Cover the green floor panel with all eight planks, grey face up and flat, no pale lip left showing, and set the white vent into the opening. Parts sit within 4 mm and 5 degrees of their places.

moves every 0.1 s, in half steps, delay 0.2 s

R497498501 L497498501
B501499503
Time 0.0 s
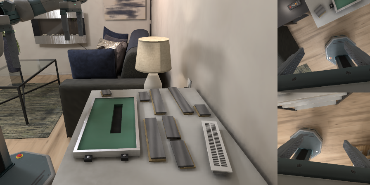C523 R384556419500600500476500403128e337500349 L413546537500600500476500403128e402490621

B505497511
B510494521
B514490532
B518488541
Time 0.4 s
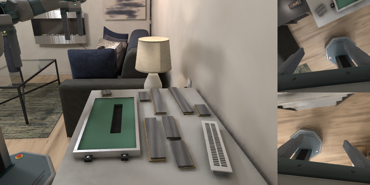C523 R386555421500600500478500402128e340500349 L413546539500600500479500402128e401490621

B523485550
B526483558
B529482566
B532481571
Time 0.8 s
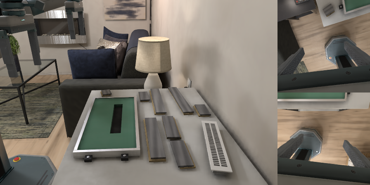C523 R404556427500600500492500400128e365500350 L415546548500600500492500400128e393490628

B534479575
B535479577
B535479578
B535479578
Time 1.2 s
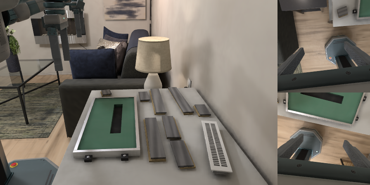C523 R435556447500600500517500401128e420500364 L414546566500600500517500401128e371490639

B534479576
B533480572
B530481567
B527483562
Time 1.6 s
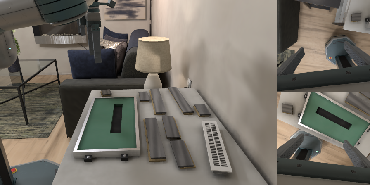C523 R457556471500600500539500408128e462500387 L410546583500600500539500408128e351490643

B524485554
B520487545
B516490536
B511493526
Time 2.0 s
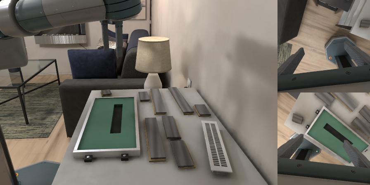C523 R469556489500600500553500415128e484500405 L405546593500600500553500415128e339490643

B506495515
hold
hold
hold
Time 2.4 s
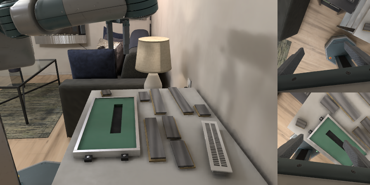C523 R473556498500600500559500419128e496500417 L402546597500600500559500419128e332490643

hold
hold
hold
hold
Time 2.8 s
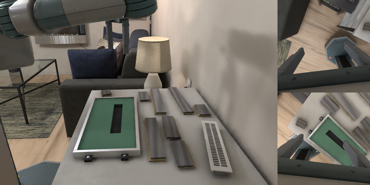C523 R473556498500600500558500419128e496500417 L402546597500600500559500419128e332490643

hold
R505510484500514500460
R517526468500528500460
R529548443500550500460
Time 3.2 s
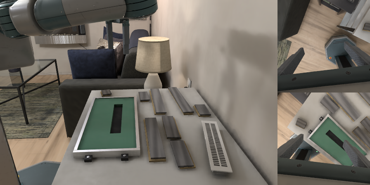C523 R473556498500600500558500419127e496500417 L402546597500600500559500419128e332490643

R540564426500568500480
R545574413500580500500
R548578408500586500500
R550580404501588498500e453538395
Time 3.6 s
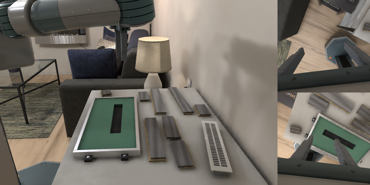C523 R478564489500600500532500405068e494505408 L402546597500600500559500419128e332490643

R550580404499588497500e451532406
R550580404498588499500e451530410
R551580407500588500500
R551580407501588498500
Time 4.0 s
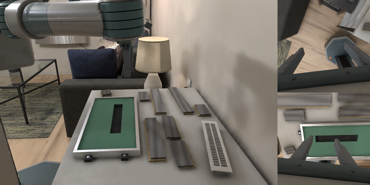C523 R487578473500600500481500402068e487512390 L402546596500600500559500419128e332491643

R550582404499588497500
R550580404499588497500
R550580404498588499500
R551580407498588499500
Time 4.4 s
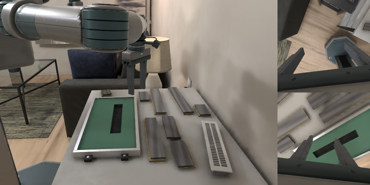C523 R496592457499600500435500424068e478516376 L402546596500600500559500419128e332490643

R548578408500586500500
R545570417499576497500
R538558429499564497500
R526542448499548497500
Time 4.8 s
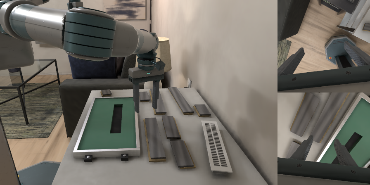C523 R505606442499600500406499466068e471519368 L402546596500600500559500419128e332490643

R517528464499534497500
R510516480
R503506490500508500500
hold
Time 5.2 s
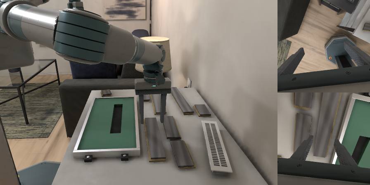C523 R510613433500600500400500493068e467519364 L402546596500600500559500419128e332490643

hold
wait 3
R496496502
R495494501
hold
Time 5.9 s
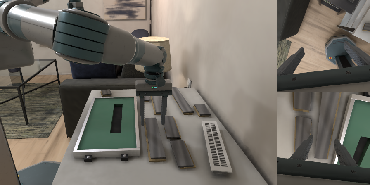C523 R510614432499600500400499495068e467519364 L402546596500600500559500419128e332490643

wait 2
R497498501
hold
R497500501
R497512501
R499526502
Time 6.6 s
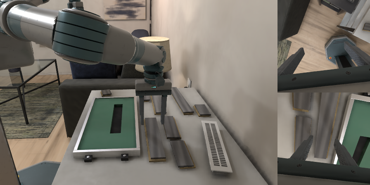C523 R510613433500600500400500495068e467519364 L402546596500600500559500419128e332490643

R499536502501500498500
R499538502
R497526501
R497512501
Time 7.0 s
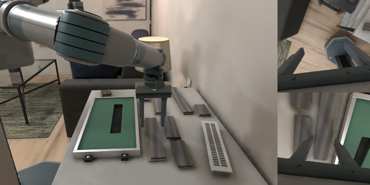C523 R510617433500600500400500495068e468520365 L402546596500600500559500419128e332490643

hold
R497498501500500500473
R497498501
hold
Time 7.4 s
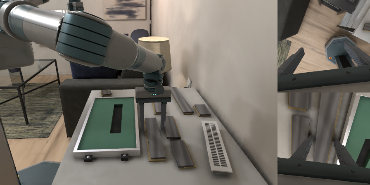C523 R510621433500600500400500495068e468521365 L402546596500600500559500419128e332490643

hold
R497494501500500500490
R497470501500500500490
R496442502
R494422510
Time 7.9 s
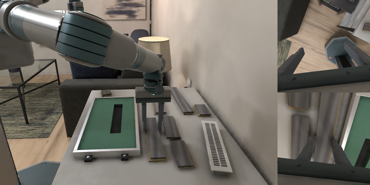C523 R510621433500600500400500495049e468521365 L402546596500600500559500419128e332490643

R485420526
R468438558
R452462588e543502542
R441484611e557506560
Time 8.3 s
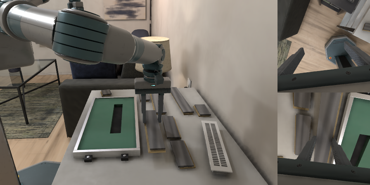C523 R508609436500600501400500495049e468519364 L402546596500600500559500419128e332490643

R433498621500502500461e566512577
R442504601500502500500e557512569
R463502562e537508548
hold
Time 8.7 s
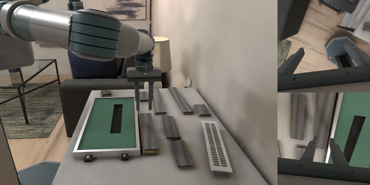C523 R499606454500600500400500495021e477521375 L402546596500600500559500419128e332490643

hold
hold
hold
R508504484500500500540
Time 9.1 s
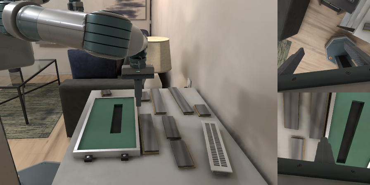C523 R496607459500600500400500496000e479521377 L402546596500600500559500419128e332490643

R518512466500500500540
R526518453500500500540
R529520447500498500521
R531520444
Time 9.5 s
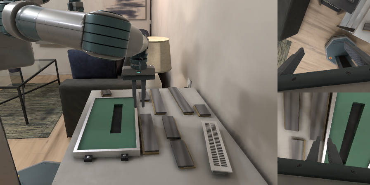C523 R497608457500600500400500496037e478521376 L402546597500600500559500419128e332490643

R531520444
R528518449
R524516456
R515510471
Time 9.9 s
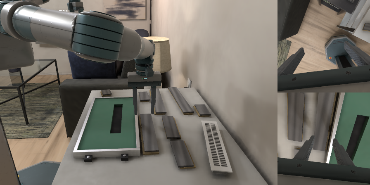C523 R503611448500600500400500495058e474521371 L402546596500600500559500419128e332490643

hold
hold
hold
hold
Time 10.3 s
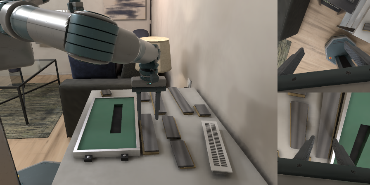C523 R506614442500600500400500495058e471521368 L402546596500600500559500419128e332490643

R498506499
R498514499
R497520501
R497520501
R495518501
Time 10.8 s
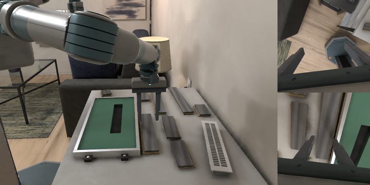C523 R506615442500600500400500495058e472521369 L402546596500600500559500419128e332490643

R496514500
R496512500
R497510501
R497508501
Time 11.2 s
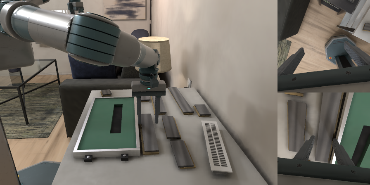C523 R506619442500600500400500495058e472522369 L402546596500600500559500419128e332490643

R497508501
hold
hold
R498498499
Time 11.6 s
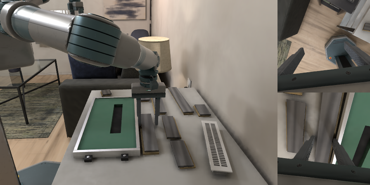C523 R506621442500600500400500495058e473522370 L402546596500600500559500419128e332490643

R498498499500500500483
hold
hold
hold
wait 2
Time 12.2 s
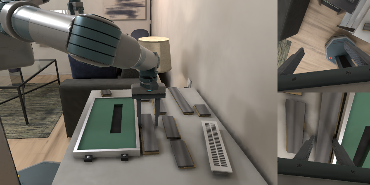C523 R506621442500600500400500495057e472522370 L402546596500600500559500419128e332490643

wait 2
R497498501498500499490
R497492501
R497470501
R496442502
R491422511
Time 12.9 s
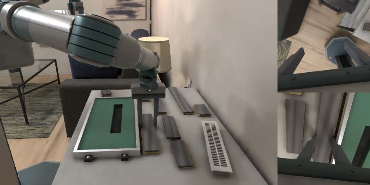C523 R506621442500600500400500495049e473522370 L402546596500600500559500419128e332490643

R484418527500500500500
R464440560
R450466591e547502554
R437490614e563506577
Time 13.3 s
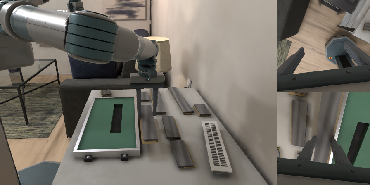C523 R504609445500600500400500495049e471520368 L402546596500600500559500419128e332490643

R432500622500500500500
R428506625
R430508621
R439508603
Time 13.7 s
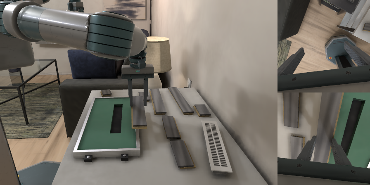C523 R493607466500600499400500495049e483522383 L403546597500600500559500419128e332490643

R453506579502502501500
R470502547
R484498523
R493496508500500500500
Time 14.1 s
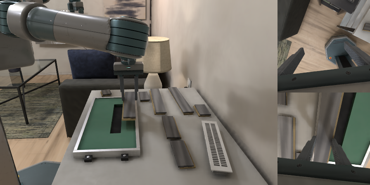C523 R485609480500600500400500496049e489525395 L402546597500600500559500419128e332490643

hold
hold
hold
hold
R499498497
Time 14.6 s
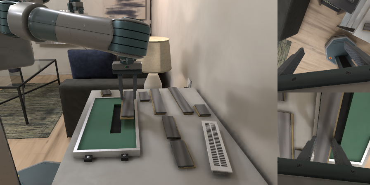C523 R484609481500600500400500496049e491526398 L402546596500600500559500419128e332490643

hold
R499500497
Re502496504
hold
R498496499
R498496499
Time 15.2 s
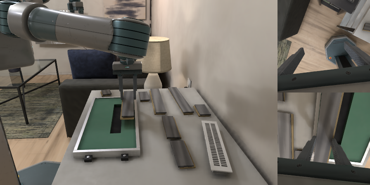C523 R484609481500600500400500496049e491526398 L402546596500600500559500419128e332490643

hold
R498506499
R498522499
R498534499
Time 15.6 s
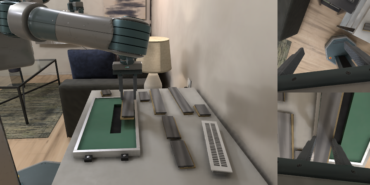C523 R484609481500600500400500496049e491525398 L402546596500600500559500419128e332490643

R497538501
R499530502
R503518507
R505506508
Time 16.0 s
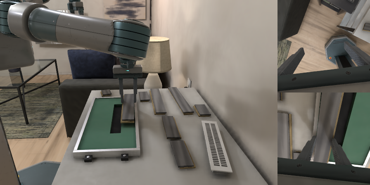C523 R484615481500600500400500496049e491528399 L402546596500600500559500419128e332490643

R503500507
hold
hold
hold
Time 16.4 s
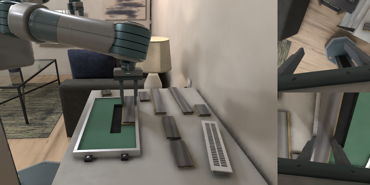C523 R485616482500600500400500495049e491529400 L402546596500600500559500419128e332490643

R502500501501502498515
hold
hold
R497498498500500500500
R498494496
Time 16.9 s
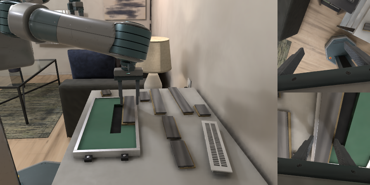C523 R485617482500600500400500496064e491529400 L402546597500600500559500419128e332490643

R501474494
R511454486500500500508
R534452462
R560464435e473472440
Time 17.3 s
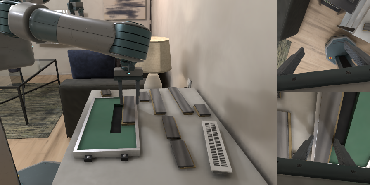C523 R485616482500600500400500496064e491528400 L402546596500600500559500419128e332490643

R579480414500502500500e466470428
R590488404
R594492400
R594492400
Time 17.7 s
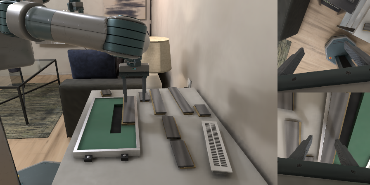C523 R493609474500600500400500496072e487524391 L402546597500600500559500419128e332490643

R593494399
R593494399498502499500
R593496399
R590502404
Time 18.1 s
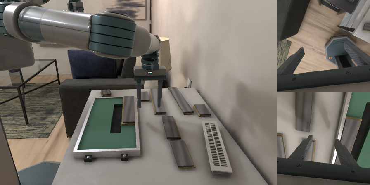C523 R510608457499600500400499496072e480521379 L402546596500600500559500419128e332491643

R572520422499502497500
R549536445
R526534469
hold
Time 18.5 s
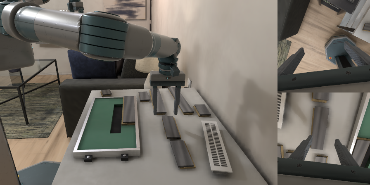C523 R526610440499600500400499498072e476521374 L402546596500600500559500419128e332491643

hold
hold
hold
hold
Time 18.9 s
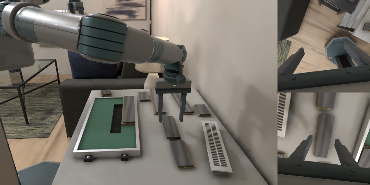C523 R528614438500600500400500498072e476522374 L403546596500600500559500419128e332491643

hold
hold
R496496502
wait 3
R499514502
R500528504e511500513
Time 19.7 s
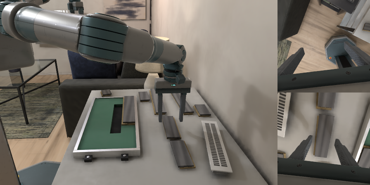C523 R528614438500600500400500498072e476522374 L402546596500600500559500419128e332491643

R500538504e511508516
R501534503e509506512
R497524501500498500500
hold
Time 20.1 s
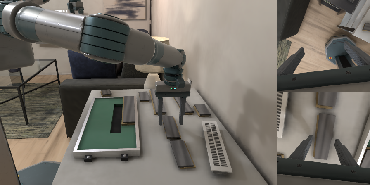C523 R529618438500600500400500498072e477522376 L402546596500600500559500419128e332490643

hold
R497498501500500500469
hold
hold
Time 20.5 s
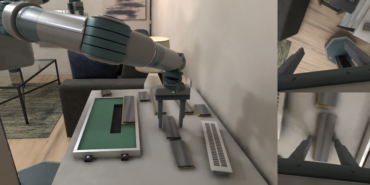C523 R528621438500600500400500497057e478523376 L402546596500600500559500419128e332490643

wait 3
R498470499500500500490
R498442499500502500500
R494420499500510500500
R486416496500522500500
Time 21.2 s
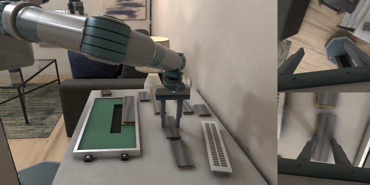C523 R529619438500600500400500497049e477522376 L403546596500600500559500419128e332490643

R476434490500548500500
R464460486502570501500
R457482482502588501500
R454494480502594501500
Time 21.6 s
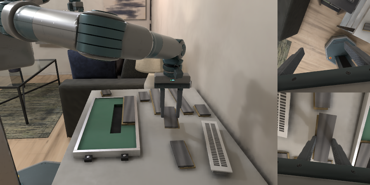C523 R526607437500600500401500515049e474520371 L402546596500600500559500419128e332490643

R451498480502596501500
R451500480502596501500
R451500480502598501500
R451500480502598501500
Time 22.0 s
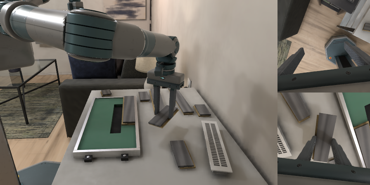C523 R519606434500600501423499563049e469519366 L402546596500600500559500419128e332490643

R451502480502598501500
R451502480501596503500
R453500481502596504500
R453500481502596504500
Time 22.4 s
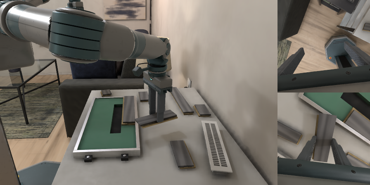C523 R511607431500600502469498595049e463518361 L402546596500600500559500419128e332490643

R451502480502598504500
R451502480501598503500
R451502480501598503500
R451500480500598504500e468498476 Le502502501
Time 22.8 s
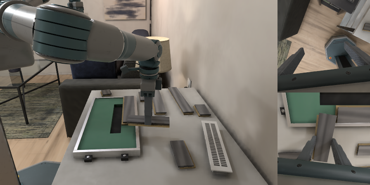C523 R504607427500600503525497597049e458517356 L402546596500600500559500419128e332491643

R453500481501598505500
R453500481502596504500
R451502480502596504500
R453502481500594504500
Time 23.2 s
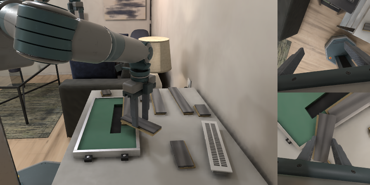C523 R496608424500600504573498568049e452516352 L402546596500600500559500419128e332491643

R458500484500580504500
R468500488500562504500
R477500491501544503500
R484498495502532501500
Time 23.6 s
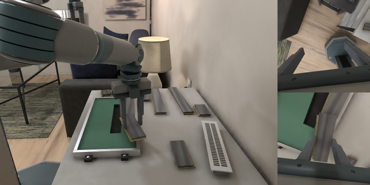C523 R489609421500600504597499523049e447515348 L402546596500600500559500419128e332491643

R489498498500520500500
R494498499500510500500
hold
hold
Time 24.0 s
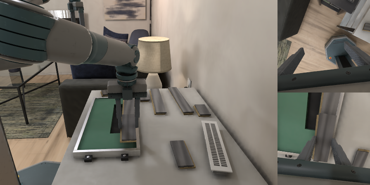C523 R487609420500600505600500506049e445514348 L402546596500600500559500419128e332491643

R496510500
R496522500
R496530500
R498528499
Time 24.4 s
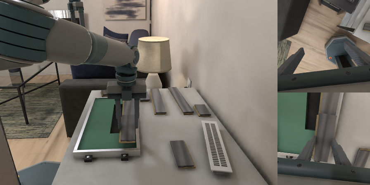C523 R487610420500600505600500504049e445514348 L402546596500600500559500419128e332491643

R498518496
R498508492
R497504493498500499500
R498504496494500499500
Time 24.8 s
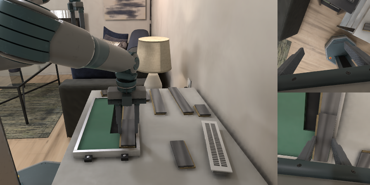C523 R486615419500600505600500504049e446514348 L403546596500600500559500419128e332491643

R498506499491500499500
R500506500491502499500
R502504501
R504502500
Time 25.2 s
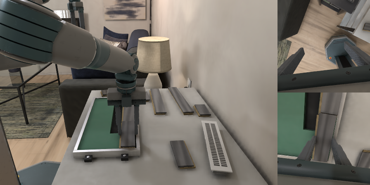C523 R486616419500600502600500505049e448515349 L402546596500600500559500419128e332491643

hold
hold
hold
R500498500
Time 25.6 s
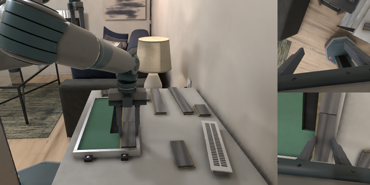C523 R487616419500600500600500504049e450515350 L402546596500600500559500419128e332491643

hold
hold
R500498500500500500515
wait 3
R495484504498498499500
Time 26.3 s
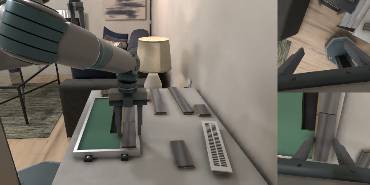C523 R488616419500600500600500504064e450515350 L402546596500600500559500419128e332491643

R493462508498496499500
R486452531500486500522
R475458565500470500500
R466474596500454500500
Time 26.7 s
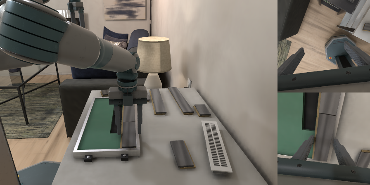C523 R487613420500600500600500506064e449515350 L402546596500600500559500419128e332491643

R461484616500446500500
R458492624500442500500
R456494628500440500500e605526590
R454494628500440500500e605526605
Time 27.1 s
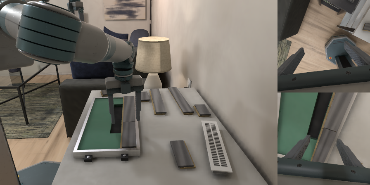C523 R483609433500600500596500527086e457517356 L402546596500600500559500419128e332491643

R454494628500438500500e605522616
R454494628500440500500e601522628
R455494627500440500500e594522635
R455494627502440501500e584518643
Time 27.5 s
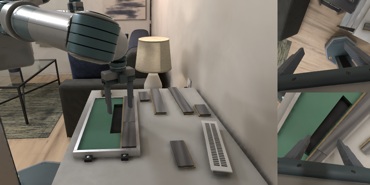C523 R475608457500600500579500562086e479522377 L402546596500600500559500419128e332491643

R454494628502440501500e577518653
R455494627502440501500e566512658
R454494628500440500500
R456494628500440500500
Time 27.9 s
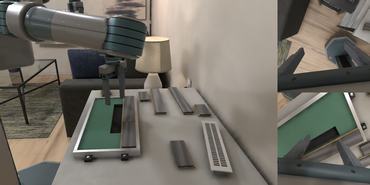C523 R469608476500600500556500583086e489525395 L402546596500600500559500419128e332490643

R456494628502440501500
R455494627502440501500e523502660
R455496627502440501500
R455498627502440501500
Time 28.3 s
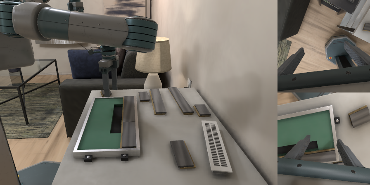C523 R461607497500600499524501597086e498527423 L402546597500600500559500419128e332490643

R455504627502440501500
R460518609503448499500
R473538577503462499500e486520590
R484544542503478499500e489524549
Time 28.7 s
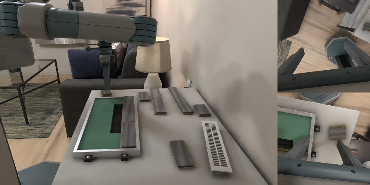C523 R454607519500600499489501599086e499527449 L402546597500600500559500419128e332491643

R492532516
hold
hold
hold
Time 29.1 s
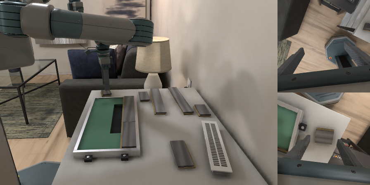C523 R450613529500600499472501596086e497530461 L402546597500600500559500419128e332491643

hold
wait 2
R502498497
hold
hold
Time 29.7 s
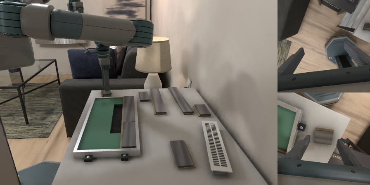C523 R450614530500600500472500596086e497531461 L402546597500600500559500419128e332491643

hold
R499514497
R498528496500498500500
R498538496
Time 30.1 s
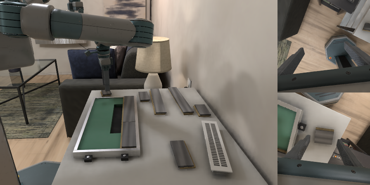C523 R451614529500600500472500596086e497531460 L402546597500600500559500419128e332491643

R497536498
R498526499
hold
hold
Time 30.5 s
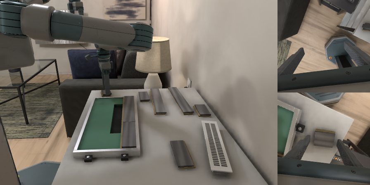C523 R450620529500600500471500596086e497534460 L402546597500600500559500419128e332491643

R498500499500500500469
hold
hold
hold
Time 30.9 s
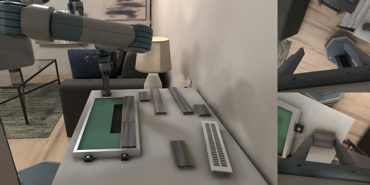C523 R450621529500600500471500596064e497536460 L402546597500600500559500419128e332491643

R499494497500500500490
R499472497500500500490
R499446497
R503428490
R512424477500504500500e510450476
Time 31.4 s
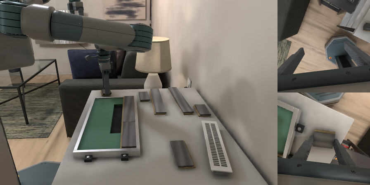C523 R450619529500600500471500596063e497535460 L402546597500600500559500419128e332491643

R528440449500510500500e513458440
R544462422500516500500e512468405
R558486399500520500500e509484375
R565500387500524500500e501492361
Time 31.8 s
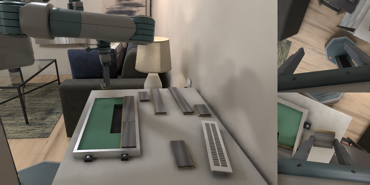C523 R453608525500600500474500597063e499527456 L402546597500600500559500419128e332490643

R567506384498524499500e494496357
R563508386498524499500e487492362
R555508405498520499500
R542506425500516500500
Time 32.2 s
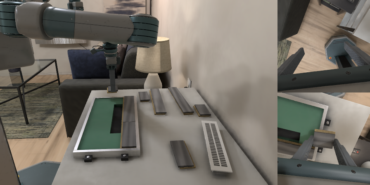C523 R464607506500600500487500599063e500525434 L402546596500600500559500419128e332490643

R525504454
hold
hold
R498498499498500499500
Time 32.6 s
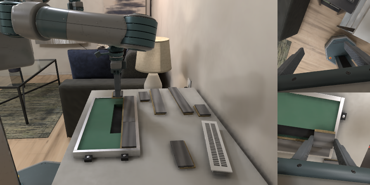C523 R471609495500600500496500600063e497524416 L402546596500600500559500419128e332490643

R498498499
hold
R498506499
R498522499
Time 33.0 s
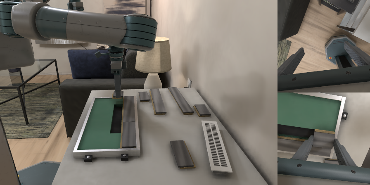C523 R471609494500600500496500600063e497524415 L402546597500600500559500419128e332490643

R498536499
R498540499
R501532503
R504518505
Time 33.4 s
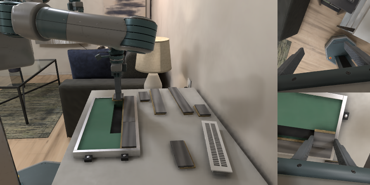C523 R471613494500600499496501600063e497526416 L402546597500600500559500419128e332490643

R506508506
R504502505
hold
hold
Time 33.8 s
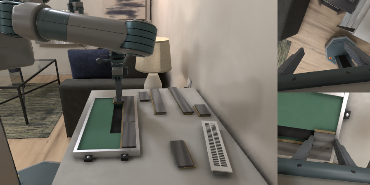C523 R472616495500600499496501600063e497529417 L402546597500600500559500419128e332490643

hold
R500498500500500500512
hold
hold
hold
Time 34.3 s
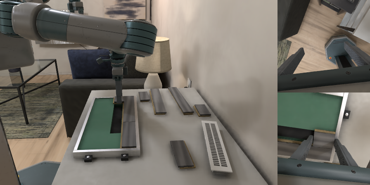C523 R472616496500600499496501600075e497529417 L402546597500600500559500419128e332490643

R501484498501496498500
R509460496501490498500
R530450492500472500540e501462479
R560458485500444500540e496462472
R588476478500420500538e493466465
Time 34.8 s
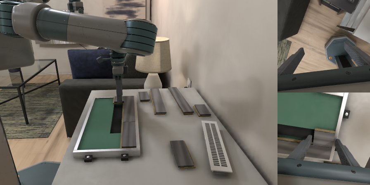C523 R473614496500600500494500600075e497528416 L402546597500600500559500419128e332490643

R604488474500406500500
R610492472500400500500
R611494473500398500500
R611494473500398500500
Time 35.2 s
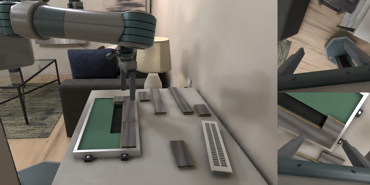C523 R485609493500600500456500590122e496522411 L402546597500600500559500419128e332491643

R611494473500398500500e498486492
R611494473501398498500
R611494473501398498500
R611494473501396498500
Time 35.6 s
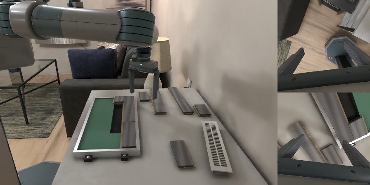C523 R504608489499600500414499550122e494520407 L402546596500600500559500419128e332490643

R611494473499396497500
R611494473499396497500
R611496473499398497500
R611494473501398498500
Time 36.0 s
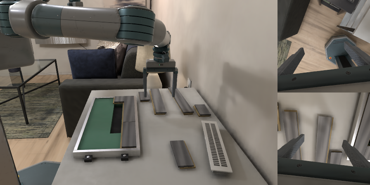C523 R523608484499600500400499493122e494519407 L402546596500600500559500419128e332490643

R611494473501398498500e514500543
R611494473501398498500
R609492474499400497500
R606494475499402497500
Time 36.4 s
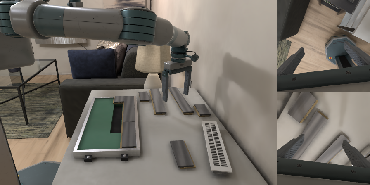C523 R545607479499600500426499433122e496519413 L402546596500600500559500419128e332490643

R603498475499404497500
R595508477499412497500
R573532483499430497500
R547546488499452497500
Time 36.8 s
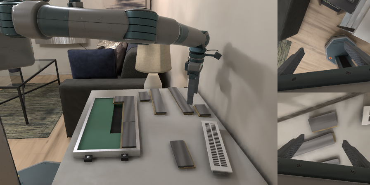C523 R561607476499600500467500405122e498521421 L402546596500600500559500419128e332490643

R523538493499474497500
hold
R501506498
hold
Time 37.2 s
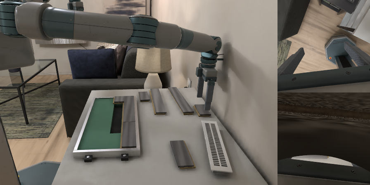C523 R571613474499600500500500400122e499526431 L403546597500600500559500419128e332490643

hold
R497512501
R496524502
R496534502
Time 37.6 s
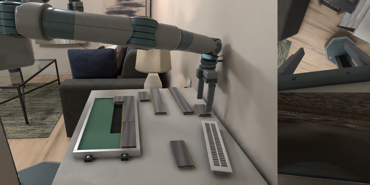C523 R572614473500600500501500400122e499527432 L402546596500600500559500419128e332490643

R496534502
R496524500
R496512500
hold
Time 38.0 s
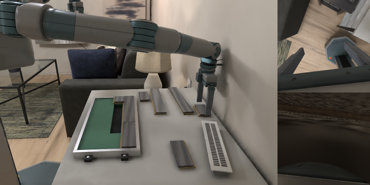C523 R572619474500600500501500400122e499530434 L402546596500600500559500419128e332490643

R498498499500500500469
hold
hold
hold
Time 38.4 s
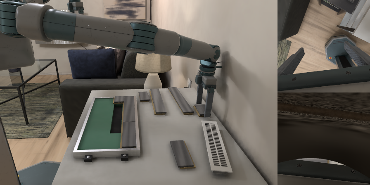C523 R571621474500600500501500400107e499531434 L402546596500600500559500419128e332490643

R497494501500500500490
R497470501500500500490
R496444500
R488424493
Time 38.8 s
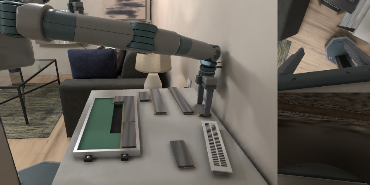C523 R572621474500600500501500400100e499531434 L402546596500600500559500419128e332490643

R474420485
R447436468
R419456449
R397478434e469472368
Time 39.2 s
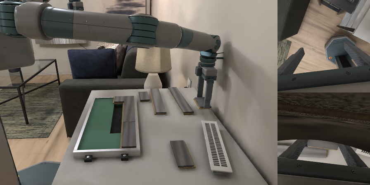C523 R570609473500600500501500400100e499525429 L402546596500600500559500419128e332490643

R386492430502498501500e461478367
R379500426
R379502426
R379502426
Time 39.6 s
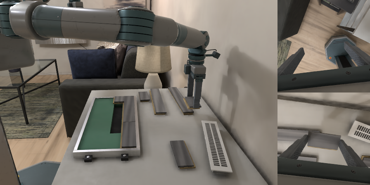C523 R554606462501600500502500400100e494519407 L402546596500600500559500419128e332491643

R379504426
R379504426
R379504426
R379502426499498502500
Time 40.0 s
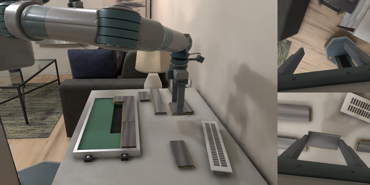C523 R534606450501600500502500400100e485518386 L402546596500600500559500419128e332491643

R379502426
R379502426
R381502427
R381502427501498503500
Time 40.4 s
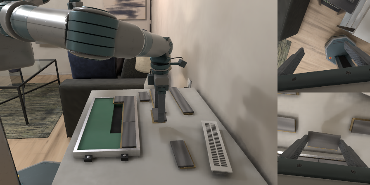C523 R512607435501600500503500400100e468518365 L402546596500600500559500419128e332491643

R381504427
R381502427
R384502429e396494436 Le504502500
R397500439
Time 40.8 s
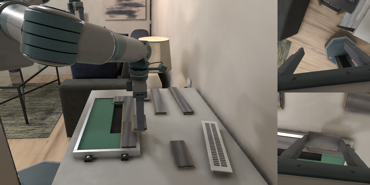C523 R493608423501600500504500400100e452517352 L402546596500600500559500419128e332491643

R415500452
R437502465
R457500474
R474500485
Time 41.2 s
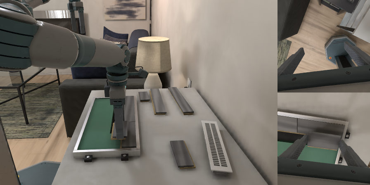C523 R478609414500600500504500400100e436516343 L402546596500600500559500419128e332491643

R486498492
hold
hold
hold
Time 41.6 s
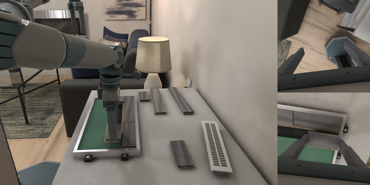C523 R475609412500600500504500400100e433515342 L402546596500600500559500419128e332491643

hold
hold
R496498502
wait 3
R497512501
R497528501
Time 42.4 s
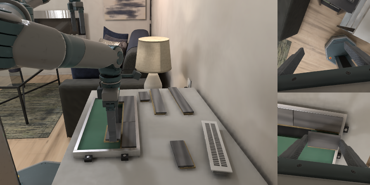C523 R475609412500600500504500400100e433515342 L402546596500600500559500419128e332491643

R497538501
R498536499
R501526494e511506502
R505512491e505506503
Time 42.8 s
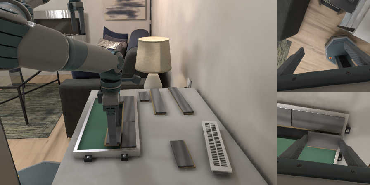C523 R474614412500600500504500400100e436515343 L402546596500600500559500419128e332491643

Re502504501
R502498497
hold
R499498497498498499500
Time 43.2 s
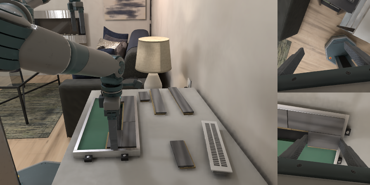C523 R475616411500600500504500400100e436516343 L402546596500600500559500419128e332491643

hold
hold
R498498499498500499512
hold
hold
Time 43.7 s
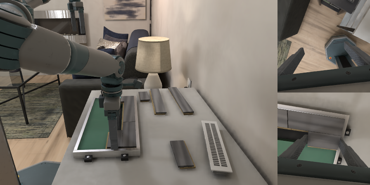C523 R475616411500600500504500400100e436516343 L402546596500600500559500419128e332491643

R498498499500500500500
hold
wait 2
R497496501e502500501 L497494501e500492500
R497484501e502490501 L497484501e500482500
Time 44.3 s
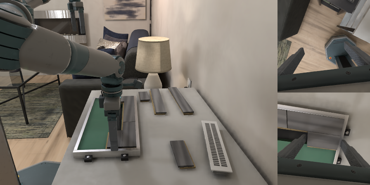C523 R476616411500600500504500400112e436516343 L402546596500600500559500419128e332491643

R497468501e502474501 L497470501e500466500
R497452501e502456501 L496454500e500454500
R497438501e500446500 L496438500e501444498
R498436499e500446500 L496436500e501444498
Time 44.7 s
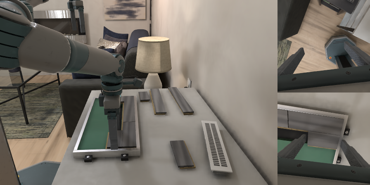C523 R476613411500600500504500400112e436512343 L403543596500600500559500419128e332486643

R498438499e500448500 L498440499e503446499
R498444499e502448501 L498446499e503448499
R497446501e502450501 L497448501e503450499
R497448501e503450502 L497448501e502452501
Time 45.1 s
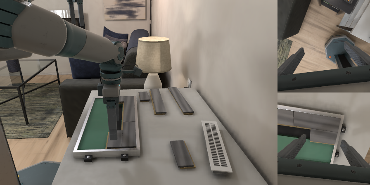C523 R475604411500600500504500400112e435505343 L402534596500600500559500419128e332479642

R497446501e503448502 L497448501e502450501
R497444501e503446502 L497444501e502446501
R497444501e503444502 L497444501e500444500
R497450501e505448503 L496450500e500448500
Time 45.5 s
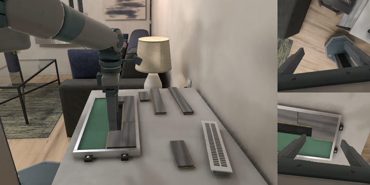C523 R475595411500600500504500400112e435497343 L402525596500600500559500419128e332471643

R498462499e510452503 L496464500e502458501
hold
L497492501
hold
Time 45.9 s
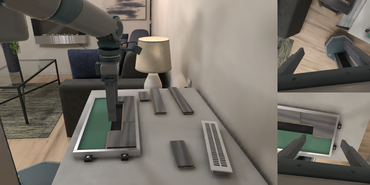C523 R475587411500600500504500400112e436488343 L402517596500600500559500419128e332462643

hold
hold
hold
R518508497500516500461
R544520493500536500500
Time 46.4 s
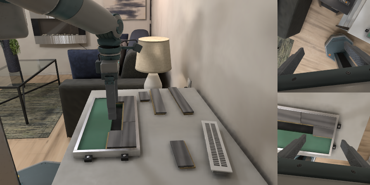C523 R476586411500600500504500400112e436486343 L402516596500600500559500419128e332461643

R574534488500560500500
R594544484500578500500
R609550481501588498500
R613552479499590497500
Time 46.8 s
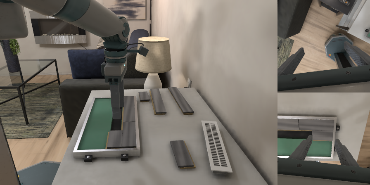C523 R482589410499600500487500401073e440486345 L402516596500600500559500419128e332461643

R615552480499592497500
R613554479499592497500
R615554480499592497500
R615552480499592497500
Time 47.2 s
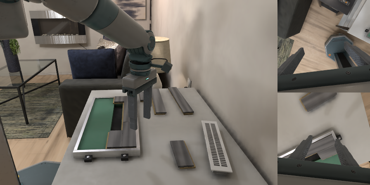C523 R501599407499600500440500420073e452488352 L403516596500600500559500419128e332460643

R611550482499590497500
R604546483499582497500e572516566
R578534486499564497500
R556520489499544497500
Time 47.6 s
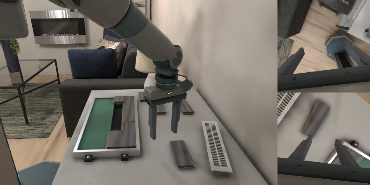C523 R522609403499600500405499468073e468492365 L403516596500600500559500419128e332460643

R527508493499524497500
R511502497
hold
hold
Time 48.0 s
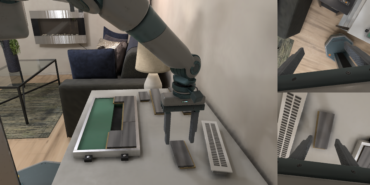C523 R531613402500600500400500492073e472493369 L403516596500600500559500419128e332461643

hold
R497512501500500500500
R497526501
R497536501
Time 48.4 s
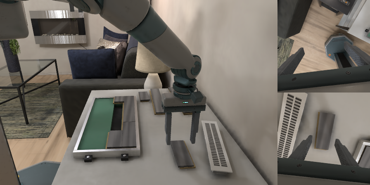C523 R532614401500600500400500493073e472493370 L402516596500600500559500419128e332461643

R498538503
R499526502
hold
hold
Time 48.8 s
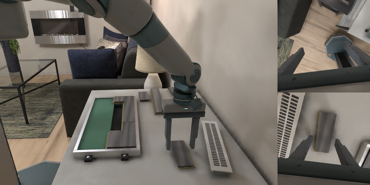C523 R532620402500600500400500494073e474495372 L403516596500600500559500419128e332461643

R496498500500502500469
hold
hold
hold
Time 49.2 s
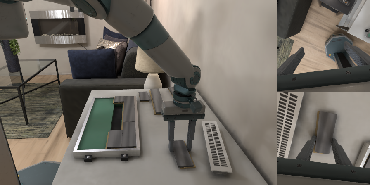C523 R532621402500600500400500494049e475496373 L402516596500600500559500419128e332461643

hold
R497496501
R497496501500500500490
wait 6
R497496501
hold
hold
R497468501
R496440502500498500500
R490420508501492498500
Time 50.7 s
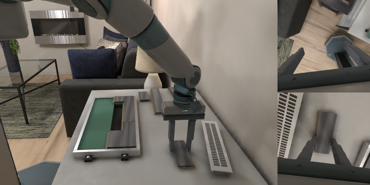C523 R532621402500600500400500494049e475495373 L403516596500600500559500419128e332461643

R480420518500480500500
R462436540500456500500
R444458562500432500500
R429480576500414500500
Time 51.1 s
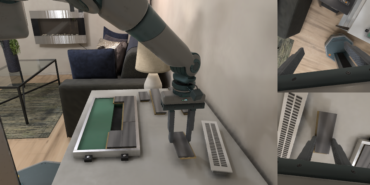C523 R530610403500600500401500490049e471492368 L402516596500600500559500419128e332461643

R422492584500406500500
R420498587499402502500
R419500589499402502500e519500518
R417502588500402500500e523500523
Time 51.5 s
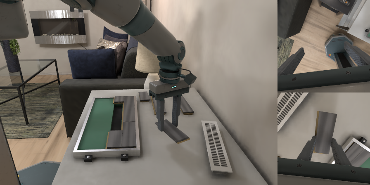C523 R520606414501600500415501448049e468491365 L402516596500600500559500419128e332461643

R417502588502404501500
R418502586502404501500
R418500586500404500500
R418500586500402500500
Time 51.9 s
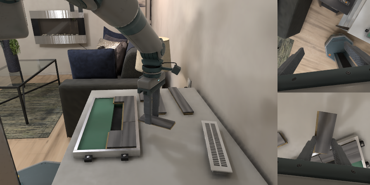C523 R506606431501600500463500407049e472491369 L402516596500600500559500419128e332461643

R419500589500402500500
R419502589499402502500e549508562
R420502587499404502500e554506574
R420502587500404500500e552512577
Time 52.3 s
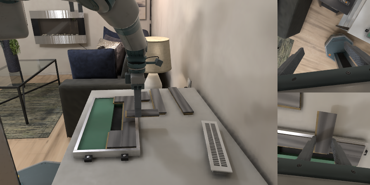C523 R494607443501600500512500401049e476493374 L402516596500600500559500419128e332461643

R418502586502404501500e545524576
R418502586502402501500
R418500586500402500500
R421502586500402500500
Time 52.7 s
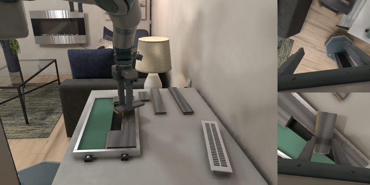C523 R481608458500600500564499423049e485495386 L402516597500600500559500419128e332460643

R422502584500406500500
R433502569501422503500
R447500554502438501500
R460498539502456501500
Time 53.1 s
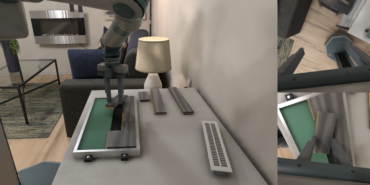C523 R468608472501600500595499470049e492499403 L402516596500600500559500419128e332460643

R472498528500468500500
R484498516500482500500
hold
hold
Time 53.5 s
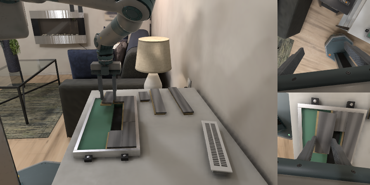C523 R460608480500600500600500500049e496501415 L402516597500600500559500419128e332460643

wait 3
R498500499
hold
R499500497
R499500497
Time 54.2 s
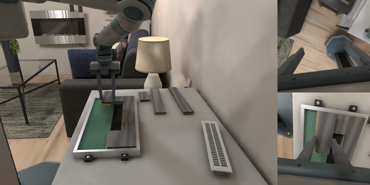C523 R459609482500600500600500504049e496501416 L402516597500600500559500419128e332460643

hold
hold
hold
R498514499500498500500
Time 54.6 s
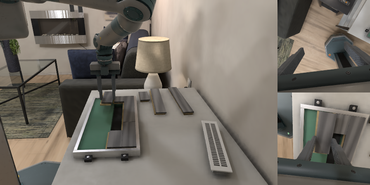C523 R459609481500600500600500504049e496501416 L402516597500600500559500419128e332461643

R496530500e501514517
R496538500
R497536501
R501526503
R503514507
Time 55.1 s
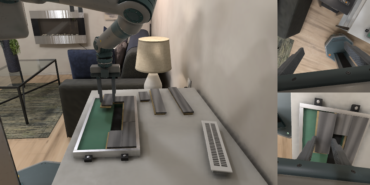C523 R459613481500600500600500504049e496503418 L402516597500600500559500419128e332460643

hold
hold
hold
R501500503500500500516
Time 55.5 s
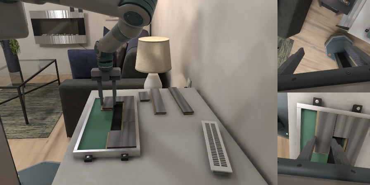C523 R460616482500600500600500505049e496505419 L402516596500600500559500419128e332460643

hold
hold
hold
R498492499501502498500
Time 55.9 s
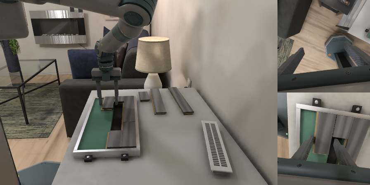C523 R460617483500600500600500505065e496505420 L402516597500600500559500419128e332460643

R502472501501508498500
R509452505500518500500
R529452515500544500500
R546466525500570500500
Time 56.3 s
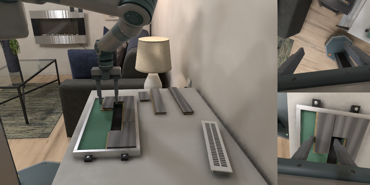C523 R461613483500600500600500500065e496503419 L402516597500600500559500419128e332460643

R559482533500590500500
R566492537500598500500e501504510
R566494537500600500500e502504515
R567496540500602500500e503506518
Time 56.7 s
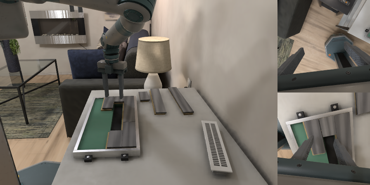C523 R468609487500600500593500463065e496502417 L402516597500600500559500419128e332460643

R566496537500602500500e502508515
R568496538500602500500
R568494538501602498500
R568494538501602498500
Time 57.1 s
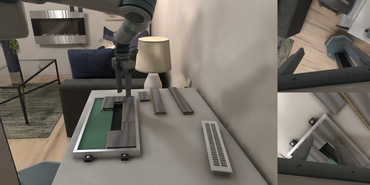C523 R479609494500600500556500417065e497503419 L402516597500600500559500419128e332460643

R566494537501602498500
R566496537501602498500
R568494538501602498500e505506535
R568494538501602498500
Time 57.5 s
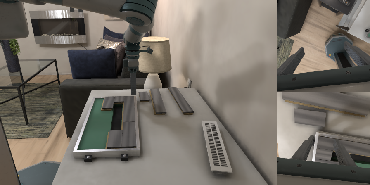C523 R493608501500600500492500400065e497506424 L402516597500600500559500419128e332460643

R570494539501602498500
R568496538500602500500
R565496539500602500500
R566496537501602498500
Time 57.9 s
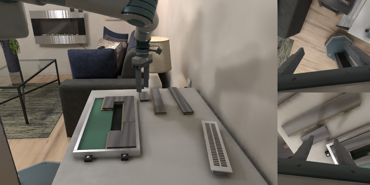C523 R504607508500600500437500422065e497507430 L402516597500600500559500419128e332460643

R567498540501602498500
R565504536501598498500
R553524529501578498500
R537542520501556498500
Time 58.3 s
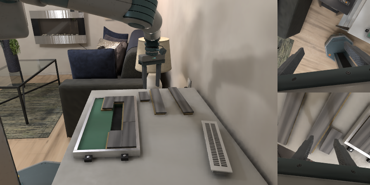C523 R514607514499600500407499464065e497509435 L402516597500600500559500419128e332460643

R520540510499532497500
hold
hold
R498500499501500498500
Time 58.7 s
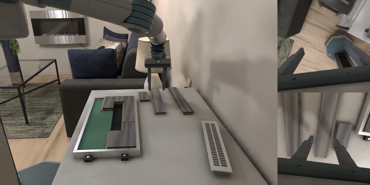C523 R520613518499600500400499495065e496514442 L402516597500600500559500419128e332460643

hold
hold
R498512503
R498528508
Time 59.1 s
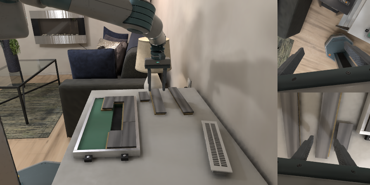C523 R521614518500600500400500496065e496514442 L402516597500600500559500419128e332460643

R498538508
R497536505
R498524499
hold
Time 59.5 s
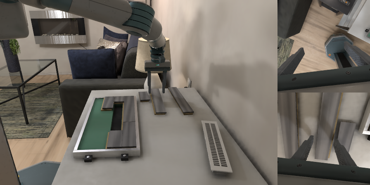C523 R520619519500600500400500495065e495517445 L402516597500600500559500419128e332460643

hold
R498498499500500500477
hold
hold
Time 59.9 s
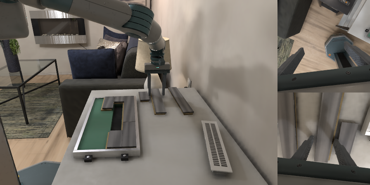C523 R520621519500600500400500495059e495518445 L402516597500600500559500419128e332460643

hold
R498494499500500500490
R498472499
R498446499e508470491
R493426491e513456482
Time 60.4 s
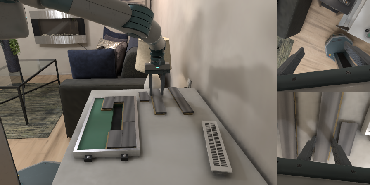C523 R520621519500600500400500495049e495518445 L402516597500600500559500419128e332460643

R483422481500500500500
R462436459
R441454435
R423476414
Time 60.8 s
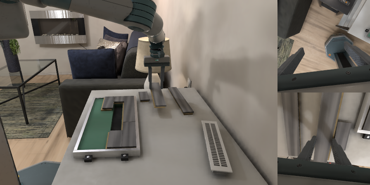C523 R519610517501600500400501496049e497512441 L402516597500600500559500419128e332460643

R415490405
R411500400501500503500
R409502399
R409504399e477490402
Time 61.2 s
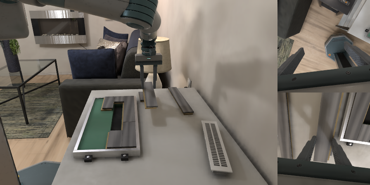C523 R507606504501600501400501496049e497508426 L402516596500600500559500419128e332460643

R409502399500500500500e474490407
R407504398e470490410
R407502398
R409502399501500503500
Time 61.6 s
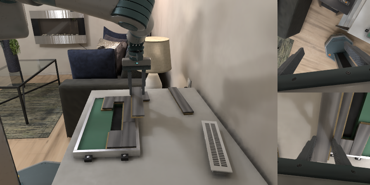C523 R490607485501600502400501496049e491507404 L402516597500600500559500419128e332460643

R409502399
R411502400
R410502402
R415502408500500500500
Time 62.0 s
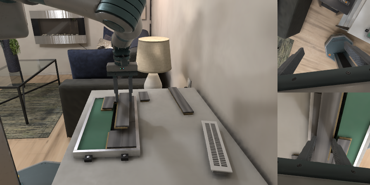C523 R478607470500600503400500496049e486506392 L402516596500600500559500419128e332460643

R425502418
R442500437
R460500458
R477498477
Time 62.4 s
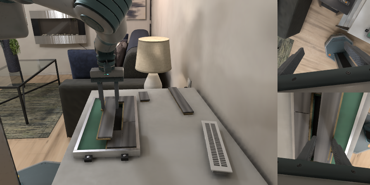C523 R464608455501600503400501496049e478504378 L402516596500600500559500419128e332460643

hold
R495498497499500502500
hold
hold
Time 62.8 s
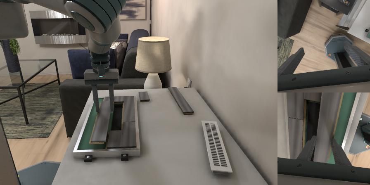C523 R461608451500600503400500496049e474503374 L402516596500600500559500419128e332460643

hold
R498510499
R498522499498500499500e511508513
R498530499e511514516
R498530499e511512513
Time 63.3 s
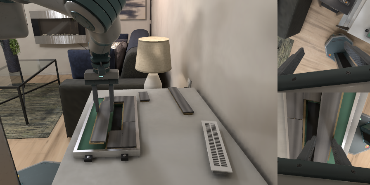C523 R461609451500600503400500496049e474503374 L402516596500600500559500419128e332460643

R499520495e505508508
R498510492e502500501
R498504492498500499500
R497504493496500500500
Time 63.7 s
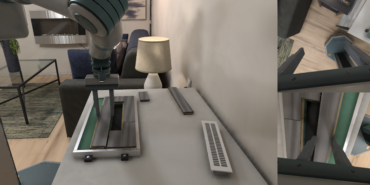C523 R461614450500600503400500496049e475505376 L403516596500600500559500419128e332460643

R497508498
R498508499496500500500
R500506500496500500500
R503504499
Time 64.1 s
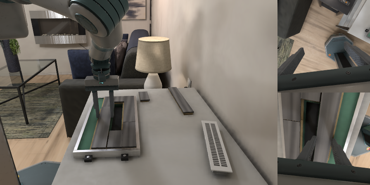C523 R460615450500600501400500495049e476506377 L402516597500600500559500419128e332460643

hold
hold
hold
R500500500500500500515
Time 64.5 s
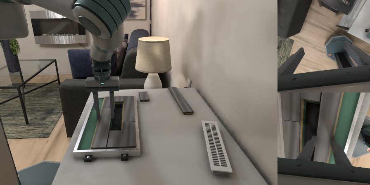C523 R461616450500600500400500496049e477507378 L402516596500600500559500419128e332460643

hold
hold
hold
R497494501
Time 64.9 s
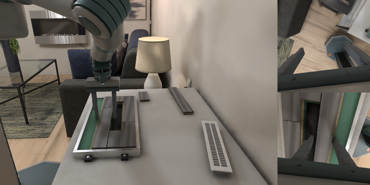C523 R461616450500600500400500496064e477507378 L402516596500600500559500419128e332460643

R502472504
R513452513501500498508
R543452537501498498500
R571466561
R595482580500498500500
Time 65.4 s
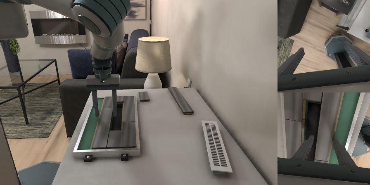C523 R462613451500600500400500496072e477505377 L402516596500600500559500419128e332460643

R606490589e551504579
R608492592500498500500
R610492593
R608492592
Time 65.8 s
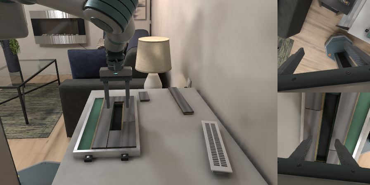C523 R478609464500600500400500495072e485505389 L403516597500600500559500419128e332461643

R609492591501498498500
R609492591e538504597
R609492591501498498500e536502600
R610492593501496498500
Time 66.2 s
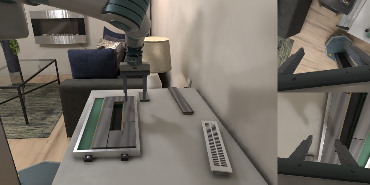C523 R497608480500600500400500494072e491506404 L402516596500600500559500419128e332460643

R608494592
R608492592
R609492591501498498500
R609494591
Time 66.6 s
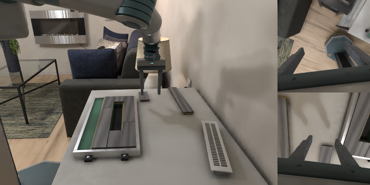C523 R513608493499600500400499492072e495507417 L402516597500600500559500419128e332460643

R609494591
R604498588499498497500
R600502583
R578520568500498496500
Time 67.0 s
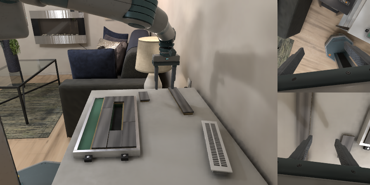C523 R534607511499600500400499491072e497510443 L402516597500600500559500419128e332460643

R556542547
R531544523
R514530508
hold
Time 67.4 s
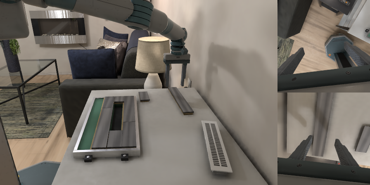C523 R546610522499600500400499490072e495514459 L402516597500600500559500419128e332460643

hold
hold
hold
R498512499
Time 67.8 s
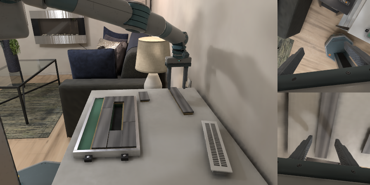C523 R548613523500600500400500490072e493516464 L402516597500600500559500419128e332460643

R499526497
R497536498
R498536496500500500500
R497526498
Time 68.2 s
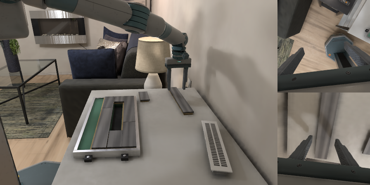C523 R548616523500600500401500490072e493518465 L402516597500600500559500419128e332460643

hold
hold
R498498496500500500469
hold
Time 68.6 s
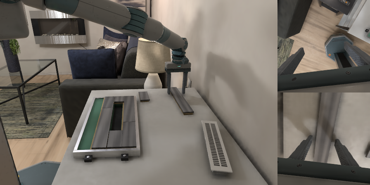C523 R548621523500600500401500490072e491521468 L402516597500600500559500419128e332460643

hold
hold
R498492499500500500490
R498468499500500500490
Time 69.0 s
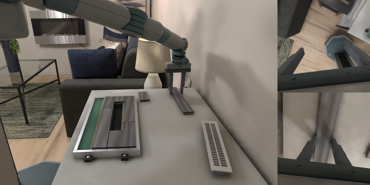C523 R548621523500600500401500490049e491521468 L402516597500600500559500419128e332460643

R497440498
R486420492
R470418484
R440436471500500500500
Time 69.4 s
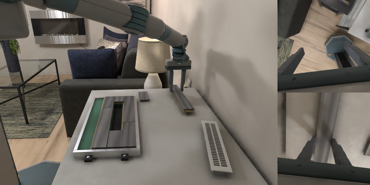C523 R548616523500600500400500490049e492519466 L402516597500600500559500419128e332460643

R411458461500502500500e520462400
R387480451500502500500
R374494446500502500500
R368500444
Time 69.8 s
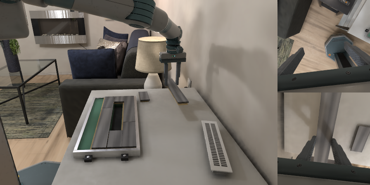C523 R538606519501600500400501491049e497511450 L402516597500600500559500419128e332460643

R364504442500502500500
R364504442
R364504442
R364504442497502501500e491502445
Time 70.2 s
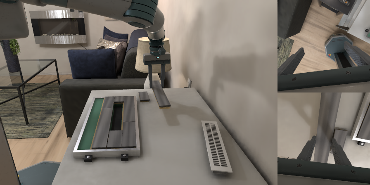C523 R517606509503600501400503492049e498508433 L402516597500600500559500419128e332460643

R363504444e490504450
R363504444498502499500e489510456
R364504442500502500500e488514462
R365504445500502500500
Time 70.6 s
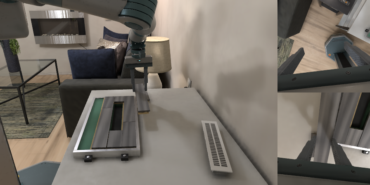C523 R495607500503600500400503493049e496508421 L402516597500600500559500419128e332460643

R366504443500504500500
R366504443
R366502443498502499500e488532486
R377502448498502499500e489532496
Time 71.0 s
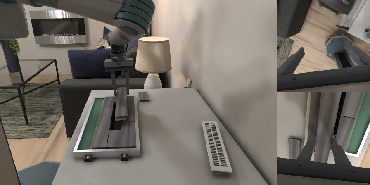C523 R473608491504600501400504494049e494511414 L402516597500600500559500419128e332460643

R394502455
R420502466
R443500475
R466498487
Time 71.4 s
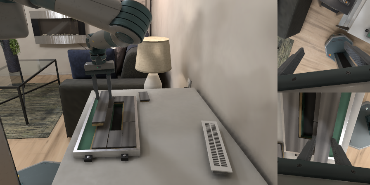C523 R452609482505600501400505496049e491518412 L402516597500600500559500419128e332460643

R482498491
hold
R497498498
hold
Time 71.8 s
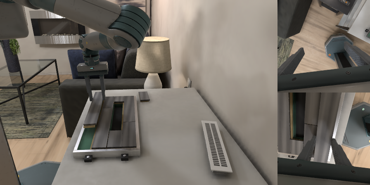C523 R448609480505600501400505495049e490520412 L402516597500600500559500419128e332460643

hold
R498510499499500495500
R498520499499500490500
R498528499499500490500
R496528500500500493500
R493520503
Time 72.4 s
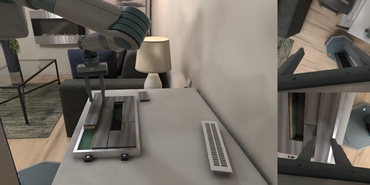C523 R448611480508600500400508496049e489523413 L402516597500600500559500419128e332460643

R490510506
R492504505499500502500
R498504503500500504500
hold
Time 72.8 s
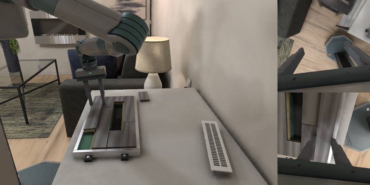C523 R447615481510599500401510496049e489526415 L402516597500600500559500419128e332460643

R497502501500500504500
hold
R497498501
hold
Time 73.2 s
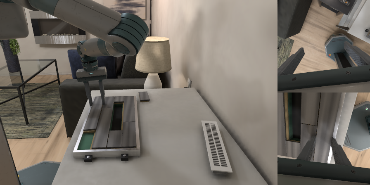C523 R447616481508600500400508496049e489525414 L402516596500600500559500419128e332460643

hold
R497498501500500500510
R497498501500500500509
hold
hold
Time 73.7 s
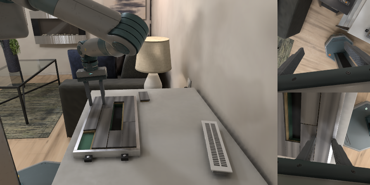C523 R447616481507600501400508496059e489525414 L402516596500600500559500419128e332460643

R503486499
R511464504e513472505
R534454520499500502514
R569462541499498502500
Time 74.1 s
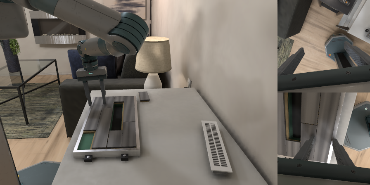C523 R447615481507600500400507496058e489525414 L402516597500600500559500419128e332460643

R598476558500498504500
R613486568500498504500e520456526
R620490572500498504500e520460533
R621492574501498503500e519466542
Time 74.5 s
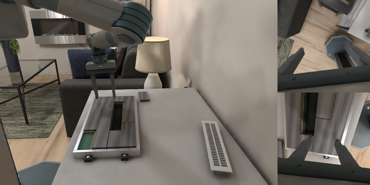C523 R461609490505600500400505495072e493516417 L402516597500600500559500419128e332460643

R621492574502498504500e516474547
R621492574502498504500e514480550
R622494573501498503500e513486557
R622496573501498503500e511492567
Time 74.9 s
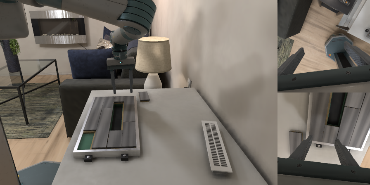C523 R482608502502600500400502494072e496511424 L402516597500600500559500419128e332460643

R606510564501498503500
R581530548
R548540529
R522530511
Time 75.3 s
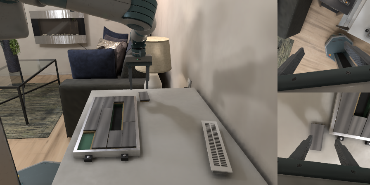C523 R499609513500600500400500492072e497510432 L402516597500600500559500419128e332460643

R508514502
hold
hold
R498500499500500500500
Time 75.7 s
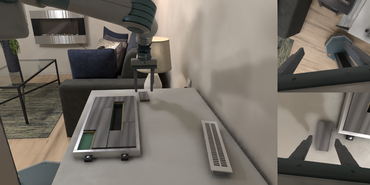C523 R503614515500600500400500492072e497513437 L402516597500600500559500419128e332460643

hold
hold
R498512499
R497526498500498500500
R498536496
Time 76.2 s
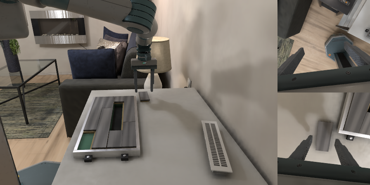C523 R503614515500600500400500492072e497513437 L402516597500600500559500419128e332460643

R499536497
R499524497
R498512499
hold
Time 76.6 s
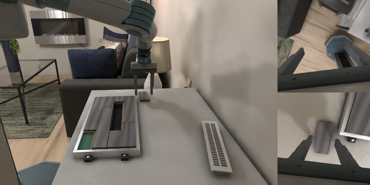C523 R503619515500600500400500491072e496516438 L402516597500600500559500419128e332460643

R498500499500500500469
hold
hold
hold
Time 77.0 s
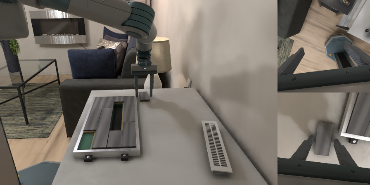C523 R503621515500600500400500491049e496517438 L402516597500600500559500419128e332460643

R498494499500500500490
R498470499500500500490
R498444496
R494424490
R487422476
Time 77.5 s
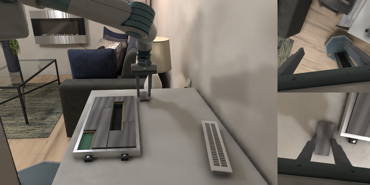C523 R503620515500600500400500491049e496516438 L402516597500600500559500419128e332460643

R471438448501500498500
R455460415e496470414
R443480392503500499500e488476395
R438492381503502499500
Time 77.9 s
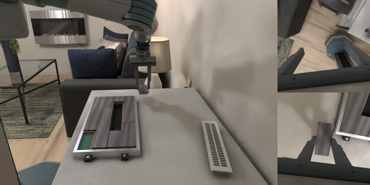C523 R500607510501600500400501491049e497509428 L402516597500600500559500419128e332460643

R434500377
R434504377502502501500
R434504377
R434504377503502499500
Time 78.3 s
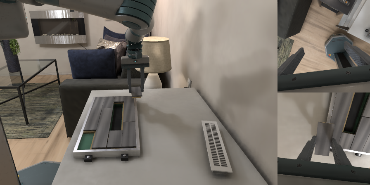C523 R492606493502600502400502492049e494507413 L402516596500600500559500419128e332460643

R434502377
R434502377e444476390
R434502377501502498500e438474393
R434504377e434468396
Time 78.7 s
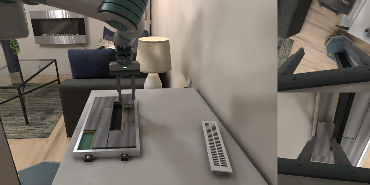C523 R480607470502600503400503493049e484504388 L402516596500600500559500419128e332460643

R434504377503502499500
R434504377
R433502378
R433502378501502498500
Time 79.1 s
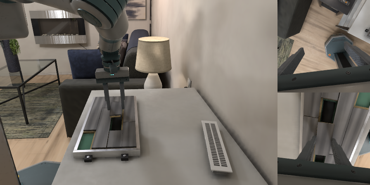C523 R471608451503600504400504494049e475500374 L402516596500600500559500419128e332460643

R433502378
R435502379501502498500
R444502394
R453500414502502501500
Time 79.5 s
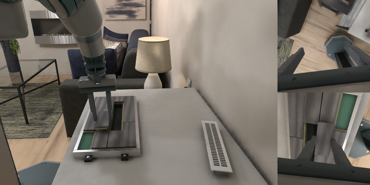C523 R460609431504600505400504495049e460492358 L402516596500600500559500419128e332460643

R465500437
R475500457
R485498475500500500500
R491498488
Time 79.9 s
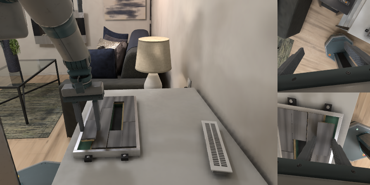C523 R452609415504600506400504496049e448483350 L402516596500600500559500419128e332461643

hold
hold
hold
R498508499500500493500
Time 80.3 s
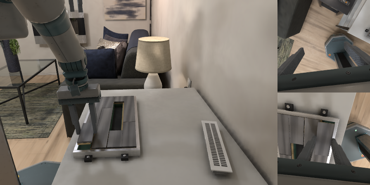C523 R450609412504600506400504496049e446481348 L402516596500600500559500419128e332461643

R497518501500500488500
R497524501502500489500
R497524501501500494500
R498518496
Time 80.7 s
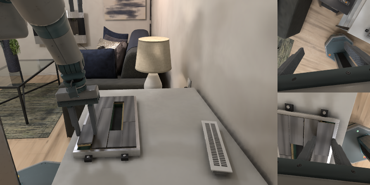C523 R450612412509599506400509496049e448483349 L402516596500600500559500419128e332461643

R498510492498500499500
R497506493493500500500
R497504498487502499500
R494504499
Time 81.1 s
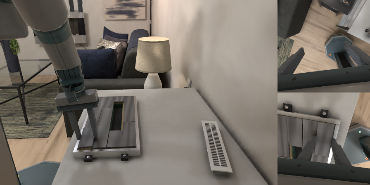C523 R451614411510599506401510496049e449484350 L402516596500600500559500419128e332461643

R491502499
R491502499496500502500
R494504499499500506500
hold
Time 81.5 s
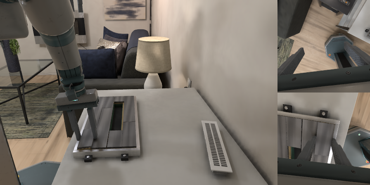C523 R450615411510599501401510496049e452487352 L403516597500600500559500419128e332461643

hold
hold
hold
R498500499500500500510
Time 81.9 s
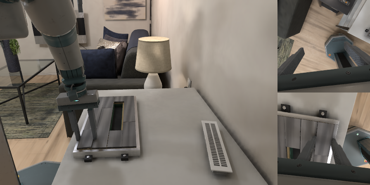C523 R450616411507600500400507496049e453488352 L403516596500600500559500419128e332460643

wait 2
R497498501
R500494500
R507474500
R523456500500500500523e469476477
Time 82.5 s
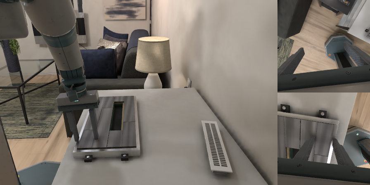C523 R450616411507600500400507496059e453488352 L402516596500600500559500419128e332460643

R561454504500502500500e471478483
R596466506500504500500
R626478508501506503500
R638486508501508503500
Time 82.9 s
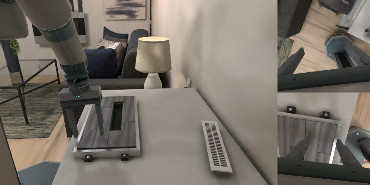C523 R456610411507600500400507497082e448484350 L402516596500600500559500419128e332460643

R644488509501508503500
R642490508501508503500
R642488508502508501500
R640488507500508500500
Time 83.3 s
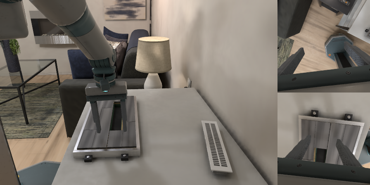C523 R479608413505600500400505501082e453486352 L403516596500600500559500419128e332461643

R642488508500508500500
R642488508500508500500
R643488506499508502500
R643488506499508502500
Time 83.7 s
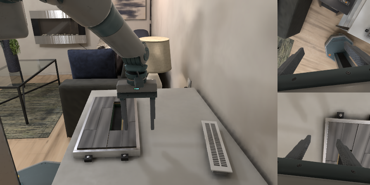C523 R503606414503600500400503506082e461490359 L402516596500600500559500419128e332460643

R642488508500508500500e566526565
R640488507500508500500
R642488508500506500500
R641488505497506501500
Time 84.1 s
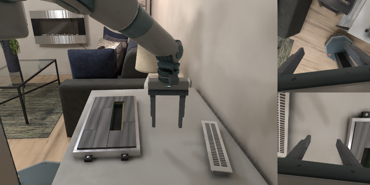C523 R524605415501600500400501510082e469494366 L403516596500600500559500419128e332460643

R640492507497506501500
R634500505498508499500
R606520505
R571542503498504499500
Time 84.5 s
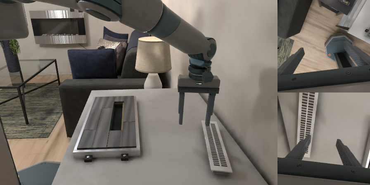C523 R549604416500600500401500513082e480499381 L402516596500600500559500419128e332461643

R537540501
R514526499
hold
hold
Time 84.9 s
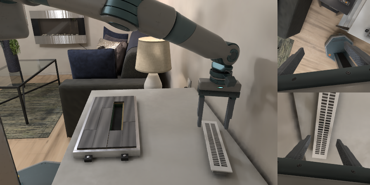C523 R564609417499600501401499516082e488507397 L403516596500600500559500419128e332461643

hold
hold
hold
hold
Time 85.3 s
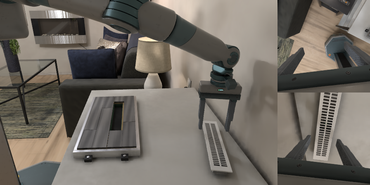C523 R564610417500600500401500516082e489508398 L402516596500600500559500419128e332460643

hold
R496494500
hold
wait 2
R497510501
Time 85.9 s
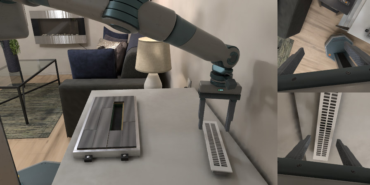C523 R564610417500600500401500516082e489507398 L402516596500600500559500419128e332461643

R497522501
R496532500
R496532500
R496522500
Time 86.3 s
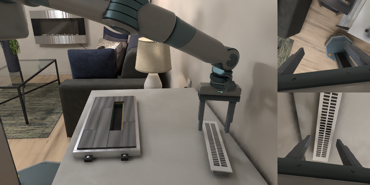C523 R564613417500600500401500516082e489509399 L402516596500600500559500419128e332461643

hold
R497500501
R497498501500502500469
hold
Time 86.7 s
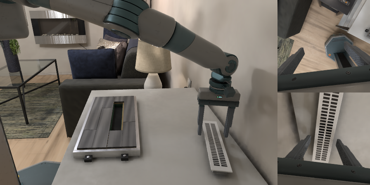C523 R564617417500600500401500516082e489511401 L403516596500600500559500419128e332461643

hold
hold
R496492500500500500490
R496470500500500500490
R496442500
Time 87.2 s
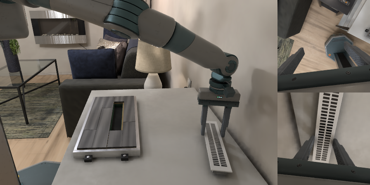C523 R564617417500600500401500517059e489512401 L402516596500600500559500419128e332461643

R488420504
R476416513501498498500
R445432530501496498500
R415452545502494497500e471454431
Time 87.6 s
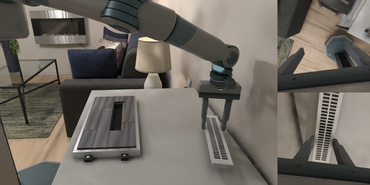C523 R563607418500600500401500517059e487505394 L403516596500600500559500419128e332461643

R391474558501492498500
R380486564504492498500
R374496567503492499500
R373498569503492499500
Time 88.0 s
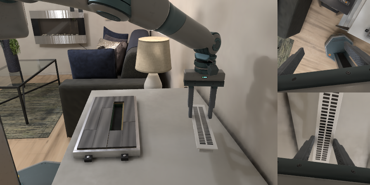C523 R548601426503600501401502513059e481498382 L402516596500600500559500419128e332460643

R373498569503492499500
R373498569504492498500
R374498567504492498500
R375498570504492498500
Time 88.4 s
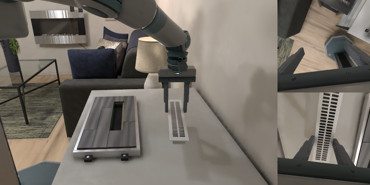C523 R530601436504600502400504509059e478496376 L402516596500600500559500419128e332460643

R376498568503492499500
R376498568503492499500e507506509
R376498568503492499500e513508517
R376498568502492497500
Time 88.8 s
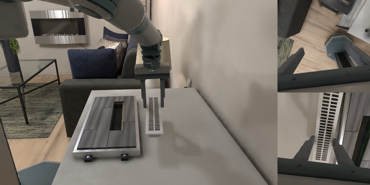C523 R509601447506600504400506505059e475496373 L402516596500600500559500419128e332460643

R374498567502492497500
R377498566501492498500
R388498559503492499500
R406498551503494499500
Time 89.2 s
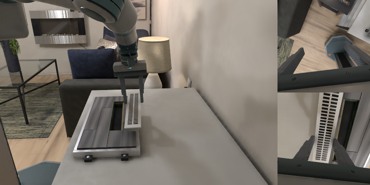C523 R489602458508600506400508500059e477498376 L402516596500600500559500419128e332460643

R429498537501494498500
R450498526
R470498515500498500500
hold
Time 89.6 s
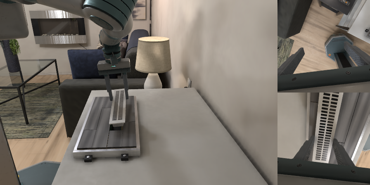C523 R474602466508599507400509497059e481504383 L402516597500600500559500419128e332460643

R495496501
hold
hold
R498514499
R498530499e506510513
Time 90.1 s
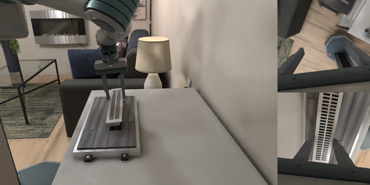C523 R471602468508599508400508496059e482505385 L402516596500600500559500419128e332460643

R498540499
R497538498
R497524493
R496512491499500502500
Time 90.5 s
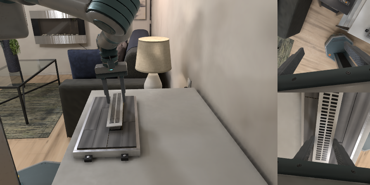C523 R471607468508599508400508496059e482506386 L402516596500600500559500419128e332460643

R498510492495500509500
R500512496492500516500
R502514501489500514500
R502512504490500508500
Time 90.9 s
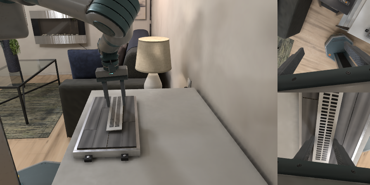C523 R471611466504600506400504496059e483508387 L402516596500600500559500419128e332460643

R500512504492498502500
R497510501
R497510501496500500500
R497510501
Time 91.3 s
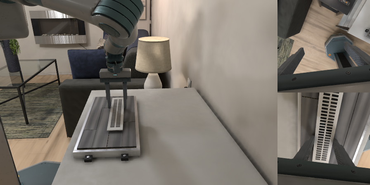C523 R472613467500600501400500496059e484509390 L403516597500600500559500419128e332460643

R497508501
hold
hold
hold
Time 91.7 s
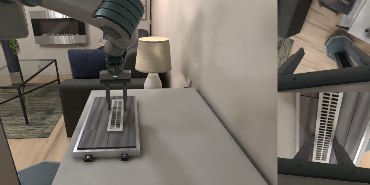C523 R472615467500600500400500496059e485510392 L402516596500600500559500419128e332460643

hold
R498498499500500500510
hold
hold
hold
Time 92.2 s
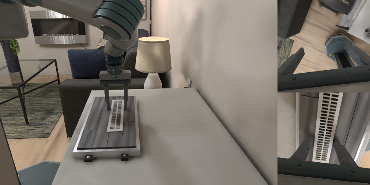C523 R472615467500600500400500496069e485510392 L402516596500600500559500419128e332460643

R498482499
R498454499
R498420499
R498392499e501448479
R497376501e501442479
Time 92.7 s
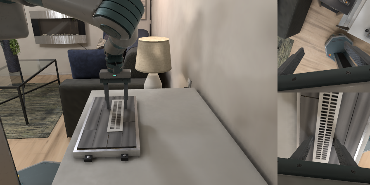C523 R472611467500600500400500496069e485508390 L402516597500600500559500419128e332460643

R498370499e498444480
R498380499e498450485
R497402498
R496434500
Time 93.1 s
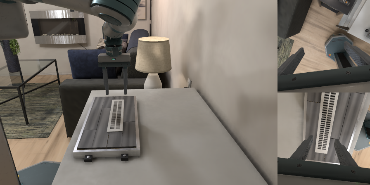C523 R472591467500600500400500496069e484498386 L402516596500600500559500419128e332460643

R498464499
hold
hold
hold
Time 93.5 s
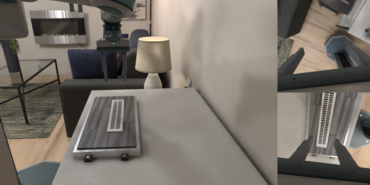C523 R472581467500600500400500496069e484495385 L402516596500600500559500419128e332460643

R497498501
hold
hold
hold
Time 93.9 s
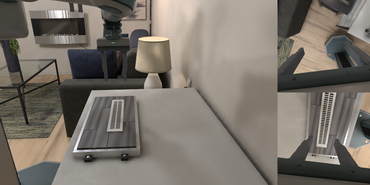C523 R472580467500600500400500496069e484495385 L402516596500600500559500419128e332460643

hold
hold
hold
hold
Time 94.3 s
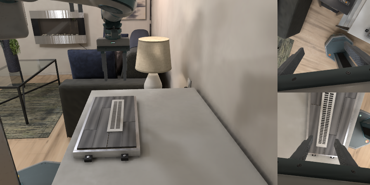C523 R472580467500600500400500496069e484495385 L402516596500600500559500419128e332460643

hold
hold
hold
hold
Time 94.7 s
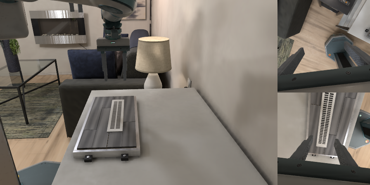C523 R472580467500600500400500496069e484495385 L402516596500600500559500419128e332460643

done
